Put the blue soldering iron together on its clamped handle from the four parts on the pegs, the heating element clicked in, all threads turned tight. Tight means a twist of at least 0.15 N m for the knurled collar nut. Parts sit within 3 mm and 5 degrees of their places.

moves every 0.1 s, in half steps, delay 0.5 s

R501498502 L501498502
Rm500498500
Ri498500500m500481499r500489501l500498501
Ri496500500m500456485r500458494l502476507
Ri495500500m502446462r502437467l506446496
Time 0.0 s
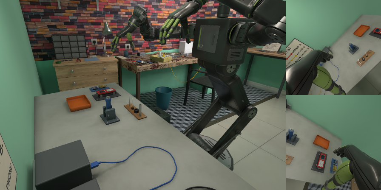C524 R475537493500600500405500469096t515488623i521606624m504606625r487607622l472604602e515520570 L533517417500600501595500531096t515512623i521394624m504394625r487393622l472396602e607501375

Rm502461457r503451448l507440468
Ri498500500m502484470l505463455
Rl501490466
Rm500499494
Rm500500496r500500498l500502495
Rr500501496l501501497 B503503505
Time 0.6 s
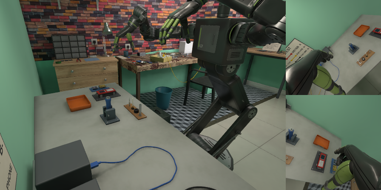C524 R474537493500600500405500469075t515488623i517605624m505552598r489549601l476560605e515520570 L533517417500600501595500531096t515512623i521394624m504394625r487393622l472396602e607501375

Rr500501496 B512510518
Rr500500498l500500499 B522520535
Rr500500499 B531530550
B538536560
L501502489 B541539565
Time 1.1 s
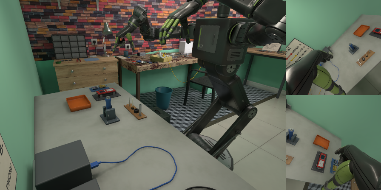C524 R474537493500600500405500468072t515488623i515606624m506544575r490540569l479539561e515520569 L533517416500600501595500532096t515512623i521394624m504394625r487393622l472396602e607501375

B539538564
B535534557
B528527546
B519518531
B508508514
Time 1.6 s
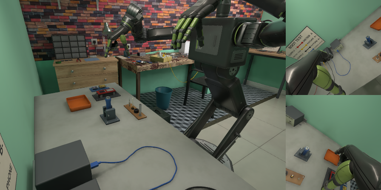C524 R469538443500600500413500451072t515488623i515606624m506544575r490540566l479539560e495520526 L541518379500600501587499549096t515512623i521394624m504394625r487393622l472396602e622501354

hold
R499498511
hold
hold
hold
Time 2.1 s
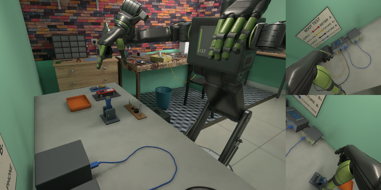C524 R473537404500600501421500438072t515488623i515606624m506544575r490540566l479539560e485520492 L553517352499600501579500562096t515512623i521394624m504394625r487393622l472396602e637501339

hold
hold
hold
hold
R507510515t500504501i500496501
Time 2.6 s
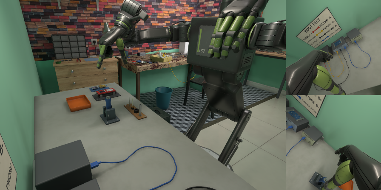C524 R472537406500600500421500438072t515488623i515606624m506544575r490540566l479539560e485520492 L553517354500600501579500561096t515512623i521394624m504394625r487393622l472396602e637501340

R511524527498502501500t500512501i500489501
R519542546498504504500t500512501i500487501
R528554563498506504500t500511498i500487494
R531564573497508503500t500510493i500487487
R533568576495508504500t500512486i501488484
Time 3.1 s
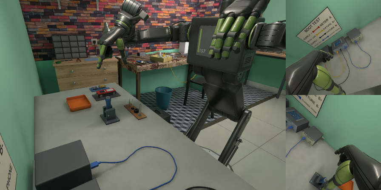C524 R473538407500600500421500438070t515489623i515604624m506544575r490540566l479539560e485521493 L553517354500600501579500561096t515512623i521394624m504394625r487393622l472396602e637501339

R535572578497506505500t500511485i501490489
R533572576498506504500t501511489i501490495
R532572572498508504500t501512495i501490499
R530574566498508504500i501489500
R524570552497504503500t501509500i501495500
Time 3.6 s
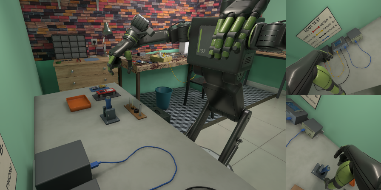C524 R479552421497600497418496443040t515507620i516582615m506544575r490540566l479539560e485528506 L553517354500600501579500561096t515512623i521394624m504394625r487393622l472396602e637501339

R517566537498502501500t501506500i501496500
R512562524t500502500i500499500
R506558513t500498499i501493498m500500499r500500499l500500499
R503548507t500498500i500499500m500499500r499500500l501500500
R503536503t500503498i500496498m500500499r500500499l500500499
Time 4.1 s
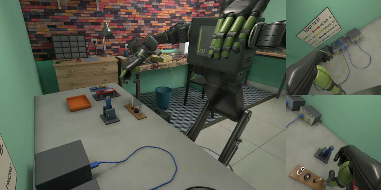C524 R487574441491599494415490449014t517526607i517565608m506544574r490540566l479539560e492536531 L553517354500600501579500561096t515512623i521394624m504394625r487393622l472396602e637501339

R501518502t501510497i501493497m500500497r500500497l500500498
Rt500502500i499502500m500500501r500500501l500500501
Ri499505502m500500502r500500501l500500501
hold
hold
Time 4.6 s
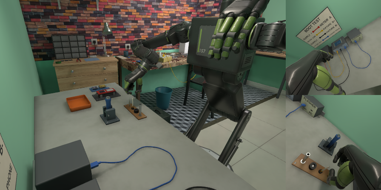C524 R489589445491599495415490449009t517528606i518561607m506543574r490540566l479539559e496541535 L553517354500600501579500561096t515512623i521394624m504394625r487393622l472396602e636501339

hold
R501496502
hold
R501496502
hold
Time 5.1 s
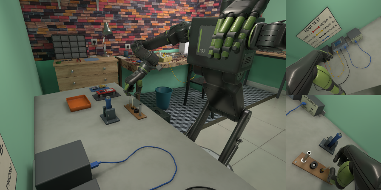C524 R489590445491599495415490449008t517530606i518564608m506543575r490540566l478539559e496541535 L553517354500600501579500561096t515512623i521394624m504394625r487393622l472396602e636501339

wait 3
Re491480495
Re482462491
Re482460491
Re484462487
Re484460487
Re486460486
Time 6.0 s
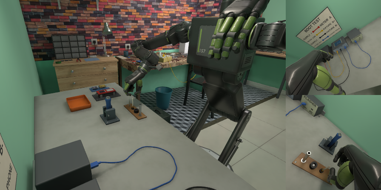C524 R489589445491599495415490449008t517530606i518564608m506543575r490540566l478539559e496541535 L553517354500600501579500561096t515512623i521394624m504394625r487393622l472396602e637501339

Re487462484
Re488460482
Re489462483
Re490462482
R500508500e492474481
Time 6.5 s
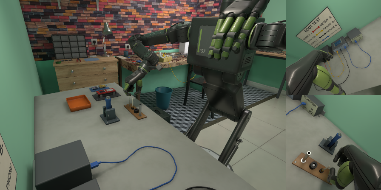C524 R489589445491599495415490449008t517530606i518564608m506543575r490540566l478539559e490528532 L553517354500600501579500561096t515512623i521394624m504394625r487393622l472396602e636501339

R497520497
R497536497
R499548498e498522481
R505548496e488494460
R504536499e482452437
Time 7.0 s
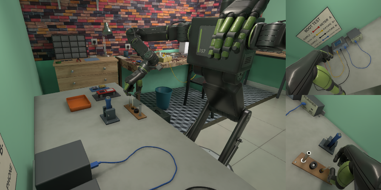C524 R489589444491599494415489449008t517530606i518564608m506543575r490540566l478539559e487519528 L553517354500600501579500561096t515512623i521394624m504394625r487393622l472396602e637501339

R497516503e487448449
Re496476480
hold
Rt500502500i500498500
Rt500505500i500495500
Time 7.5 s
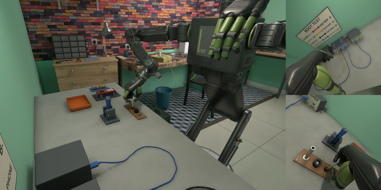C524 R489601443491599495415490449008t517530606i518564608m506543575r490540566l478539559e485517518 L553517354500600501579500561096t515512623i521394624m504394625r487393622l472396602e637501339

hold
Ri501495500
R501498502i501495500
Rt500501500i500495500
Rt500497500i500495499
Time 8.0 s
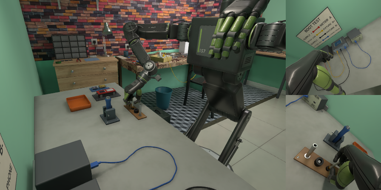C524 R488602444491599495415489449007t517531606i518563608m506543574r490540566l478539559e485514516 L553517354500600501579500561096t515512623i521394624m504394625r487393622l472396602e637501339

Rt500499500i500499499
Rt501502499i501497498m500500498r500500499l501500499
Rt500504500i500497500m500501500r500500501l501500500
Rt500505500
Rt500501500i500500499m500500501r500501500
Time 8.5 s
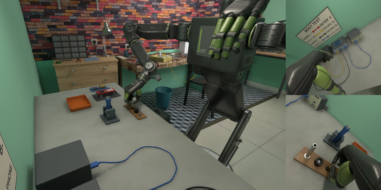C524 R488602444491599495415490449000t517536606i519555608m506543574r490540566l478539559e485514516 L553517354500600501579500561096t515512623i521394624m504394625r487393622l472396602e637501339

Rt501503498i501497497m500500497r500500497l500500498
Rt501502498
Rt501504498i501496498m500500497r500500497l501500497
Rt500503499i500496499m500500497r500500497
Rm500500497r500500497l500500498
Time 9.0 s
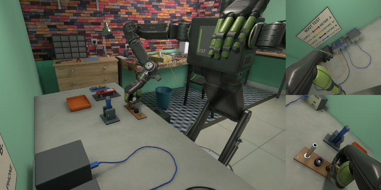C524 R488602444491599495415489449000t517537607i519553608m506544574r490540566l479539559e485514516 L553517354500600501579500561096t515512623i521394624m504394625r487393622l472396602e637501339

Rm500500497r500500497l500500498
hold
R501494502m500500497r500501498l500501498
R501480502e503500513
R500466500e505500525
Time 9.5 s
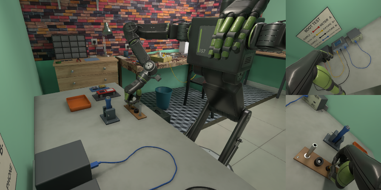C524 R488602444491599495415490449000t517537606i519552607m506544569r490540562l479539556e485514516 L553517354500600501579500561096t515512623i521394624m504394625r487393622l472396602e637501339

R499454498m500501499r499501499l500501499e506498526
R492446494e505494525
R478440482e503478513 Le500500500
R463436471r500501499
R451432462
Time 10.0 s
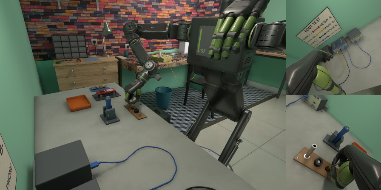C524 R488599444491599495415490449000t517536606i519552608m507544565r490541559l479540553e485514519 L553517354500600501579500561096t515512623i521394624m504394625r487393622l472396602e637501339

R443432456
R438440450
R437452448
R440472451
R446488459
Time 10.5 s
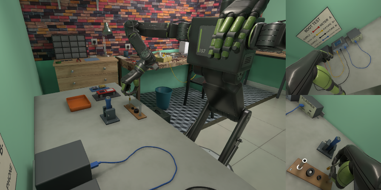C524 R482584439491599495415490449000t517536606i519552608m507545565r490542558l478541552e486507522 L553517354500600501579500561096t515512623i521394624m504394625r487393622l472396602e637501339

R459496469e498492468
R475498482
R489498493
hold
hold
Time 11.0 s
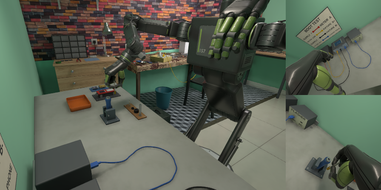C524 R465572425492600495415490449000t517536606i519552608m507545565r490542557l478541552e485502513 L553517354500600501579500561096t515512623i521394624m504394625r487393622l472396602e637501339

hold
hold
R504502502
R504506502
R504508502
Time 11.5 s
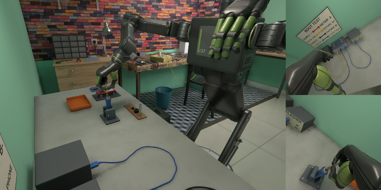C524 R460572421491599495415490449000t517536606i519552608m507545565r490542557l478541552e485501510 L553517354500600501579500561096t515512623i521394624m504394625r487393622l472396602e637501339

R501508502
R501508502
R501508502
hold
R501500502
hold
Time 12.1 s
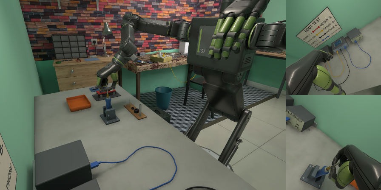C524 R460574421491599495415490449000t517536606i519552608m507545565r490542557l478541552e485502509 L553517354500600501579500561096t515512623i521394624m504394625r487393622l472396602e637501339

hold
R501500502t502508496i502493495m500499501r500500501
R501502502t502514492i503487491
R501506502t503518489i503484488m500500499r500501500
R501512502t503518489i502484488r500501499l500500499
R501520504t503519489i503483487m500501498r500501498
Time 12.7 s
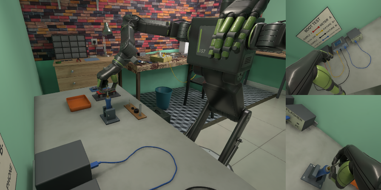C524 R460576421491599495415490449000t517536606i519552608m507545565r490542557l478541552e485503509 L553517354500600501579500561096t515512623i521394624m504394625r487393622l472396602e637501339

R501526504t504519489
R499528506l500501499
R500528503
R500528503
hold
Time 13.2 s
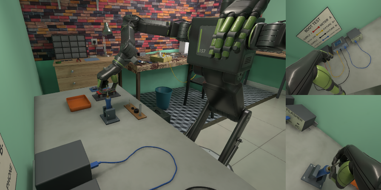C524 R461576421491599494415489449000t517537606i519552607m507545564r490543557l478541552e484503509 L553517354500600501579500561096t515512623i521394624m504394625r487393622l472396602e637501339

R501518504
R501510504
R500500503
R500492503
R500492503
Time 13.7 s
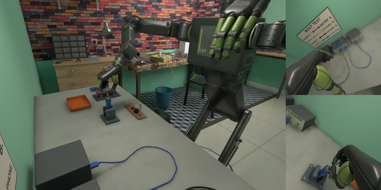C524 R460576421490599493415488449000t517537605i520552607m507545563r490543556l478542551e484504509 L553517354499600501579500561096t515512623i521394624m504394625r487393622l472396602e636501339

hold
hold
hold
Rt502515491i502487491
Rt501505497i501495497
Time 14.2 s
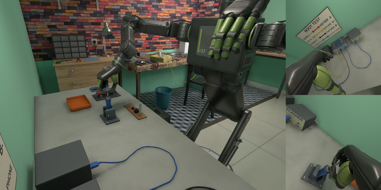C524 R460576421492600495415490449000t517537606i519552608m507545563r490543556l478542551e484503509 L553517354500600501579500561096t515512623i521394624m504394625r487393622l472396602e637501339

Rt500499500i500501500
Rt500497500i499504500
R501496502t500495501i499506500
Rt500494500i499509500m500499505r500498503l501498503
Rt500496500i499506500m500500506r500499503l501497505
Rt500501499m500500506r500498507l500499503
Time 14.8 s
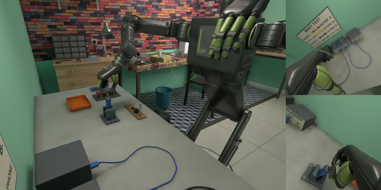C524 R460576421491599495415490449000t517536607i520552608m507545563r490543556l478542551e485503509 L553517354500600501579500561096t515512623i521394624m504394625r487393622l472396602e637501339

Rm500500505r500499505l500499505
Rm500499505r500500504
Rm500500502r500500502l501499504
Rm500500502r500500502
hold
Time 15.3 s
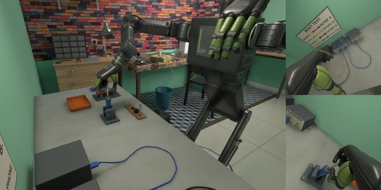C524 R460575421491599495415490449008t517530607i518561608m507545569r490541560l478540555e485503509 L553517354500600501579500561096t515512623i521394624m504394625r487393622l472396602e637501339

R501496502
R501482502
R503464503t501498500i500502500
R511448514
R521444529t500498500
R539470554
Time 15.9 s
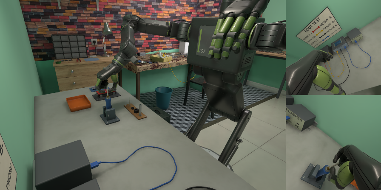C524 R460575421491599495415490449005t517532606i518562608m507544574r490541566l479539560e485503509 L553517354500600501579500561096t515512623i521394624m504394625r487393622l472396602e637501339

R554504572
R555538574e510518556
R549562566
R544578557
R539582551
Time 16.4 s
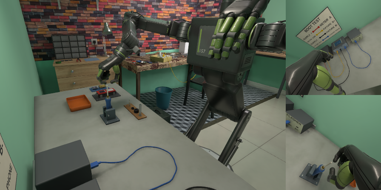C524 R465565428491599495415489449008t517530606i518563608m507544574r490541566l479539560e486498518 L553517354500600501579500561096t515512623i521394624m504394625r487393622l472396602e637501339

R537576545e506552529
R534568542e507550525 Le500500500
R525550534
R515530521
R508514509
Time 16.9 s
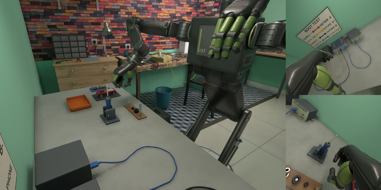C524 R478582445491599495415489449008t517530606i518563608m507544574r490541566l479539560e488507530 L553517354500600501579500561096t515512623i521394624m504394625r487393622l472396602e637501339

hold
hold
hold
R501508502
R503520497e499522496
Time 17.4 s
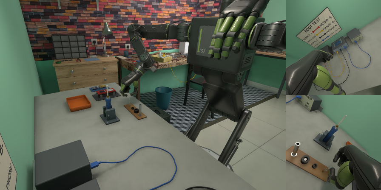C524 R483594452491599494415489449008t517530606i518563608m507544574r490541566l479539560e490516535 L553517354500600501579500561096t515512623i521394624m504394625r487393622l472396602e637501339

R508522491499498498500e509554511
R505518493e521574526
R495514507501502502500e526568533
R493508511e518538522
hold
R500500500
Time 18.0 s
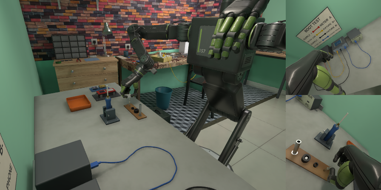C524 R483597451491599495415490449008t517530606i518563608m507544574r490541566l479539560e490521535 L553517354500600501579500561096t515512623i521394624m504394625r487393622l472396602e637501339

hold
hold
hold
hold
R503506500e500508500 L501506502e497510500
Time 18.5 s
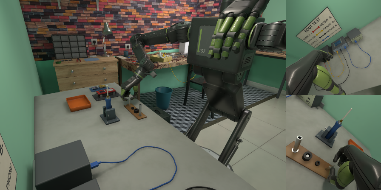C524 R483600452491599495414490449008t517530606i518563608m507544574r490541566l479539560e494531539 L553517354500600501579500561096t515512623i521394624m504394625r487393622l472396602e637501339

R503520500e500522500 L501520502e497524500
R501526502e500530500 L503528500e500530500
R501520502e500524500 L503520500e500524500
hold
hold
L501498502
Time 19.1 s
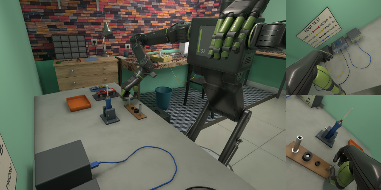C524 R483602452491599495414490449008t517530606i518563608m507544574r490541566l479539560e494533539 L553518354500600501579500561096t515512623i521394624m504394625r487393622l472396602e636503339

hold
hold
hold
Rt500505500i500495500
hold
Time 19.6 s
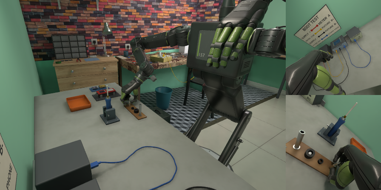C524 R483605452491599495414490449008t517530606i518563608m507544574r490541566l479539560e494536539 L553522354500600501579500561096t515512623i521394624m504394625r487393622l472396602e636506339

Ri500495500
Ri501495500
Rt500501500i501495500
Rt500502500i501494499
Rt500499500i500499499
Rt500502498i500498498m500499498r500500498l500501498
Rt501503498m500500497r500500497l501500497
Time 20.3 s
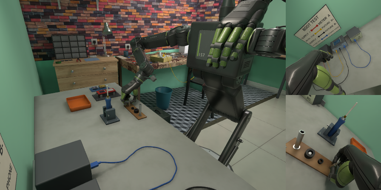C524 R483605452491599495414490449001t517535606i518558608m507544574r490541566l479539560e494536539 L553522354500600501579500561096t515512623i521394624m504394625r487393622l472396602e636506339

Rt501505498i501496498m500500497r500500497l501500497
Rt501504499m500500497r500500497l501500497
Rm500500497r500500497
Rm500500497r500500497l500500498
R503496500m500500497r500500497l500501498
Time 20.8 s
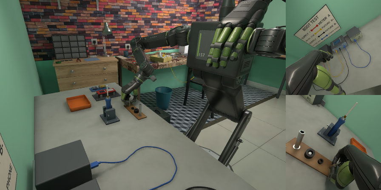C524 R483605452491599495414490449000t517535606i519555608m507544573r490541564l479539558e494536539 L553522354500600501579500561096t515512623i521394624m504394625r487393622l472396602e636506339

R503482500m500500497r500501498
R501466502
R500454500m500501498r499501499l500501499
R499446498
R494438489
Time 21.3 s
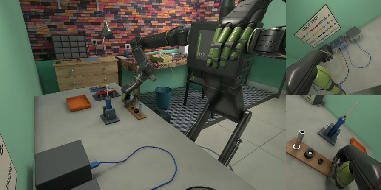C524 R483605452491599495414490449000t518536606i519554608m507544568r490541560l479539554e494536539 L553522354500600501579500561096t515512623i521394624m504394625r487393622l472396602e636506339

R488436482
R478426466
R466418455
R462414451
R463414448
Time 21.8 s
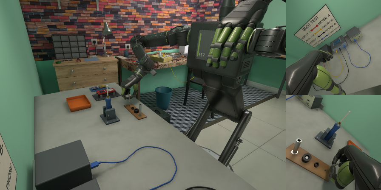C524 R482595451491599495414490449000t518536606i519554608m507545565r490542558l478541552e494531541 L553522354500600501579500561096t515512623i521394624m504394625r487393622l472396602e636506339

R460420445
R456432440
R455456438e482478437
R458478442
R466492455
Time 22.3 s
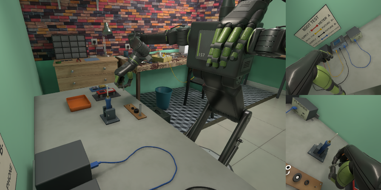C524 R474574441491600495414490449000t518536606i519554608m507545565r490542558l478541552e489525531 L553522354500600501579500561096t515512623i521394624m504394625r487393622l472396602e636506339

R478498469
R489500486
hold
hold
hold
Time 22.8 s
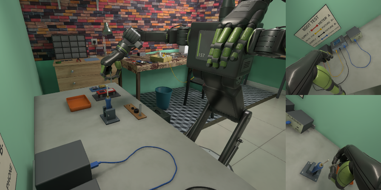C524 R464561426492600495415491449000t518536606i519554608m507545565r490542558l478541552e485521518 L553522354500600501579500561096t515512623i521394624m504394625r487393622l472396602e636506339

R503502503
R505506503
R504508502
R501508502
R501510502
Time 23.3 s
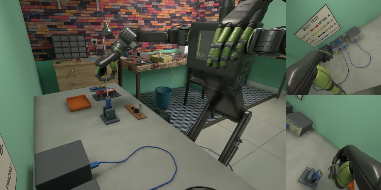C524 R460561421491600495415490449000t518536606i519554608m507545565r490542558l478541552e484521514 L553522354500600501579500561096t515512623i521394624m504394625r487393622l472396602e636506339

R501508502t501504498i500497499r500501499
R501504502
hold
hold
hold
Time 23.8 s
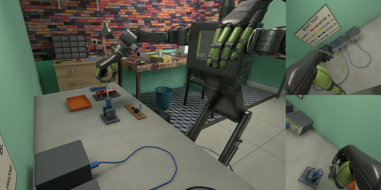C524 R461564421491600495415490449000t518536606i519554608m507545565r490542558l478541552e484522514 L553522354500600501579500561096t515512623i521394624m504394625r487393622l472396602e636506339

R501504502
R501510502
R501512502
R501512502
R501512502
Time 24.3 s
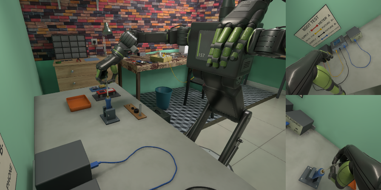C524 R461565421491600495415490449000t518536606i519554608m507545565r490542557l478541552e484523514 L553522354500600501579500561096t515512623i521394624m504394625r487393622l472396602e636506339

R501510502
hold
R501502502
hold
hold
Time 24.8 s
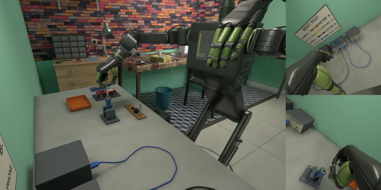C524 R461568421491600495415490449000t518536606i519554608m507545565r490542557l478541552e485524514 L553522354500600501579500561096t515512623i521394624m504394625r487393622l472396602e636506339

Rt500503499i500497499
Rt500501500i500499500
Rt500499500i500501500
Rt500497500i500503500
Rt500495500i499505500
hold
Rt500499500i499504499m500499503r500499502l500500502
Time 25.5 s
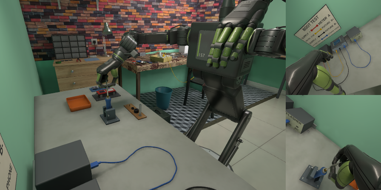C524 R461569421491600495415490449000t518536606i519554608m507545565r490542557l478541552e485525514 L553522354500600501579500561096t515512623i521394624m504394625r487393622l472396602e636506339

Rt500501500m500499505r500498504l500500503
Rm500499507r500497504l500499503
Rm499500506r500498504
Rm499500502l500500502
Rm500500502r500500502l500500502
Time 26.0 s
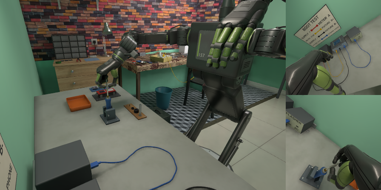C524 R461570421491600495414490449006t518531606i518560608m507545565r490542557l478541552e485525514 L553522354500600501579500561096t515512623i521394624m504394625r487393622l472396602e636506339

Rr500500502
R501494502m500500502l500500502
R501484502r500501502l501500501
R501468502t500496501i500504500
R504446502l501499501
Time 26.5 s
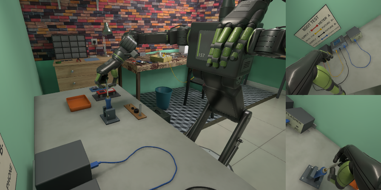C524 R461570421491600495415490449005t518532606i518562608m506543572r490539563l478540557e485525514 L553522354500600501579500561096t515512623i521394624m504394625r487393622l472396602e636506339

R514432504
R548450508
R580484513
R588518513
R581546511
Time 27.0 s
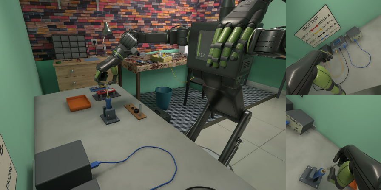C524 R461563421491599495415490449010t518529606i518565608m506543574r490540566l479540559e484522514 L553522354500600501579500561096t515512623i521394624m504394625r487393622l472396602e636506339

R567566510
R559576509
R554580510
R553580508
R549574509
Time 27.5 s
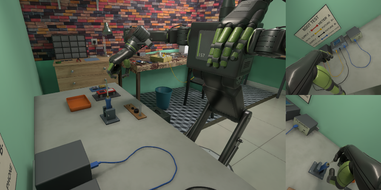C524 R479562424491599495414489449011t518529607i518566608m506543574r490540566l479539559e484522514 L553522354500600501579500561096t515512623i521394624m504394625r487393622l472396602e636506339

R542564507
R531546506
R521528504
R510512502
hold
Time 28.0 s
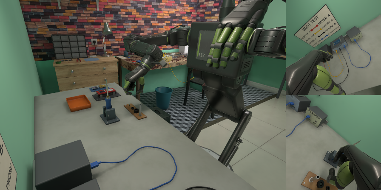C524 R494583426491599495415490449011t518529607i518566608m506543574r490540566l479539559e485533511 L553522354500600501579500561096t515512623i521394624m504394625r487393622l472396602e636506339

hold
hold
R500508503
R501520504
R503524503
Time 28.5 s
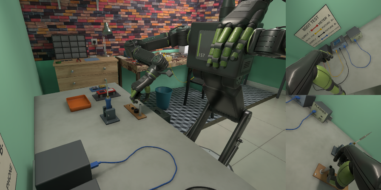C524 R498591427491599495414490449011t518529607i518566608m506543574r490540566l479539559e486538509 L553522354500600501579500561096t515512623i521394624m504394625r487393622l472396602e636506339

R503522503
R501512502
R501502502
hold
Rt500505500i500495500
hold
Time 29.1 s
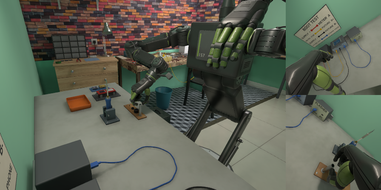C524 R498595427491599495414490449011t518529607i518566608m506543574r490540566l479539559e487540509 L553522354500600501579500561096t515512623i521394624m504394625r487393622l472396602e636506339

Ri500495500
Ri501495500
Rt500501500i501495500
Rt500502500i501495500
Rt500499499i500499499
Rt500501498i500498498m500500499r500500499l500500499
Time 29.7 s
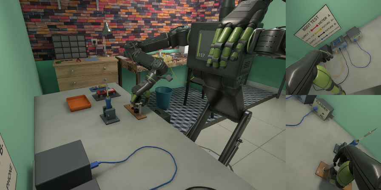C524 R498596427491599495414490449005t518533607i518562608m506543574r490540566l479539559e487540509 L553522354500600501579500561096t515512623i521394624m504394625r487393622l472396602e636506339

Rt500503498i500497498m500500497r500500497l500500497
Rt500504498
Ri500497499m500500497r500500497l501500497
Ri501496499m500500497r500500497
Rm500500497l501501498
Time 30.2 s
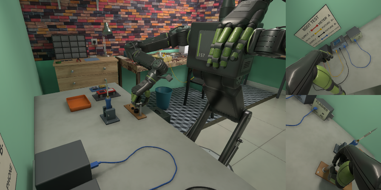C524 R498596427491599495414490449002t518533607i519557608m506543574r490540566l479539559e487540509 L553522354500600501579500561096t515512623i521394624m504394625r487393622l472396602e636506339

R501496502m500500497r500500497l500500498
R501484502t500502500i500497499m500500497r500501498l500501498
R501468502i500498499l500501499
R500454503m500501500r500502500l500500501
R498446501m500500501
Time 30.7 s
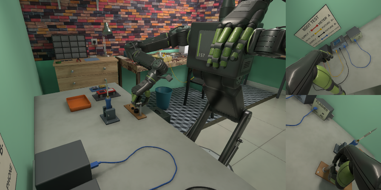C524 R498596427491599495414490449001t518534606i519557608m506544569r490540561l479539555e487540509 L553522354500600501579500561096t515512623i521394624m504394625r487393622l472396602e636506339

R496442501
R490440500
R476434496
R462424495
R452416495
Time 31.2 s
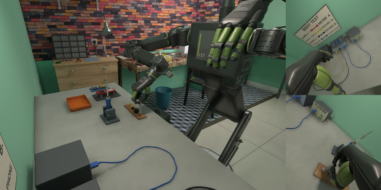C524 R498589427491599495415490449001t517534607i519557608m506544567r490541559l479540554e486536509 L553522354500600501579500561096t515512623i521394624m504394625r487393622l472396602e636506339

R447412494
R445410493
R445412493
R438422494
R431434491
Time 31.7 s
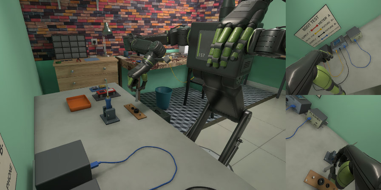C524 R492571426491599495415490449001t517534607i519557608m506544567r490542560l479540554e484526512 L553522354500600501579500561096t515512623i521394624m504394625r487393622l472396602e636506339

R428456491
R431478491
R447494494
R465500498
R483500501
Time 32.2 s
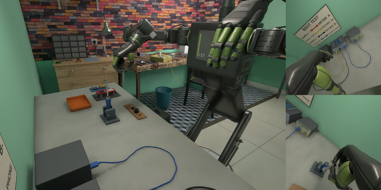C524 R476549424492600495415490449001t517534607i519557608m506544567r490542560l479540554e484516513 L553522354500600501579500561096t515512623i521394624m504394625r487393622l472396602e636506339

hold
R501498502
hold
hold
hold
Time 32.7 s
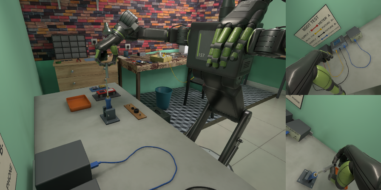C524 R461545422492600495415491449001t517534607i519557608m506544567r490542560l479540554e484515512 L553522354500600501579500561096t515512623i521394624m504394625r487393622l472396602e636506339

R505506503
R507514505
R504522505
R503526503
R501530502
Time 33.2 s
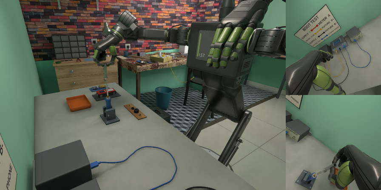C524 R461545421491600495415490449001t517534607i519557608m506544567r490542560l479540554e484515512 L553522354500600501579500561096t515512623i521394624m504394625r487393622l472396602e636506339

R503532500
R503534500
R501536502
R503538503
R503536503
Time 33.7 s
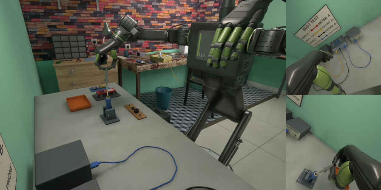C524 R461550422491600495415490449001t517534607i519557608m506544567r490542560l479540554e484518514 L553522354500600501579500561096t515512623i521394624m504394625r487393622l472396602e636506339

R501528502
R501522502
R501516502
R501514502
R503514503
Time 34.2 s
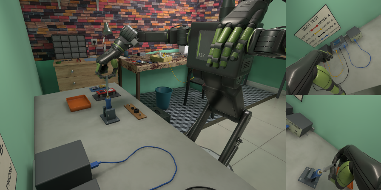C524 R462561422491600495414490449001t517534607i519557608m506544567r490542560l479540554e485523514 L553522354500600501579500561096t515512623i521394624m504394625r487393622l472396602e636506339

R504512502
hold
R501502502
Rt501501499i500496498r500500501
Rt501502499r499500500
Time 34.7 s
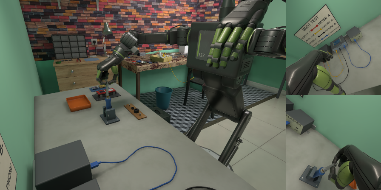C524 R461567422491599495415490449001t517534607i519557608m506544567r490542560l479540554e485525515 L553522354500600501579500561096t515512623i521394624m504394625r487393622l472396602e636506339

Ri501496498m500501499l500501499
R503494503m500501498r500500498
R503490503l500501498
R501490502i501495498
Rm500500499r500501499
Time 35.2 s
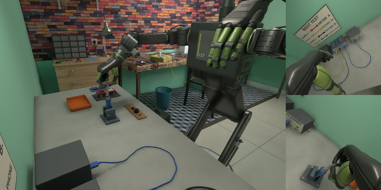C524 R461568422491600495414490449001t518535606i518557608m506544567r490542560l479540554e485526515 L553522354500600501579500561096t515512623i521394624m504394625r487393622l472396602e636506339

hold
hold
hold
R501498502505500503500e498490491
R500498500509500505500
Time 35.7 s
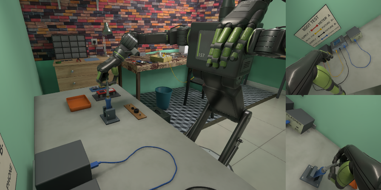C524 R461567422491600495414490449001t518535606i519557608m506545565r490542558l478541552e485525515 L553522354500600501579500561096t515512623i521394624m504394625r487393622l472396602e636506339

R502496499508500504500
R501496502t500502499i500497498
Rt500501499i500498498m500500502r500499501l501499501
Rr500499502l501499502
R501502502m500499502
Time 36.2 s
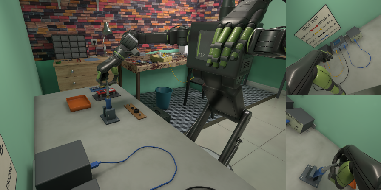C524 R461567422490599499415490449001t518534606i519556608m506545565r490543558l478541552e484524513 L553522354500600501579500561096t515512623i521394624m504394625r487393622l472396602e637506339

R501508502t500501500m500499502
R501510502
R501508502
R503506503
R503506503
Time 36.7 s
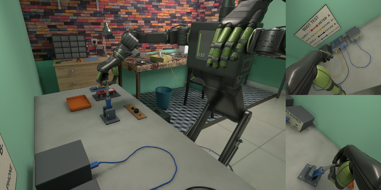C524 R461567422489599500415491449001t518534606i519557607m506544566r490542559l479540554e484523512 L553522354500600501579500561096t515512623i521394624m504394625r487393622l472396602e637506339

hold
hold
hold
Ri500499500
Rt500501500i500499500
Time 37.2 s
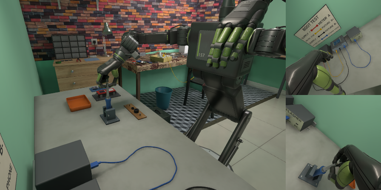C524 R461570422489599500415491449001t518534606i519557607m506543568r490542560l479540554e484525512 L553522354500600501579500561096t515512623i521394624m504394625r487393622l472396602e637506339

Rt500498500i500502500
Rt500495500i500504499
Rt500495501
Rt500498500
hold
Ri500502501m500500502r500499502l500500501
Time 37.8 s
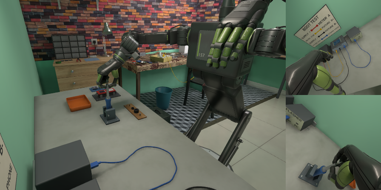C524 R461570422489599500415491449001t518534606i518557608m506543568r490542560l479540554e484525512 L553522354500600501579500561096t515512623i521394624m504394625r487393622l472396602e637506339

R501490502i499502501m500500504r500500502l500499502
R500474500m500500504r500500503l500499504
R500452500t499500500m500500504r500500502
R501430502r500500502
R501426502r500500502l501500502
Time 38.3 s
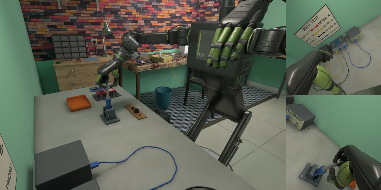C524 R461570422489599500415491449007t518530606i518561607m506543568r490542560l479540554e484525512 L553522354500600501579500561096t515512623i521394624m504394625r487393622l472396602e637506339

R501442502
R501464502
Rr500499501
hold
hold
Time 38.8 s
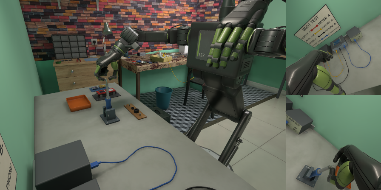C524 R461558422489599500415491449008t517530606i518563608m506543574r490541564l478539558e484521512 L553522354500600501579500561096t515512623i521394624m504394625r487393622l472396602e637506339

R501498502
hold
Rt500498504i500504505m500500504
Rt501488513i498516514m499503519
Rt502472518i502530517m498522541
Rt500467512i505533509m500554544
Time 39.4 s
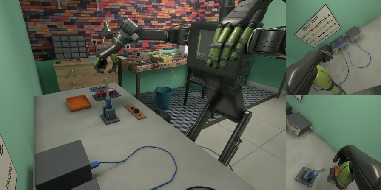C524 R461552422489599500415491449008t517530606i518563608m506543574r490540566l479539560e484517511 L553522354500600501579500561096t515512623i521394624m504394625r487393622l472396602e636506339

Rt498473504i506523501m501553528
Rt497485499i505511499m502537509
Rt497493498i503504499m501517500
hold
Rt499503501i500498501m500499500
R512498506t500516501i500490500m500488500
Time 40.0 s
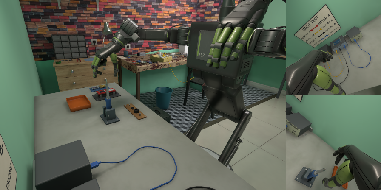C524 R461552422489599500415491449085t518495625i521602625m505589625r490540566l479539560e484517511 L553522354500600501579500561096t515512623i521394624m504394625r487393622l472396602e637506339

R524498511i500490500
R546498519i500491499m500489500
R570500529t500510500i500490500m500488500
R579514534t500514500i500489500m500488500
R582534534500500497500t500513500i500488500m500488500
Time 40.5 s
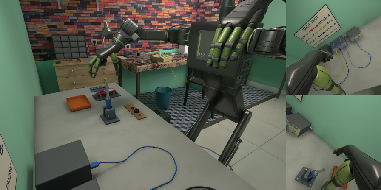C524 R462552422489599500415491448090t515494625i524599626m506601626r490540566l479539560e484517512 L553522354500600501579500561096t515512623i521394624m504394625r487393622l472396602e637506339

R571558530501500494500i500489500m500489500
R555576523501500492500t500502500i500499500m500497500l500500499
R541588518500500490500t500498500i500498500m500498500
R533594515500500490500t500500499i500497500m500498500
R529594513501500492500t500500499i500498500m500498500l500500501
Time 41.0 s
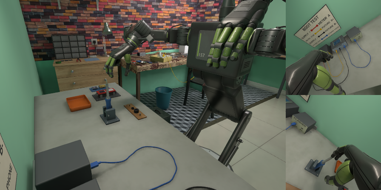C524 R480556429489599500415491449049t515516625i524581626m506581626r490540566l479539560e485519516 L553522354500600501579500561096t515512623i521394624m504394625r487393622l472396602e637506339

R529592513501500492500t500503500i500498500m500498500l500500501
R523582510499498493500t500500501
R515570509t500502500i500498499m500498499
R508554506t500501500i500500499m500500499
R504538502i500501500
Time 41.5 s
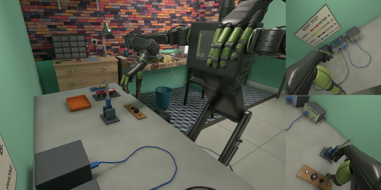C524 R491580434497600500414498449041t515518624i524574626m506574626r490540566l479539559e486530519 L553522354500600501579500561096t515512623i521394624m504394625r487393622l472396602e636506339

R501520502m500501500
R501506502
Rm500500501
hold
hold
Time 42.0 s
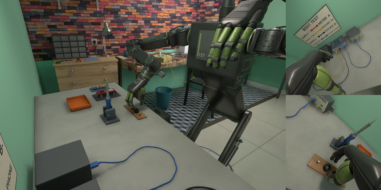C524 R495598435500600500415500448038t515520624i524573625m506573625r490540566l479539560e488538520 L553522354500600501579500561096t515512623i521394624m504394625r487393622l472396602e636506339

R500504500
R500514500500502500500
R500520500
R500518500
R501512502
R501504502
hold
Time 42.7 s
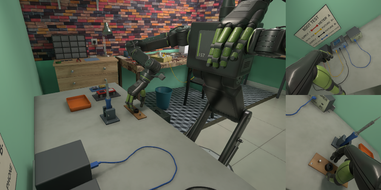C524 R495600435500600500415500448039t515520624i524574625m506574626r490540566l479539560e488539519 L553522354500600501579500561096t515512623i521394624m504394625r487393622l472396602e636506339

Rt500502500i500498500m500497500
Rt500505500i500495500m500494500
Ri500495500
Rt500504500i500495500m500494500
Rt500504500i500495500m500494500
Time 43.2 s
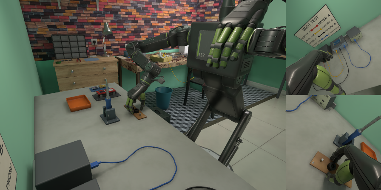C524 R494604435500600500414500449039t515520624i524574625m506574626r490540566l479539560e489541519 L553522354500600501579500561096t515512623i521394624m504394625r487393622l472396602e636506339

Ri500495500m500494500
Rt500504500i500495500m500494500
Rt500499500i500495500m500499499
Ri500495500m500500499
Rt500504499i500499499m500496498
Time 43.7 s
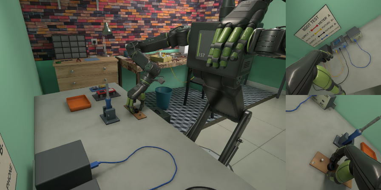C524 R494604435500600500414500449026t515525624i524568625m506566626r490540566l479539560e489541519 L553522354500600501579500561096t515512623i521394624m504394625r487393622l472396602e636506339

Rt500510498i499497498m500493498r500500498l500500498
Rm500493498r500500497l501500497
Rt500510498i499495499m500493498
Rm499492497r500500497l501501497
Rr500500497
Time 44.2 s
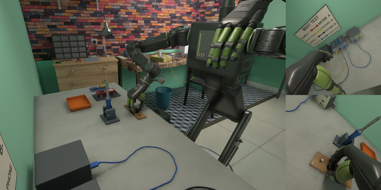C524 R494604435500600500414500449022t515526624i524562626m506564626r490540566l479539560e489541519 L553522354500600501579500561096t515512623i521394624m504394625r487393622l472396602e636506339

Rr500500497l500500498
Rm500492497r500500497l500500498
hold
R501488502r500501497l500501498
R501474502
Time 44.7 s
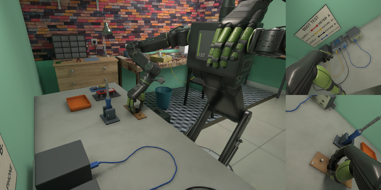C524 R494604435500600500414500449019t516528624i524562625m506563626r490540562l479540556e489541519 L553522354500600501579500561096t515512623i521394624m504394625r487393622l472396602e636506339

R500460503
R498450501i500497499r499501499l500501499
R496444498
R489442496e492466499
R478432492r500502499l500500499
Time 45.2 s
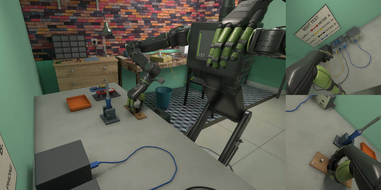C524 R494603435500600500414500449019t516528624i523561625m506562626r491541558l479540553e488540519 L553522354500600501579500561096t515512623i521394624m504394625r487393622l472396602e636506339

R467422488
R461416483
R458412483
R458410483
R458410483
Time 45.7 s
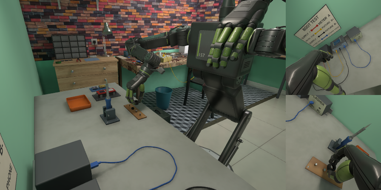C524 R492589434500600500414500449019t516528624i524561625m506562626r490542556l478542552e486532519 L553522354500600501579500561096t515512623i521394624m504394625r487393622l472396602e636506339

R452418479
R445430477
R439454475
R436476475
R448492480t499512497m500492497
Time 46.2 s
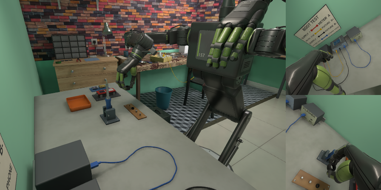C524 R481565429500600500414501449019t516528624i524561625m506562626r490543556l478541551e485521517 L553522354500600501579500561096t515512623i521394624m504394625r487393622l472396602e636506339

R464498488t499513497
R482500494t500513496m500491496
Rt500510497i499498499m500492497
R501500502
Rm499492497
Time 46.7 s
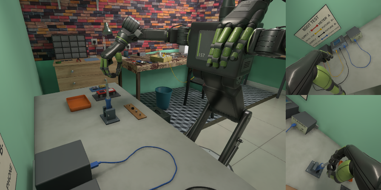C524 R465552423501600500414501449019t516528624i524561625m506562626r490543556l478541551e484517511 L553522354500600501579500561096t515512623i521394624m504394625r487393622l472396602e636506339

hold
hold
R500506503
R498514501
R500522500
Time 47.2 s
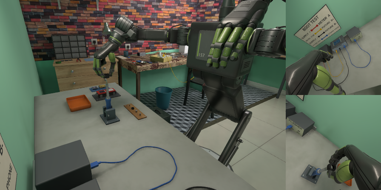C524 R462553421501600500414501449019t515528624i524561625m507562626r490543556l478541551e484517510 L553522354500600501579500561096t515512623i521394624m504394625r487393622l472396602e637506339

R501528502
R503528503
R501522502
R501516502
R501512502
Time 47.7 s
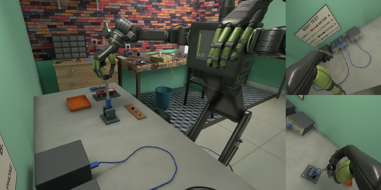C524 R461555421501600500414501449019t515528624i523561625m506562626r490543556l478541551e484519510 L553522354500600501579500561096t515512623i521394624m504394625r487393622l472396602e637506339

R501510502
R501510502
hold
Rt501512497m500491496
R501504502t501514497i500497500m500490496
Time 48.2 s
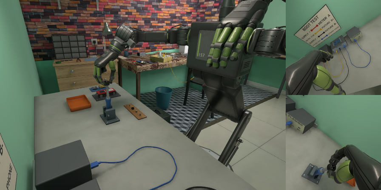C524 R461562421500600500414501449019t515528624i523561625m506562626r490543556l478541551e484521511 L553522354500600501579500561096t515512623i521394624m504394625r487393622l472396602e637506339

Rt501515496m500490495
hold
R501498502i499497499
R501494502
R503494500
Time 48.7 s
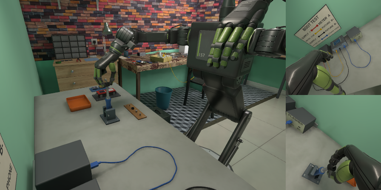C524 R461563421500600500414500449018t515528624i523561625m506562626r490543556l478541551e484522511 L553522354500600501579500561096t515512623i521394624m504394625r487393622l472396602e636506339

R506494501t500510498i500499500m499492497
hold
hold
R501500502i499498499
R501504502
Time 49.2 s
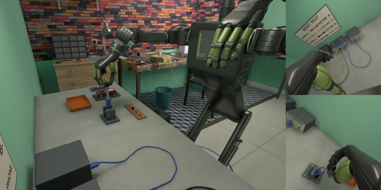C524 R461563421501600500414501449018t515528624i524561625m507562625r490543556l478541551e484522511 L553522354500600501579500561096t515512623i521394624m504394625r487393622l472396602e636506339

R501506502
R501504502
R501502502
hold
hold
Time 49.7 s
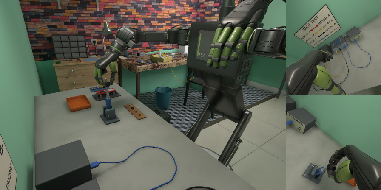C524 R462563421500600500414500449019t516528624i523561625m506562626r490543556l478541551e484522511 L553522354500600501579500561096t515512623i521394624m504394625r487393622l472396602e637506339

hold
R501506502
R501518502
R503530503
R503536503
R501534502
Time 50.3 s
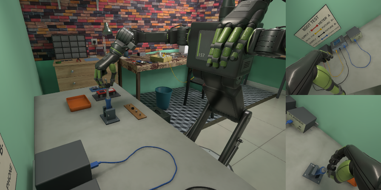C524 R462564421500600500414501449019t516528624i523561625m506562625r490543556l478541551e484522511 L553522354500600501579500561096t515512623i521394624m504394625r487393622l472396602e637506339

R501528502t499510497
R501522502
R501518502
R501514502
R501510502
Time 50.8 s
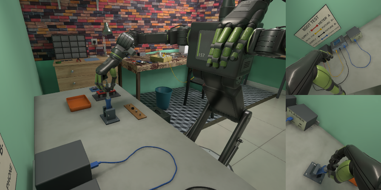C524 R462571421500600500414501449019t516528624i523561625m506562626r490543556l478541551e484526511 L553522354500600501579500561096t515512623i521394624m504394625r487393622l472396602e637506339

R504506502
Rt499512497i500497499m500490496
Rt499513497i500496499m500489496
Rt499514497
R503502503502508499500t499514496m499488495
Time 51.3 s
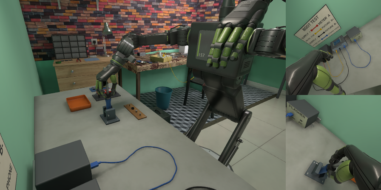C524 R462577421500600500414500449018t515528624i523562625m506563626r490543556l478541551e485528511 L553522354500600501579500561096t515512623i521394624m504394625r487393622l472396602e637506339

R504504505502542499500t499515496i499496499
R504504505500578500500
R504504505500598500500
R504504505502602499500e506502410
R505504506503602497500e508474406
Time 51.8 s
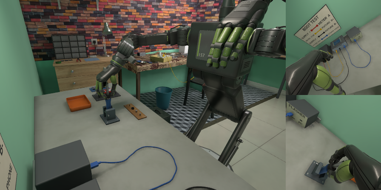C524 R462577421500600500413500451018t515529624i524561625m506563626r490543556l478541551e485528511 L553522354500600501579500561096t515512623i521394624m504394625r487393622l472396602e636506339

R505504506504602499500e513452402
R505504506503602500500e520448407
R505502506503602500500e526454412
R505504506502602499500e535460413 Le500496500
R507502505502600499500e540474419
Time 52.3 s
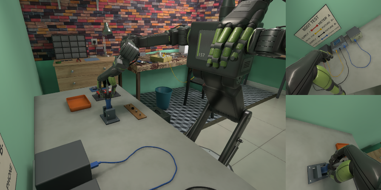C524 R462577421501600499405501533017t515530624i524562625m505563626r490543556l478541551e485526490 L553522354500600501579500561096t515512623i521394624m504394625r487393622l472396602e637506339

R507500505500596500500e537502428
R507502505500590500500t498513496m500489496e538522433
R507502505502566499500t499506498i500498499m500495498e533520445
R507500502500536500500t501500500i500501500m500501500e523510465 Le497500500
R507498502499516498500t500498500i500504500m500503500
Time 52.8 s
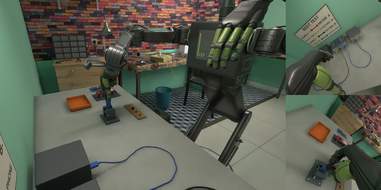C524 R462577421500600500471500596018t516529624i524562625m505562625r490543556l478541551e493514467 L553522353500600501579500561096t515512623i521394624m504394625r487393622l472396602e637506339

Rt500497500i500504500m500504500
R504500502500500500500
hold
R501498504t499501500i500502500m500501500r500499501l500499501
Rm500501500
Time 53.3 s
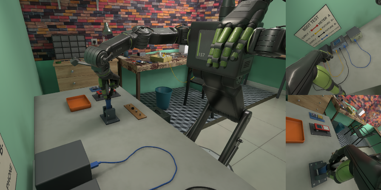C524 R462577421500600500522500598021t517527624i524563625m505564625r490543556l478541551e499517457 L553522354500600501579500561096t515512623i521394624m504394625r487393622l472396602e637506339

R501496504500490500500r500498502l500500502
R500496503500458500500r500497503l501499503
R498496504499428498500m501500500r500499506
R498496507499410498500t499500500r500500504l501499505
R498496504499400498500r500499503
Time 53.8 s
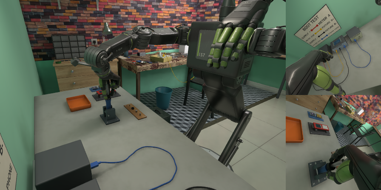C524 R462577421500600500522500598026t516526624i524567625m505567625r490542556l478541551e499517457 L553522353500600501579500561096t515512623i521394624m504394625r487393622l472396602e637506339

R500496503500392500500r500500502l500500504e478450565
R501496502500390500500r500500502l500500502
R503496503499390498500r500500502
R504498505499390498500r500500502
R505500503499392498500
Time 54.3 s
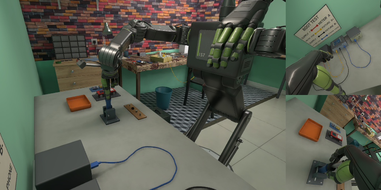C524 R462577421501600500456500590026t515526624i524567625m506567625r490540562l479539557e493507469 L553522354500600501579500561096t515512623i521394624m504394625r487393622l472396602e637506339

R504500502499392498500e488490593
R503498503499392498500
R503498503499394498500
R503498503497406500500e500504567
R501498502497424500500
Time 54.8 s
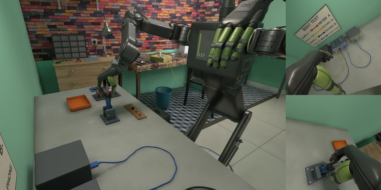C524 R462577422500600501400500507026t515526624i524567625m506567625r490540565l478539559e487499491 L553522354500600501579500561096t515512623i521394624m504394625r487393622l472396602e637506339

R501498502499436498500e502498522
R501500502500442500500
R500496500498462501500
hold
hold
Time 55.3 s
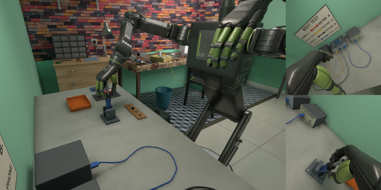C524 R462577422500600501433501425027t515526624i524568625m506568625r490540566l478539559e486499511 L553522354500600501579500561096t515512623i521394624m504394625r487393622l472396602e637506339

R501498502500500500500
hold
hold
R503500500
R504500499t500505500i500496500m500495500e497510497
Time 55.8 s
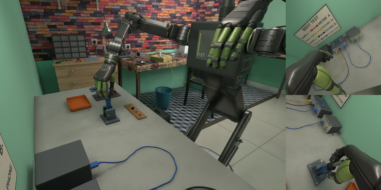C524 R462576422500600500457500410027t515526624i524567625m506567625r490540566l478539559e486499513 L553522354500600501579500561096t515512623i521394624m504394625r487393622l472396602e637506339

R503498497500504500500e497512500
R501498502500514500500t500505500i500496500m500501500e497510497
R504500502500538500500t500500499i500496500m500501499e497514500
R504500502500560500500i500495500e494530492
R501498502500572500500t501506499i499498500m500495499e492532478
R498498501500586500500t501512497i498496498m500492498r500500498l500500498
R498500501501600502500t502516496i498494497m499490497r500500497l501500497
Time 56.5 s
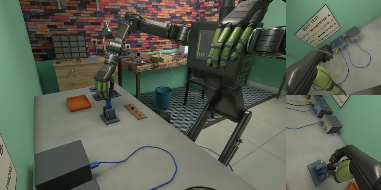C524 R462577421501600500455501411021t515528625i524564625m506565626r490540566l478539559e486501513 L553522354500600501579500561096t515512623i521394624m504394625r487393622l472396602e637506339

R500498503501606502500t500510497i499496498m499493498r500500497
R498498504503608500500r500500497l501501498
R498498504503608500500r500500497l500500498
R498498507501606502500r500500497l500500498e520500404
R498498507501606502500
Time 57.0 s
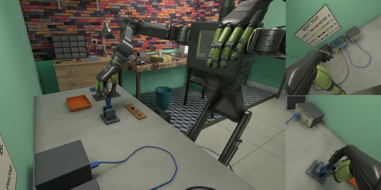C524 R462577421501600500410501456018t515531624i524562625m507566625r490540565l478539558e485506504 L553522354500600501579500561096t515512623i521394624m504394625r487393622l472396602e637506339

R499498506501606502500t499511497i499495499r500501497l500501498
R501498507502606499500t499513496m500493497l500501498e530526419
R501498507500604500500t499515496i499494499m500492497l500501498
R502498506501598502500r499501498l500501498
R504498505500590500500i499495498
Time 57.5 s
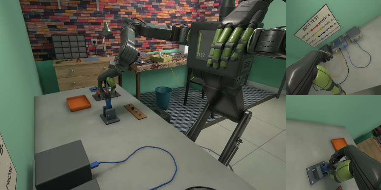C524 R462577421500600500415500553018t516531624i524562625m506565625r490540560l479540554e489508479 L553522353500600501579500561096t515512623i521394624m504394625r487393622l472396602e637506339

R504498505500568500500t499508498i499497499m500496499r500501500l500501500e539526443 Le497502500
R504498505500538500500t500500499i499500500m500499500r501499501l500499501
R504496502500500500500t500498500i500502500m500502500l500499501
R504498502499458498500t500497500i500503500m500503500e486470524
R503498503497432500500
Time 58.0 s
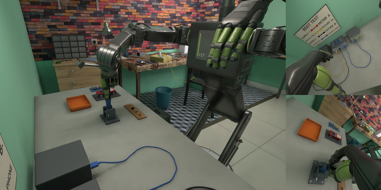C524 R461577421500600501495499600017t516531624i524562625m506565625r490541557l478541551e497516460 L553522353500600501579500561096t515512623i521394624m504394625r487393622l472396602e637506339

R501498504499418498500m500501500
R499498506499404498500m500499500
R500498503499394498500
R501498502499390498500
R503498503499390498500i500501500r500500502l501500502
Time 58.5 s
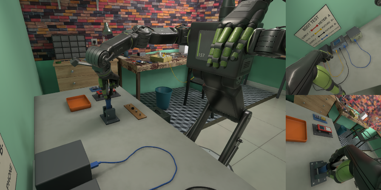C524 R462577421500600501499499600023t516528624i524565625m506568626r491540557l478541552e497512461 L553522354500600501579500561096t515512623i521394624m504394625r487393622l472396602e637506339

R504498505497390500500t499499500i500502500r499500504l500500503
R504500505497390500500r499499503l500500503e484478588
R504500502499390498500r500500502l500500503e484496595
R504498502500392500500r500500502e484520601
R503498503499394498500r500500502
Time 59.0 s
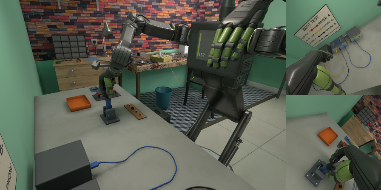C524 R462577421501600500418500557024t516528624i524566625m506567626r491540557l478541552e490500480 L553522354500600501579500561096t515512623i521394624m504394625r487393622l472396602e637506339

R501498502497404500500m500500499r500500502l500500501
R501498502497420500500r500500502
R501498502499434498500r500500502
R498498501499442498500t500504500i500495500r500500503l501498502
R498498501498466501500
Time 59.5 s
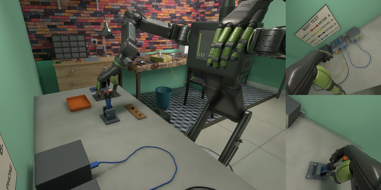C524 R462577421501600501409501459026t515527624i524568625m506568626r490540562l478541557e486500505 L553522354500600501579500561096t515512623i521394624m504394625r487393622l472396602e637506339

R500498503498498501500t500504500i500495500
R504498502500532500500t500499500i500495500e499504496
R503498500502558499500t500502499i500498499e495522491
R501500502501570502500t501508498i499496498m500497499r500501498l500500499e492538481
R500500503501584502500t501513496i498494497m500494498r500500497l500500497
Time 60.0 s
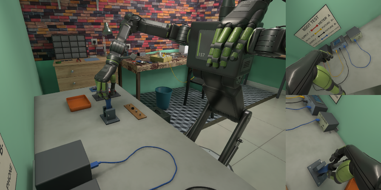C524 R462577421501600501451501413024t515527624i524566625m506568625r490540565l478540558e486502513 L553522354500600501579500561096t515512623i521394624m504394625r487393622l472396602e637506339

R498498501501600502500t501509498i499495499m500495499r500500497l501500497
R497498503501606502500r500500497l501501497
R498498504501608502500t500508498r500500497
R498498504500608500500t500509497i498495498r500500497l500500498e511504403
R498498507503606500500t500510497i498494498m500496498r500500497l500500498
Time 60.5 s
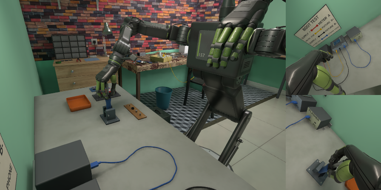C524 R463577421501600500421501439018t516531624i524562625m506567625r490540565l479539559e485507509 L553522354500600501579500561096t515512623i521394624m504394625r487393622l472396602e637506339

R498498507503606500500r500500497l500500498
R501498507501608502500t500511497m500495498r500501497l500501498e526522415
R502498509501606502500t500513496i499493498e533508417
R501498507502604499500l500501499e538508417
R502496506500598500500t499513496r499501499l500501499
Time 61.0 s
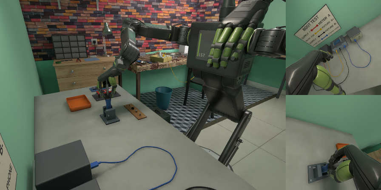C524 R462577420501600499403501523017t516532624i524562625m506567625r491540561l479540555e486508490 L553522353500600501579500561096t515512623i521394624m504394625r487393622l472396602e637506339

R504496505500590500500
R504498505500572500500t499507498i499496499m500497499
R504498505500542500500t500501500i500499500m500499500r501499500l500499501
R504496505500518500500t500498500i500502500m500502500e518506475 Le497502500
Rt500498500i500503500m500503500
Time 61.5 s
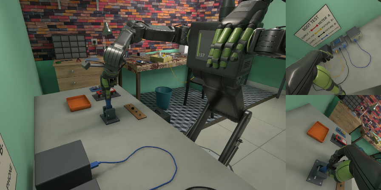C524 R461577421500600500476500597017t516531624i524561625m507566625r491541557l479541552e495513464 L553522353500600501579500561096t515512623i521394624m504394625r487393622l472396602e637506339

hold
R501500504499500498500m500499500
Rm500497500
hold
R501498504498486501500
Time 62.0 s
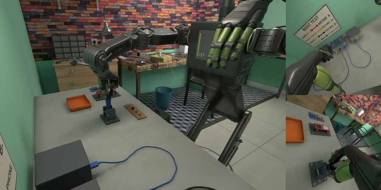C524 R461577421500600501522499598021t517529624i525563625m507567625r491541557l478540552e501517455 L553522354500600501579500561096t515512623i521394624m504394625r487393622l472396602e637506339

R501498504498456501500i499499500
R499498506500432500500i499498499
R499498506500416500500i500499500
R501496504499402498500
R503496503499394498500
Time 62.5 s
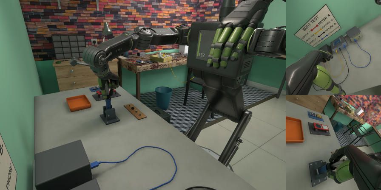C524 R462577421501600500520499598022t516528624i525565626m507566625r491540557l478540552e500517456 L553522353500600501579500561096t515512623i521394624m504394625r487393622l472396602e637506339

R503498503499392498500
R504500505499390498500
R505500503500390500500
R503498503500390500500e484480585
R504498502499390498500t499502499
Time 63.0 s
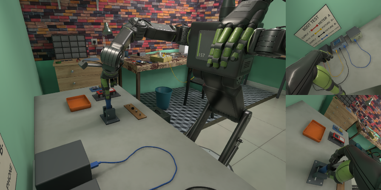C524 R461577421500600500448500586022t517527624i524564625m507566625r491540557l478540552e492504472 L553522353500600501579500561096t515512623i521394624m504394625r487393622l472396602e637506339

R504500502499392498500e485518602
R503498503497394500500t500501500
R501498504497404500500i500499499
R501498502499420498500t500499500
R501498502499432498500m500499499
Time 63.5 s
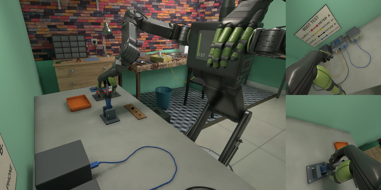C524 R462577421500600501400500498022t516528624i524564626m507566625r491540557l478540552e487497495 L553522354500600501579500561096t515512623i521394624m504394625r487393622l472396602e637506339

R501498502499440498500t499503501i499499500m500501500r499500509l501499507
R498498501497468500500t499502501i499501500
R500498500498500501500t499503500
R503498503500532500500t500504499i499498500m500498500e498504494
R503498500503556500500t500510497i499495499m500496499r500500498l500500498e494524489
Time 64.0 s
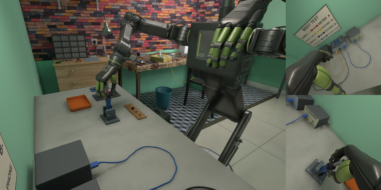C524 R462577422501600501438501422022t516529624i525565625m507567625r491540557l478540552e486502513 L553522354500600501579500561096t515512623i521394624m504394625r487393622l472396602e637506339

R500498500501570502500t502514495i499492498m499493497r500500497e492536481
R498500501501586502500r500500497l501500497
R498498501500600500500t501511497m500494498r500500497
R498498501500606500500t500509498i499495499m500496499r500500497l501501498
R497498503501606502500r500500497l500500498
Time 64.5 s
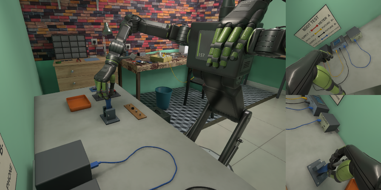C524 R462577422501600500441501419021t515530624i524565625m507567625r490540566l479539559e485505513 L553522354500600501579500561096t515512623i521394624m504394625r487393622l472396602e637506339

R498498504501606502500r500500497l500500498
R498498504501608502500t501511497m500496499l500500498e518504405
R497498505503608500500r500501497l500501498
R498498507503606500500
R498498507503606500500t501513497i499495499m500496499l500501499e531518418
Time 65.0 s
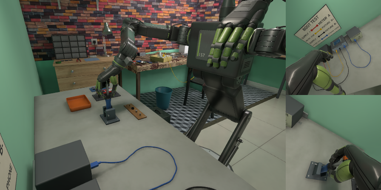C524 R462577421501600500400501493019t515531624i524563625m506566624r490540561l479540555e485508495 L553522354500600501579500561096t515512623i521394624m504394625r487393622l472396602e637506339

R498498507501606502500t501515495i499494498m500495498r500501499l500501499e538506417
R499498506501598502500
R499498506500588500500r499502499l500501499
R501498507500572500500t501508498i499497499m500497499r500501500
R502498506500544500500t500501500i500499500m500499500r500499500l500500501
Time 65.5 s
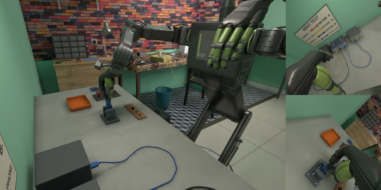C524 R462577421501600500441501581019t515530624i524563625m506565625r490541557l479540552e491511471 L553522353500600501579500561096t515512623i521394624m504394625r487393622l472396602e637506339

R501498504498504501500t500498500i500502500m500502500l500499501e507496489 Le500500500
R501498504498462501500t500498500i500503500m500503500
R502498506500434500500t500498500
R501498504500420500500i500501500m500499500
R500498503499404498500
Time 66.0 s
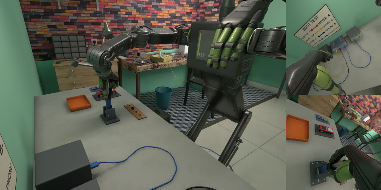C524 R461577421501600500513499599018t515531624i524563625m507566625r490543556l478542551e499517458 L553522353500600501579500561096t515512623i521394624m504394625r487393622l472396602e637506339

R500498503499394498500
R503498503499390498500
R503498503499390498500
R503498503499392498500t500501500
R505498503499392498500e484476588
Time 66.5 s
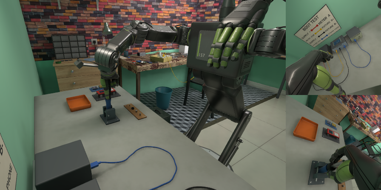C524 R462577421500600501469500595024t515527624i524566625m507567625r490541556l478541552e494507467 L553522354500600501579500561096t515512623i521394624m504394625r487393622l472396602e637506339

R505500503497390500500
R504500502497390500500t500499500r500500501e485514602
R503498503499394498500t500499500
R500498503499402498500
R501498502497418500500
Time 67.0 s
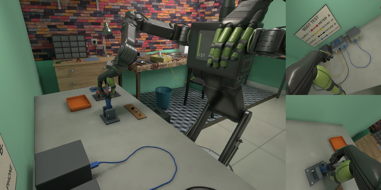C524 R462577421501600501402501522024t515527624i524566625m507566625r490541556l478541552e488498489 L553522354500600501579500561096t515512623i521394624m504394625r487393622l472396602e637506339

R501498502497432500500
R501498502499440498500t500504500i500501500m499500500r500499507l501498506
R500496500498464501500t500505500r500499509l501498508
R500496500498494501500t500505500
R503498503500528500500t500501500e497508497
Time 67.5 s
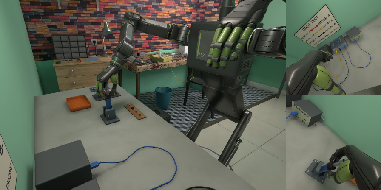C524 R462577422501600501428501431025t515526624i524566625m507567625r490541557l478541552e486501511 L553522354500600501579500561096t515512623i521394624m504394625r487393622l472396602e637506339

R503500500503556500500t500505499i500498500m500498500r500501500l500501500e494528492
R502498499501570502500t501510497i499495499m500495499r500500497l500500498e492538484
R500498500501584502500t502515495i499493498m500493497l501500497
R498498501500598500500m500493497r500500497l501501497
R498498501500606500500t502514496i499493499m500492498r500500497l501501497
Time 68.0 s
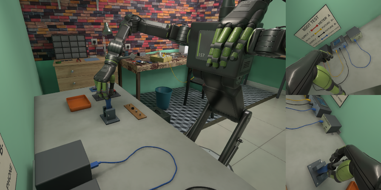C524 R462577422501600500452501413022t515530625i524567625m506567625r490540566l479539559e486503514 L553522354500600501579500561096t515512623i521394624m504394625r487393622l472396602e637506339

R497498500501608502500m500493498r500500497
R498498501501606502500r500500497l500500498
R497498503503606500500t502515495i499495498r500500497l500500498e517506401
R495498504503608500500
R497498505501608502500t502516495r500501498l500501498
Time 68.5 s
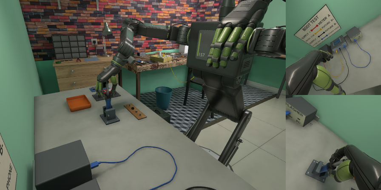C524 R462578421501600500404501471018t515532624i524565625m506566625r490540563l479540556e484508501 L553522354500600501579500561096t515512623i521394624m504394625r487393622l472396602e637506339

R498498507503608500500e533510414
R498498507502606499500e539500412
R498496504501600502500t503515495r499501499l500501499
R498496504501592502500
R499496506500576500500t502509498i499497500m500496499
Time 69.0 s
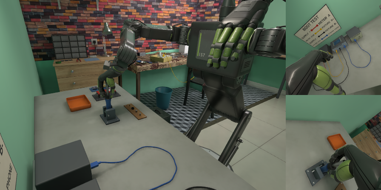C524 R462578421501600500424501565018t514531624i524564625m506565625r491540558l479540553e489512477 L553522353500600501579500561096t515512623i521394624m504394625r487393622l472396602e637506339

R501496507498546501500t500501500i500499500m500499500r501500500l500499500
R499496506498520501500t500498500i500501500m500501500r501499501l500499501e514506479
Rt500498500i500503500m500502500
hold
R503500503500500500500i500499500
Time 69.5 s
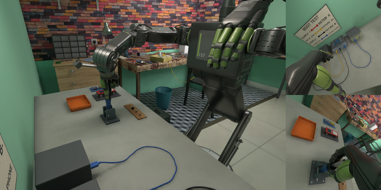C524 R462578421501600501507499600018t514531624i524564625m506565625r490542557l478542551e499517458 L553522353500600501579500561096t515512623i521394624m504394625r487393622l472396602e637506339

hold
hold
hold
hold
R502498506
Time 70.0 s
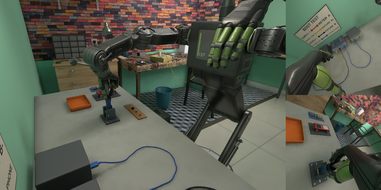C524 R461577421500600500521500598024t514528624i524567625m506567625r491541558l478541552e500518455 L553522354500600501579500561096t515512623i521394624m504394625r487393622l472396602e637506339

hold
R502498506
hold
hold
R501496504500468500500
R501496504499436498500
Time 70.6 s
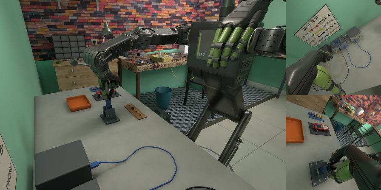C524 R461578421500600501521499598023t514528624i524565625m506567625r491541558l478541552e500518456 L553522354500600501579500561096t515512623i521394624m504394625r487393622l472396602e637506339

R503496503499422498500
R503496503500410500500t500501499
R503498503500396500500t500502499e477448560
R503498503499390498500
R504498505499390498500
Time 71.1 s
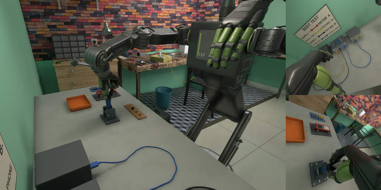C524 R461577421500600501512499599023t514527624i524564625m506567625r491541558l478541552e498516458 L553522353500600501579500561096t515512623i521394624m504394625r487393622l472396602e637506339

R504498505499392498500
R503500503499392498500t499502500
R504500502499390498500
R504498502499390498500t499502500
R504498502499392498500e490520598
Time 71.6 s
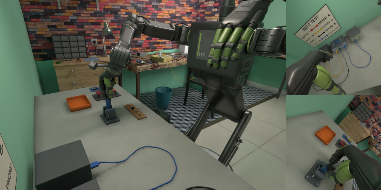C524 R462577421500600500423500564024t515527624i524564625m506567625r491541558l478541552e490501479 L553522353500600501579500561096t515512623i521394624m504394625r487393622l472396602e637506339

R503498503497398500500t500499500i500499499
R503498503497414500500m500499499
R501498502499430498500
R501498502499436498500i499497499
R500498500497454500500t501504500i500502500m501501500r499499508l501498507
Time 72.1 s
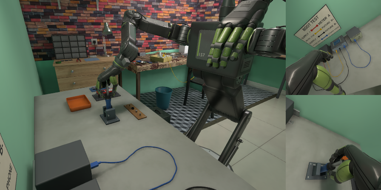C524 R462577422501600501406501466022t514529624i524566625m506567625r491541558l478541552e486500504 L553522354500600501579500561096t515512623i521394624m504394625r487393622l472396602e637506339

R500498500498486501500i500502501
R503498503500520500500i500503501
R501498502502548499500t501503499i500499500m500498500e497516493
R500500500500566500500t501508498i499495499m499495499r500501498l500501498e492538491
R500500500501580502500t502513496i499493499m499492498r500500497l501500497e492534471
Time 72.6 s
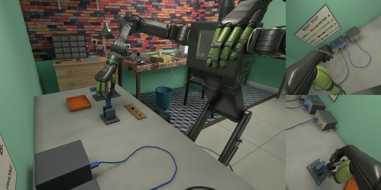C524 R462577422501600501452501412024t514528624i524566624m506567625r491541558l478541553e486503514 L553522354500600501579500561096t515512623i521394624m504394625r487393622l472396602e637506339

R500498500501594502500i499495499r500500497l501500497
R500498500501604502500t502513496i499494498m500493498r500500497l501500498
R498498501501606502500t501513496r500500497l500500498
R497498503501606502500r500500497l500500498
R497498503501608502500t501514496r500501497l500500498e516500399
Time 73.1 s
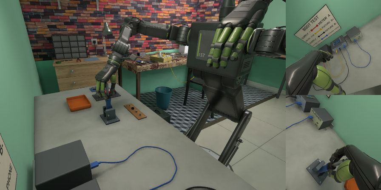C524 R462577422501600500425501434019t515532624i523566625m506567625r490540564l479539558e485508511 L553522354500600501579500561096t515512623i521394624m504394625r487393622l472396602e637506339

R495496504501608502500
R497496505503608500500m500495498r500501498l500501498
R498498507502608499500e530510414
R496498508500608500500e536500414
R498496507501604502500r500501499l500501499e538516423
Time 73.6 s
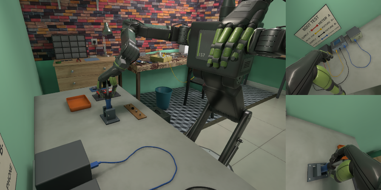C524 R462577421501600500403501524018t515532624i523565625m506565625r490540560l479539554e486509487 L553522353500600501579500561096t515512623i521394624m504394625r487393622l472396602e637506339

R498496507501596502500
R498498507500584500500t501511497i500497500m500497499
R499498508500556500500t500503499i500499500m500499500
R501496507500520500500t500499500i500501500m500501500r500499501l500499501e514504479
R499496506497474500500t501499500i500503500m500502500
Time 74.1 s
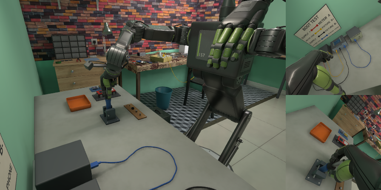C524 R462577421500600500468500595018t514531624i523565624m506565625r490541557l478540552e494512465 L553522353500600501579500561096t515512623i521394624m504394625r487393622l472396602e637506339

R499498506497436500500t501500500
R499500506499418498500i500500499
R501498504499404498500i500497500m500499500e476448550
R503498503499394498500m500499500
R503498503499390498500t499503499
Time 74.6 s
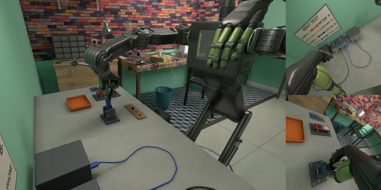C524 R462577421500600501516499599021t514529624i523565625m506565625r490541557l478541552e498515459 L553522353500600501579500561096t515512623i521394624m504394625r487393622l472396602e637505339

R503498503499390498500
R503498503499390498500t499504499
R503498503500390500500
R503498503499390498500t498503499
R504498502499390498500i499498499
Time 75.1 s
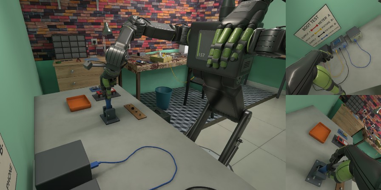C524 R462577421500600500435500576023t515527625i524564625m506566625r490541558l478540552e491502475 L553522353500600501579500561096t515512623i521394624m504394625r487393622l472396602e637506339

R503498503497392500500e490524598
R504498502497400500500
R501498502497416500500t500500501i500496499
R501498502499430498500t501499500
R501498502499438498500t502500501i501500500m500501500r500500504l501499504
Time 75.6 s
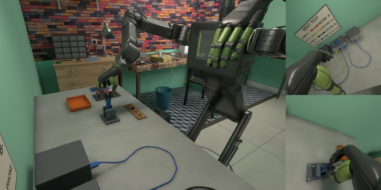C524 R462577422501600501402501483021t514529624i524566625m506566625r490541558l478540552e486498500 L553522354500600501579500561096t515512623i521394624m504394625r487393622l472396602e637506339

R500498500497460500500t502504500i500502500r500499509l501499507
R500498500497492500500t501503501i500502501
R501498502499526498500t501500500e498506494
R503500500502554499500t501506498i500497500m500496499r500501500e495520491
R502500499500568500500t501511496i499494498m500494498r500500497l500500498e492538481
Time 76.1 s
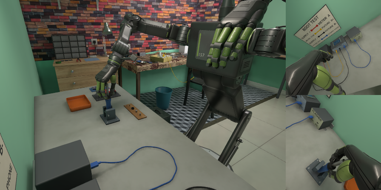C524 R462577422500600501445501416022t514530624i524566625m506567625r490541558l478540552e486502514 L553522354500600501579500561096t515512623i521394624m504394625r487393622l472396602e637506339

R500498500500582500500t501513496i499493498m500492498l501500497e492532465
R498496501500598500500t502514496r500500497
R498496501501606502500t501511497i499495499m500494498r500500497l501501498
R497496503501608502500t501510497i499496499m500495498r500500497l500500498
R497498503501608502500r500500497l500500498e510502402
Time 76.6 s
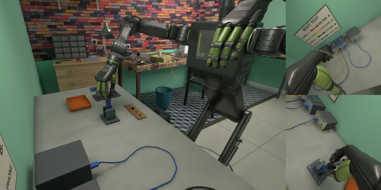C524 R462577422501600501438501421021t515532624i524567626m506568625r490540566l479539559e485505513 L553522354500600501579500561096t515512623i521394624m504394625r487393622l472396602e637506339

R495498504501606502500i499497499r500500497l500500498e517498401
R497496505503606500500t501513496i499496499l500501498
R497496505503608500500t501515495m500495498r499501498l500501498
R496498508503608500500e532512415
R496498508500608500500r500501498l500501499e536506417
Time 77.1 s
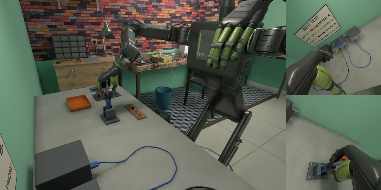C524 R462577421501600499400501509019t516532624i524566625m506566625r491540561l479540555e485509492 L553522353500600501579500561096t515512623i521394624m504394625r487393622l472396602e637506339

R496496508501602502500r500501499l500501499e538520426
R498496507501594502500
R499496508500578500500t500509497i500498499m500497499
R500496510500550500500t500501500i500499500m500499500
R501496507500522500500t500498500i500502500m500502500l500499501e517506476
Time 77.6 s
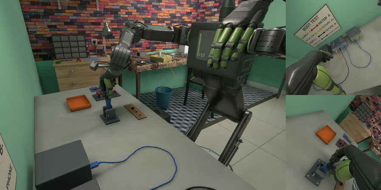C524 R462578421501600500454500589019t516532624i523565625m507566624r490541558l479541552e493512468 L553522353500600501579500561096t515512623i521394624m504394625r487393622l472396602e637506339

Rr500499500
R499498506497502500500i500502500
Ri500499500m500499500
hold
hold
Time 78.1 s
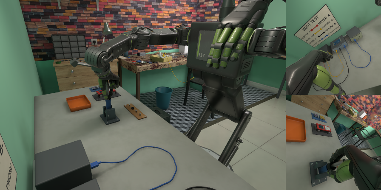C524 R462578421501600501520499598021t515529624i523565625m507566625r490541557l478542551e500518456 L553522353500600501579500561096t515512623i521394624m504394625r487393622l472396602e637506339

R501498504500466500500t501503500
R501498504500432500500
R499496506500418500500
R501498504499406498500t500503499
R503498503499396498500
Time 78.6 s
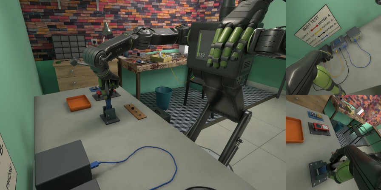C524 R462577421501600500522500598023t515528624i523566625m507566625r490540557l478541552e500518456 L553522354500600501579500561096t515512623i521394624m504394625r487393622l472396602e637506339

R504498505499392498500
R504498505499390498500t497503499
R504498505499388498500e480468580
R501498504498390501500
R500498503497390500500t498503499
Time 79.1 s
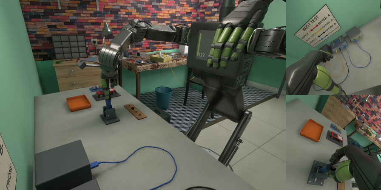C524 R461577421501600500454500589022t518528625i523566625m507566625r490540557l478541552e492506471 L553522353500600501579500561096t515512623i521394624m504394625r487393622l472396602e637506339

R501498502499390498500
R503498503499392498500e490520596
R500498503497398500500
R500498503497414500500
R501498502497428500500t500501500i500498500
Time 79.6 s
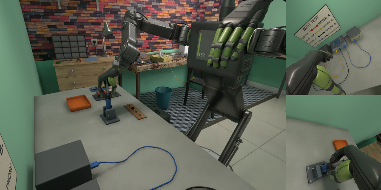C524 R462577421500600501400500505022t516529624i523566625m507566625r490540557l478541552e487498494 L553522354500600501579500561096t515512623i521394624m504394625r487393622l472396602e637506339

R500498500497436500500t499498500i500500501m500501500r500500502l501500502
R500496500498458501500t501503500i500498500m500498500r500500508l501499507
R500496500498490501500t502509498i499495499m500495499r500501505l501499504
R501498502500522500500t502512497i499495498m500494498r500502500l500500499e499506498
R501500502502550499500t501506498i500498499m500497499r500500497l500500498e495520491
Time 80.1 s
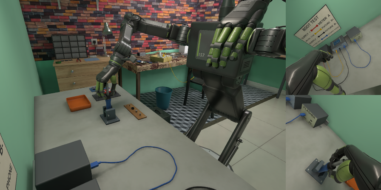C524 R462578422501600501435501424021t514531623i524567625m507567625r490540557l478541552e486502512 L553522354500600501579500561096t515512623i521394624m504394625r487393622l472396602e637506339

R501498502500568500500t500507498i500498499r500500497l501501498e493536488
R498498501501582502500t500507498i500497499m499495498r499500497l501501498e492532465
R498498501501596502500t500508498i499496499
R498498501501604502500r500501497l500500498
R497498503501606502500l500500498
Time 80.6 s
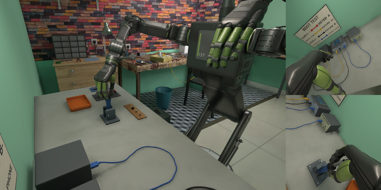C524 R462578422501600501445501417019t515531624i523565625m507566625r490541561l479540555e485505513 L553522354500600501579500561096t515512623i521394624m504394625r487393622l472396602e637506339

R497498503501608502500m500496499l500501498e510500404
R498498504501608502500t501510497r499501499
R497498505501606502500t502512497m500496499e521508408
R497498505503606500500t502514496i500496499
R498498507503608500500t502515496m500495499e532508412
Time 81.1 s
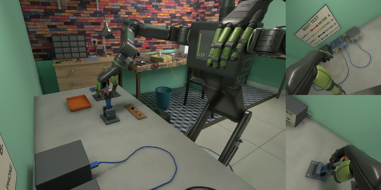C524 R462578421501600500401501487020t515531624i523565625m506566624r490542557l479541552e485509497 L553522354500600501579500561096t515512623i521394624m504394625r487393622l472396602e637506339

R498498507500608500500i499495499e534508415
R497498505500602500500m500495498
R498498507500592500500t503515496
R498498507500580500500t503511497i500497499m500496498
R498498507500552500500t501503499i500499500m500499500e530520455
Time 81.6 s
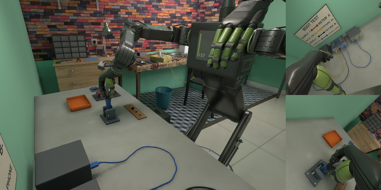C524 R462578421501600500436500576019t514531624i524564625m506565624r490543556l478542551e491511473 L553522353500600501579500561096t515512623i521394624m504394625r487393622l472396602e637506339

Rt500499500i500502500m500501500
R499498506498474501500t500498500i500503500m500503500
R499498506498440501500m500502500e474460541
R499498506499422498500i500499500
R501498504499406498500i500499500
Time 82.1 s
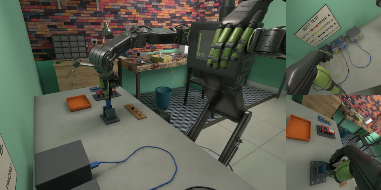C524 R462578421501600501515499599018t513531624i524564625m506564624r489543556l478542551e499518457 L553522353500600501579500561096t515512623i521394624m504394625r487393622l472396602e637506339

R503498503499394498500t500502499
R503498503500390500500
R503498503500392500500t499503499
R503498503499392498500
R503498503499390498500t499503500e483478586
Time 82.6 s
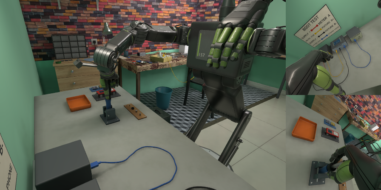C524 R461578421501600500473500596025t513527624i524566625m506567625r489543556l478542551e493508467 L553522354500600501579500561096t515512623i521394624m504394625r487393622l472396602e637506339

R503498503499390498500
R504500502499390498500t500503500
R503500503499392498500e490522598
R503498503497398500500t500499500
R500498503497414500500
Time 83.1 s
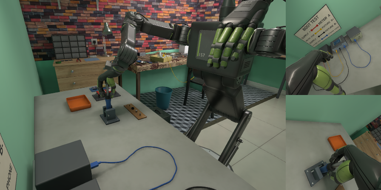C524 R462578421501600501403500526023t513528624i524565625m506567625r489543556l478542551e488499489 L553522354500600501579500561096t515512623i521394624m504394625r487393622l472396602e637506339

R501498502499430498500m500499500
R501498502499438498500t502500500i499500500r500499502l500499502
R500496500497458500500t502504500i500501500m501500500r501498510l501497509
R500496500497488500500
R501498502500522500500t501499500e499504498
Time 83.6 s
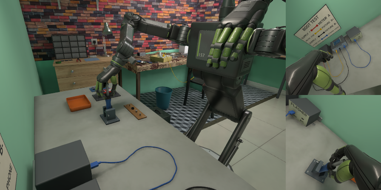C524 R462578422500600501426501433023t513529624i524567625m506567625r489543556l478542551e486502511 L553522354500600501579500561096t515512623i521394624m504394625r487393622l472396602e637506339

R501500502500552500500t501504499i500497500m499497499r500500501l500500501e495520491
R502498499500568500500t501510497i499494499m499494498r500500497l500500498e493536488
R500498500501582502500t502514496i499493498m499492497l501500497
R498498501501596502500r500500497
R498496501501604502500i499494498r499500497l501501497
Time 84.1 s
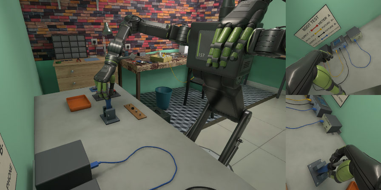C524 R462578422501600500453501412023t514530624i524568625m507568625r490540565l479539559e486503514 L553522354500600501579500561096t515512623i521394624m504394625r487393622l472396602e637506339

R498496501501606502500m500494499
R497498503501608502500t501513496m500495499r500500497l500500498
R497498503501608502500i499495499r500501497l500500498e516506402
R497496505501608502500
R497498505500606500500t501514496r500501498l500501498
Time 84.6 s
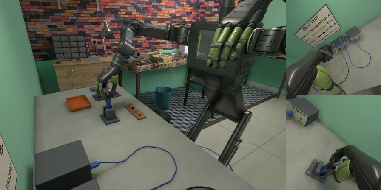C524 R462578421501600500406501467018t515532624i524565625m506565624r491540562l479539557e484508502 L553522354500600501579500561096t515512623i521394624m504394625r487393622l472396602e637506339

R497498505502608499500e532512415
R496498508502608499500e536506411
R498496507501602502500r500501499l500501499e537518421
R498496507501592502500
R498498507500580500500t501510497i499497499m500497499
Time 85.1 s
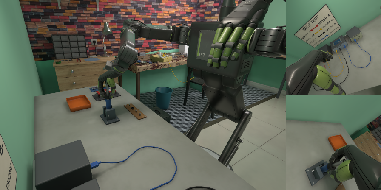C524 R462578421500600500422500562018t515531624i524564625m506565625r490541558l479540553e488512478 L553522353500600501579500561096t515512623i521394624m504394625r487393622l472396602e637506339

R499498508500554500500t500503500i500499500m500499500
R501498507498526501500t500499500i500501500m500501500r500499501l500499501e520508474 Le500500500
R499496506497510500500t501498500i500502500m500502500
Ri500502500
Ri500501500
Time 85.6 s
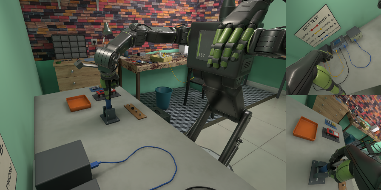C524 R462578421500600501503499600018t514531624i524564625m506565625r490542557l478541551e498517459 L553522353500600501579500561096t515512623i521394624m504394625r487393622l472396602e637506339

hold
Rt501502500i500499500
hold
R503500503500480500500t501502499
R503500503500448500500
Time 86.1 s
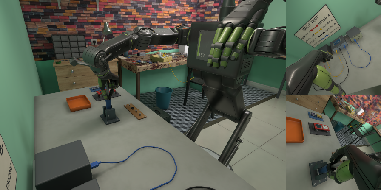C524 R461578421501600500522500598024t514527624i524566625m506567625r490541557l478540552e500518456 L553522354500600501579500561096t515512623i521394624m504394625r487393622l472396602e637506339

R501498504500430500500
R504496505500414500500
R503498503499400498500t499501500
R503498503499392498500
R504498505499392498500
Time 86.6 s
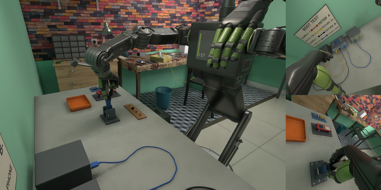C524 R461578421501600500503500600022t515529624i524565625m506567625r490541557l478540552e498515459 L553522353500600501579500561096t515512623i521394624m504394625r487393622l472396602e637506340

R505498503499392498500t498502500
R503500503499390498500
R503500503499390498500
R503498503497390500500e488488593
R504498502497392500500e490506596
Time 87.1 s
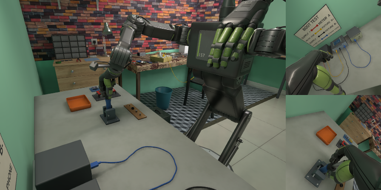C524 R462578421501600500422500562023t515528624i524565625m506567625r490541557l478540552e490503477 L553522353500600501579500561096t515512623i521394624m504394625r487393622l472396602e637506339

R504498502499394498500t501500500i500501500r500500502l501500502e492526592
R501498502497426500500t501499500m500496500r500499509l501499507
R501496502497476500500t501503500i500498500m500498500r500499508
R503498500500530500500t501510498i499495499m500496498r499500502l500500502
R502500499500576500500t502515496i499492498m500494497r500500497l500500497
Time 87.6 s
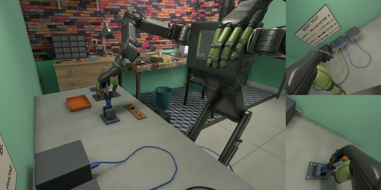C524 R462578421501600501407501464022t514529624i524566625m506567625r490541557l478540552e486499502 L553522354500600501579500561096t515512623i521394624m504394625r487393622l472396602e637506339

R500500500500600500500m500493497r500500497l501500497
R498498501500606500500i499493498m500493498r500500497l501501498e507498407
R497498503501608502500r500500497l501501498
R497498503503608500500t502513496l500500498
R497498503503606500500r500501497l500500498
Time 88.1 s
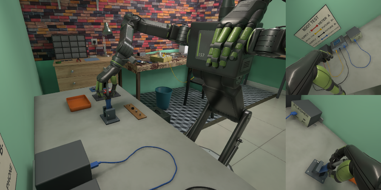C524 R462578421501600500409501459019t514532624i524565625m506566625r490540563l478539557e485502504 L553522354500600501579500561096t515512623i521394624m504394625r487393622l472396602e637506339

R498498504501606502500
R498498504501606502500r500501498l500501498
R497498505501606502500
R498498507500600500500t503514496i499495499r499501498
R499498506500590500500
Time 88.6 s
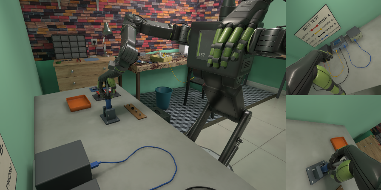C524 R462578421501600500416501555018t514531624i524564625m506565625r490540559l479540554e489505480 L553522353500600501579500561096t515512623i521394624m504394625r487393622l472396602e637506339

R499498506501578502500t502510497i499497499m500496499l500501499
R499498506501552502500t500503499i500499499m500499499r501500501l500501500
R499498506500526500500t500499500i500501500m500501500r501499501l500500501e521508472
Rt500498500i500502500m500502500l500499501
hold
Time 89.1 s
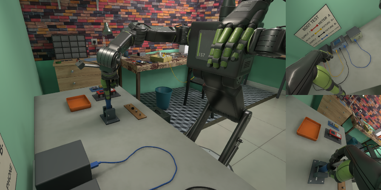C524 R462578421501600500496500600018t514531624i524564625m506565625r490542556l478541552e496515462 L553522353500600501579500561096t515512623i521394624m504394625r487393622l472396602e637506339

R501498504i500501500
Ri500499500
hold
R503498503498492501500i501500500
R503498503498466501500i500501500
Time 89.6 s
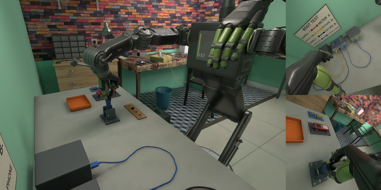C524 R462578421501600500522499598023t513528624i524566625m506567625r491541557l478541552e500518455 L553522354500600501579500561096t515512623i521394624m504394625r487393622l472396602e637506339

R501498504500440500500
R501498504499424498500t500499500m500501500r500500501l501500501
R501498504499412498500t500499500
R501496504500402500500t500499500
R503498503500398500500
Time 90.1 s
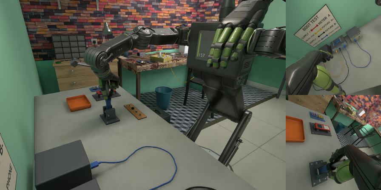C524 R462578421500600500510500599023t514528624i524566625m506567625r491541557l478541552e498516458 L553522353500600501579500561096t515512623i521394624m504394625r487393622l472396602e637506339

R504498502499398498500
R504498502499400498500
R504498502499400498500
R503500503499398498500i500501500r500500502l500499502
R503498503499398498500t501499500r500498503l500500503
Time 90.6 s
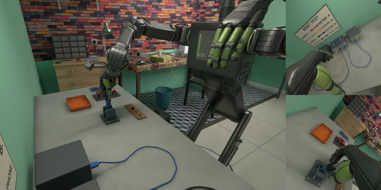C524 R461578421500600500432500573026t514526624i524566625m506568625r491541558l479541553e491504473 L553522354500600501579500561096t515512623i521394624m504394625r487393622l472396602e637506340

R505498503499398498500i500502500r499499505l500500503
R504498502498414501500r499500504l500500503e491524577
R500498503498454501500m500501500r500501503
Rr500500502
Rr500500502l500500501
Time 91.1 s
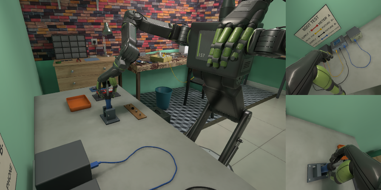C524 R462578421501600501401501486026t514526624i524567625m506568625r491540560l479540555e487499496 L553522354500600501579500561096t515512623i521394624m504394625r487393622l472396602e637506339

hold
hold
R500496500l500499501
Rt500504500i500497500m500496500l501499501
hold
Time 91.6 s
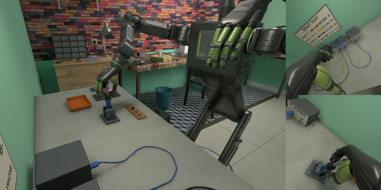C524 R462578421500600500415500448028t515525624i524568625m506569625r490540565l478540558e485502507 L553522354500600501579500561096t515512623i521394624m504394625r487393622l472396602e637506339

Rt500504500m500496500
Rt500504500i500497501m501500500
Rt500499500
Ri500496500
Rt500505499i500498499m499497499
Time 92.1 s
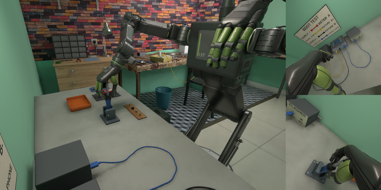C524 R462578421500600500414501449023t515528624i524566625m506566625r490540566l479539559e485502506 L553522354500600501579500561096t515512623i521394624m504394625r487393622l472396602e637506339

Rt501515496i499494498m499493498r500501498l500500498
Rt502518495i499493497m499491497r500500497
Rt501514496i499494498m500493498r500500497l501500497
R501498502500508500500t501515495i499493498m500492497r500500497
R498498501500546500500r500500497l501501498
R498498501500588500500t501516495m500491497r500500497l500500498
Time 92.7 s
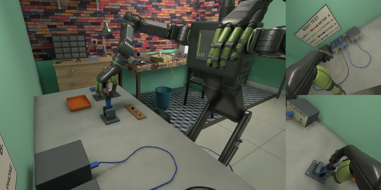C524 R462578421500600500414501449019t515530624i524563625m506565625r490540565l479539559e485502506 L553522354500600501579500561096t515512623i521394624m504394625r487393622l472396602e637506339

R498498501501606502500r500500497l500500498
R498498501501610502500t501517495i498493498l500500498
R498498504501612502500t501520493i498492497m499490496r500501497l500501498
R499498506501604502500t502522492i498491497m499489495l500501498
R501498504500564500500e516510446
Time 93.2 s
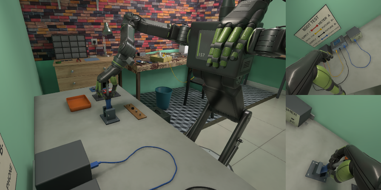C524 R462578421501600500402501480018t515531624i524563625m506565625r490540561l479540555e486502498 L553522354500600501579500561096t515512623i521394624m504394625r487393622l472396602e637506339

Rt502522492r499501499l500501499
R502496506500502500500
hold
Rt501517495i499493498m500492497r500501499
R501498504502496499500t500506498i500497499m500497499r501500500
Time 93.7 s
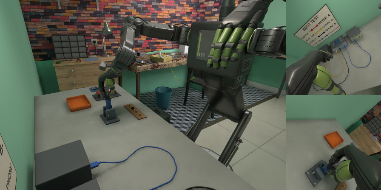C524 R462578421500600500424500565017t515531624i524562625m506565625r490541557l479541552e489506477 L553522353500600501579500561096t515512623i521394624m504394625r487393622l472396602e637506339

R501498504500490500500t500499500i500501500m500501500r500499500
R501498504500488500500t499497500i500503500m500503500
R501498504500480500500t499497500m500503500
R500498503500448500500
R500498503499414498500m499500500
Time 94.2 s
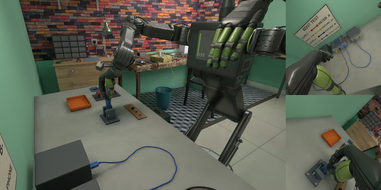C524 R462578421501600500424500565018t516531624i524563625m506565625r490542556l478541551e490505477 L553522353500600501579500561096t515512623i521394624m504394625r487393622l472396602e637506339

R503498503499398498500t500499500i500501500m500499500r500500503l500499501
R503496503497396500500i500502500m501500500r500499504l500499503
R501498502497396500500t500499500l500499503
R501498502499396498500m500501500r500500505l501498504
R503498503499406498500r500500504l501498503
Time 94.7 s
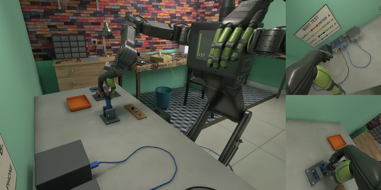C524 R462578421501600501405500530025t515527624i524566625m506568625r490541557l478541551e487503486 L553522353500600501579500561096t515512623i521394624m504394625r487393622l472396602e637506339

R503498503497418500500r500501503l501499503e503496549
R501498502497434500500r500500502
R500496500497466500500r500500502l500500502
hold
R501498502500500500500
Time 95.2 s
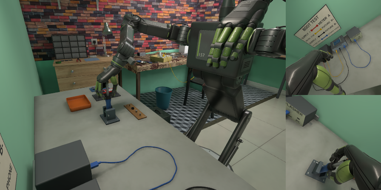C524 R462578421501600501421502439027t515526624i524568625m506568625r490540563l479539556e485503509 L553522354500600501579500561096t515512623i521394624m504394625r487393622l472396602e637506339

hold
hold
R500496503
Rt500503500i500496500m500495500
hold
Rt500503500i500496500m500495500
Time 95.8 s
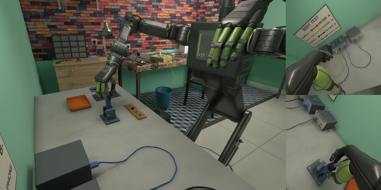C524 R462578421501600500442501418027t515526624i524568625m506568625r490540566l479538559e486502512 L553522354500600501579500561096t515512623i521394624m504394625r487393622l472396602e637506339

Rt500503501i500496501m500501500
Rt499500500i499500500m500499499
Rt501509497i499496498m500494497r500500499l500501499
Rt502516495i498493497m500490497r500500497l501501498
Rl501501497
R501498502500512500500t501514496i499493498r500500497e497510497
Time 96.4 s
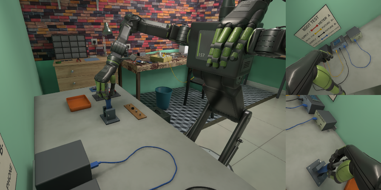C524 R462578421501600500442501418021t515528624i524564626m506565626r490540566l479538559e486502513 L553522354500600501579500561096t515512623i521394624m504394625r487393622l472396602e637506339

R501498502500546500500r500500497l500500498
R500498500500574500500r500500497l500500498
R500498500501590502500r500500497l500501498
R498498501501604502500t501515495i499493498r500501497l500501498
R498498501501610502500l500501498
R498498501501610502500t501518494i499492498m499491496r500501498l500501498
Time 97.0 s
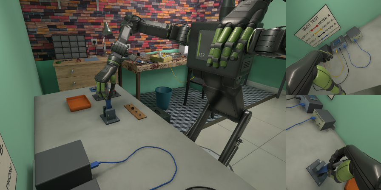C524 R462578421501600500431501428018t516530624i524563625m506564625r490540562l479540556e485503511 L553522354500600501579500561096t515512623i521394624m504394625r487393622l472396602e637506339

R497498503501612502500t502521493i498492498m499490496r500501498
R498498504500610500500t502522492i498492497m499489495l500501499
R499498506500578500500t502518494i499495498m500491496r499501499e516516438
R502498506503532500500t502515496i499496499m500492497r499501499
Rt503516495m500490496r500501499
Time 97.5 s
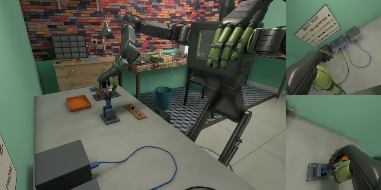C524 R462578421500600500401500515018t515530624i524562625m506564625r490541558l478541552e486504490 L553522353500600501579500561096t515512623i521394624m504394625r487393622l472396602e637506339

R502496506500500500500t504519494i499494498m500488495
Rt504521493i498492497m500487495
Rt504519493m499488495
R499498506500496500500t502509498i499497499m499495498
R501498507500492500500t500499500i500501500m500501500
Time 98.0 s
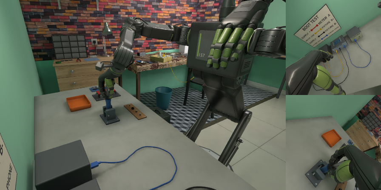C524 R461578421500600501424500565018t514530624i524562625m506565625r490542556l478542551e489507477 L553522353500600501579500561096t515512623i521394624m504394625r487393622l472396602e637506339

R501498507500488500500t500497500i500503500m500503500
R501498504499486498500t500497500i500504500m500504500
R500498503499458498500m500502500
R500498503500422500500m500501500
R503498503500400500500i500502500r500499502l500499501
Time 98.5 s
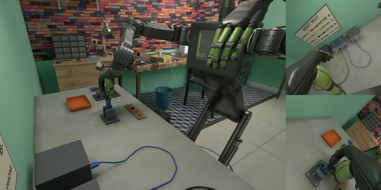C524 R461578421500600500424500564018t514530624i524561625m506565625r490543556l478542551e489507477 L553522353500600501579500561096t515512623i521394624m504394625r487393622l472396602e637506339

R503498503499396498500
R503498503499396498500e491494590
R503498500497396500500r500500502l501498503
R504498502497402500500t501499500r500497503
R503498503497414500500i500501501r500499506l501499505e503502557
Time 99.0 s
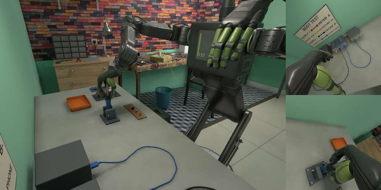C524 R461578421500600501401500516026t514526624i524566625m506568625r490542556l478542551e486504490 L553522354500600501579500561096t515512623i521394624m504394625r487393622l472396602e637506339

R501496504497426500500
R500496503499456498500l500500503e503494516
Rr500500502l500500502
R502498499498498501500r500500502
hold
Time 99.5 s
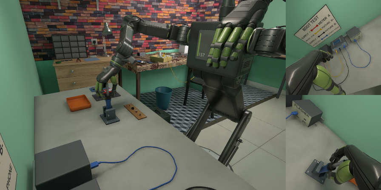C524 R462578421500600501427501431027t515526624i524568625m506568625r490540561l479539555e485503511 L553522354500600501579500561096t515512623i521394624m504394625r487393622l472396602e637506339

R501498502500500500500
hold
hold
hold
hold
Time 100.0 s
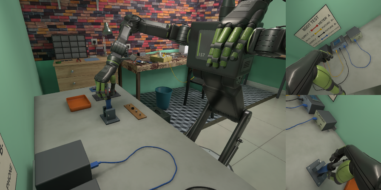C524 R462578421500600500442500418028t515525624i524568626m506568625r490540565l479539559e486503513 L553522354500600501579500561096t515512623i521394624m504394625r487393622l472396602e637506339

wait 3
R503498500
Rt500504501i500493500m500495500
R503498500
Rt500504500i500493499m500495500
Rt500503500i500498500m500499500
Rt501510497i499494498m500495498r500500499
Rt502519494i498490497m500491496r500500497l500500497
R501498502500506500500t502525491i498487495m499488494l501500497
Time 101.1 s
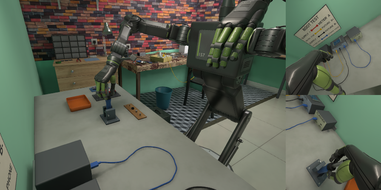C524 R462578421500600500442500418022t515528625i524564626m506565626r490540566l479539559e486503513 L553522354500600501579500561096t515512623i521394624m504394625r487393622l472396602e637506339

R501498502500536500500t502523492r500500497e496520488
R500498500500570500500t502523492m499487495r500500497l501501498e493534475
R498498501500592500500m500487495l500501498
R497496503501604502500t506523492i497490497r500500497l500500498
R497498503501610502500t509523492l500500498
R497498503501612502500t510524492r500501497l500501498
R498498504503612500500t513524492l500501498e516504399
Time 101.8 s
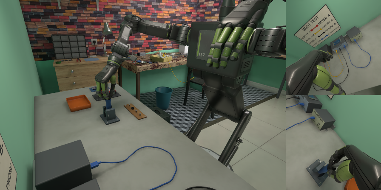C524 R462578421501600500428501430016t513531624i525560625m505564625r490540562l479539556e485506510 L553522354500600501579500561096t515512623i521394624m504394625r487393622l472396602e637506339

R499498508503612500500
R502498512503586500500t503522492m499482493r499501499l500501499
R507498515502542499500t496515494i499494498m499485494r499501499l500501499
hold
R510498512
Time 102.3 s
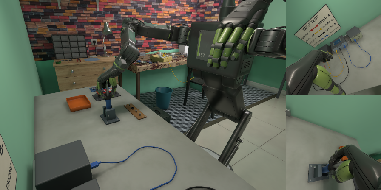C524 R462578420500600499402501521015t513531624i524557624m506566626r491541558l479541553e486508487 L553522353500600501579500561096t515512623i521394624m504394625r487393622l472396602e637506339

Ri499493497m499485494r500501499
Rt495512495i499495498m499486495r500501500
R510500512503494497500t494502499i500503500m500493497r500498502l500500502
R510500512503490497500t492489502i501512502m500501499r500498507l501497505
R509500511500488497500t492485502i501514502m500503499r500499505l501497507
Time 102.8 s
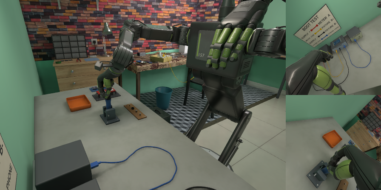C524 R460578420499600499424500565003t523541622i523553624m506565626r490542556l478542551e489510478 L553522353500600501579500561096t515512623i521394624m504394625r487393622l472396602e637506339

R506500511500470497500t491485502i501513501m500503499r500500503
R502498506499440498500t493490500i499508500r500500502l500500504
R498500501499422498500t498497500i499502500r500500502l500500502
R498500501499416498500t501501500r500500502e489484566
R501498502499416498500i500498500m500499500r500500502
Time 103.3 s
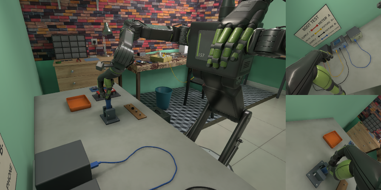C524 R461578420500600500421500562015t522534623i524561625m507567626r490540561l479540555e488509479 L553522353500600501579500561096t515512623i521394624m504394625r487393622l472396602e637506340

R503498503500416500500t501502500r500500502
R503498503498436501500
R503498503497470500500
hold
R502498499500500500500
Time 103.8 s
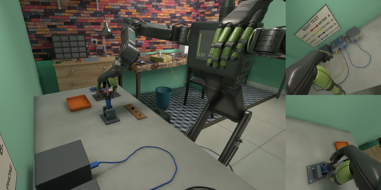C524 R462578421501600500400501504030t514524624i523569625m507569625r490541564l478539560e485506495 L553522354500600501579500561096t515512623i521394624m504394625r487393622l472396602e637506340

R501498502
hold
R503498503
Rt500505500i500495500m500496500
hold
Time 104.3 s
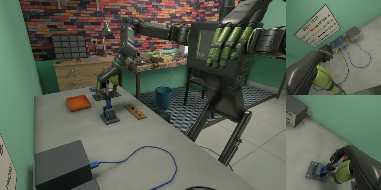C524 R462578421501600500405501467028t515525624i524568625m507568625r490541566l478539560e485506503 L553522354500600501579500561096t515512623i521394624m504394625r487393622l472396602e637506339

Rt500505500i500495500m500496500
Rt500499500i500495500m500501500
Rt500499500i500495500
Rt501506498i500498499m500497499
Rt501514497i499495498m499493498r500500497l501501498
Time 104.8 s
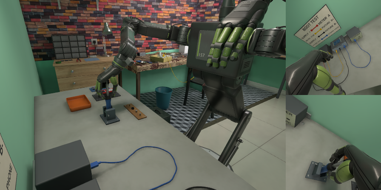C524 R462578421500600500405500468022t515528624i524565625m507566625r490541566l478539560e485506503 L553522354500600501579500561096t515512623i521394624m504394625r487393622l472396602e637506339

Rt501512497
R501498502500506500500t501513497i499493498m500493498r500500497l501500497
R500498503500538500500t501515495i498492497m500492497r500500497l500500498
R498498501500574500500t501516495l500500498
R498498501501590502500r500500497l500500498
R499498506501592502500t503518494i499493498m499490496l501501498e513506417
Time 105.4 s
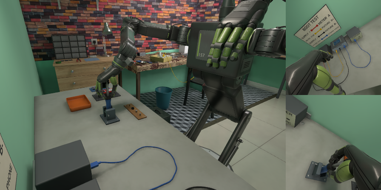C524 R462578421500600500405500468019t515530624i524562625m506565625r490541564l479539558e485506503 L553522354500600501579500561096t515512623i521394624m504394625r487393622l472396602e637506339

R499498508503592500500t505520494i499493498m499487495r500501497l500501498
R500498510502586499500t506521493i499492498m499485494l500501498
R502498509500556500500t504521493r500501498l500500498
R503498510i498494498m499484494r500501498l500501498
R506498511502504499500t500520493i498494498m499482493
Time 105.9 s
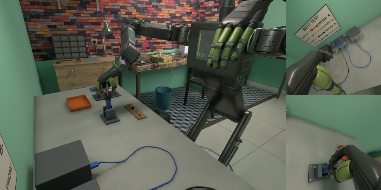C524 R462578420500600500402500521017t512531624i523560624m507567625r490540560l479540555e486507487 L553522353500600501579500561096t515512623i521394624m504394625r487393622l472396602e637506339

hold
Rt500515495i499496499m499486495r500501499
R506498511t500505498i500499499m499495498r500501500
Rt500499500i500501500m500501500r500500501
Rt500497500i500503500m500503500
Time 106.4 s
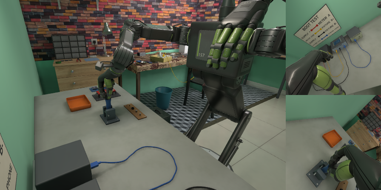C524 R461578420500600499424500565012t517534624i524556624m507566626r490542557l478541552e489509478 L553522353500600501579500561096t515512623i521394624m504394625r487393622l472396602e637506339

Rt500496500i500504500m500505500r500499500
R502498509t498482500i499520500m499516499r500498504l500499501
Rt497479499i499522499m499512499r500499504l501498505
Rt498485500i499517500m499506500l500499504
Rt499496500i500505500r500500502l500499502
Ri500498501m500499500r500500502l500500502
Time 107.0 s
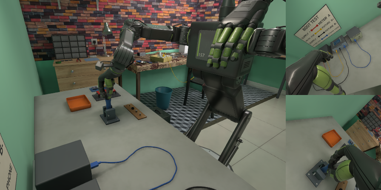C524 R461578420500600500424500565018t518531624i525560625m507569626r490542557l478542551e489509478 L553522353500600501579500561096t515512623i521394624m504394625r487393622l472396602e637506340

hold
Rr499500502
R501494502r499500502l500500502
R501482502r500500502
R500464503r500500502
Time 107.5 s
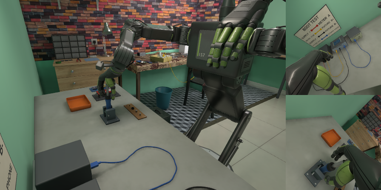C524 R462578421501600500424500565055t515512624i524582625m506581626r491541561l478540555e489509478 L553522354500600501579500561096t515512623i521394624m504394625r487393622l472396602e637506340

R500442503l501500501
R501422502r500499501
R501406502l501499501e511444501
R504402505e517432502
R520410515e522422511
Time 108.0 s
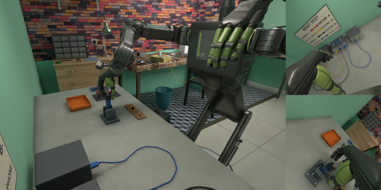C524 R462575421501600500424500565052t515513624i524580626m506581625r490541565l478540558e489507478 L553522354500600501579500561096t515512623i521394624m504394625r487393622l472396602e637506339

R539424525e522424521
R553444534e518438529
R560462539e517448530
R548478533e516458523
R530486522e513474513
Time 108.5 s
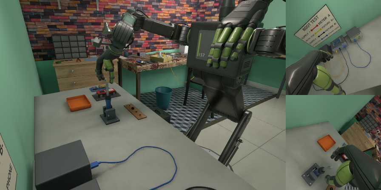C524 R462553421500600500424500565052t515513624i524580626m506581625r490540566l479539560e492491481 L553522354500600501579500561096t515512623i521394624m504394625r487393622l472396602e637506339

R513494510
hold
R500498503
hold
hold
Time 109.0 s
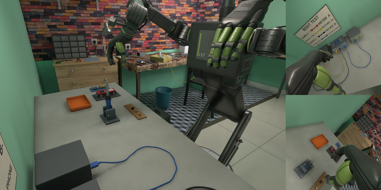C524 R475541429500600500424500565052t515513624i524580626m506581625r490540566l479539560e497478488 L553522354500600501579500561096t515512623i521394624m504394625r487393622l472396602e637506339

hold
hold
hold
hold
hold
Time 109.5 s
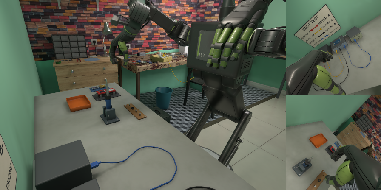C524 R476541430500600500424500565052t515513624i524580626m506581625r490540566l479539560e497477488 L553522354500600501579500561096t515512623i521394624m504394625r487393622l472396602e637506339

hold
hold
hold
hold
hold
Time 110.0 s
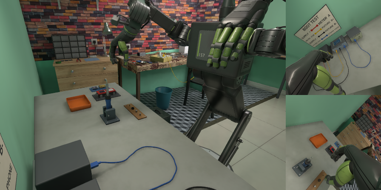C524 R476541430500600500424500565052t515513624i524580626m506581625r490540566l479539560e497478488 L553522354500600501579500561096t515512623i521394624m504394625r487393622l472396602e637506339

done
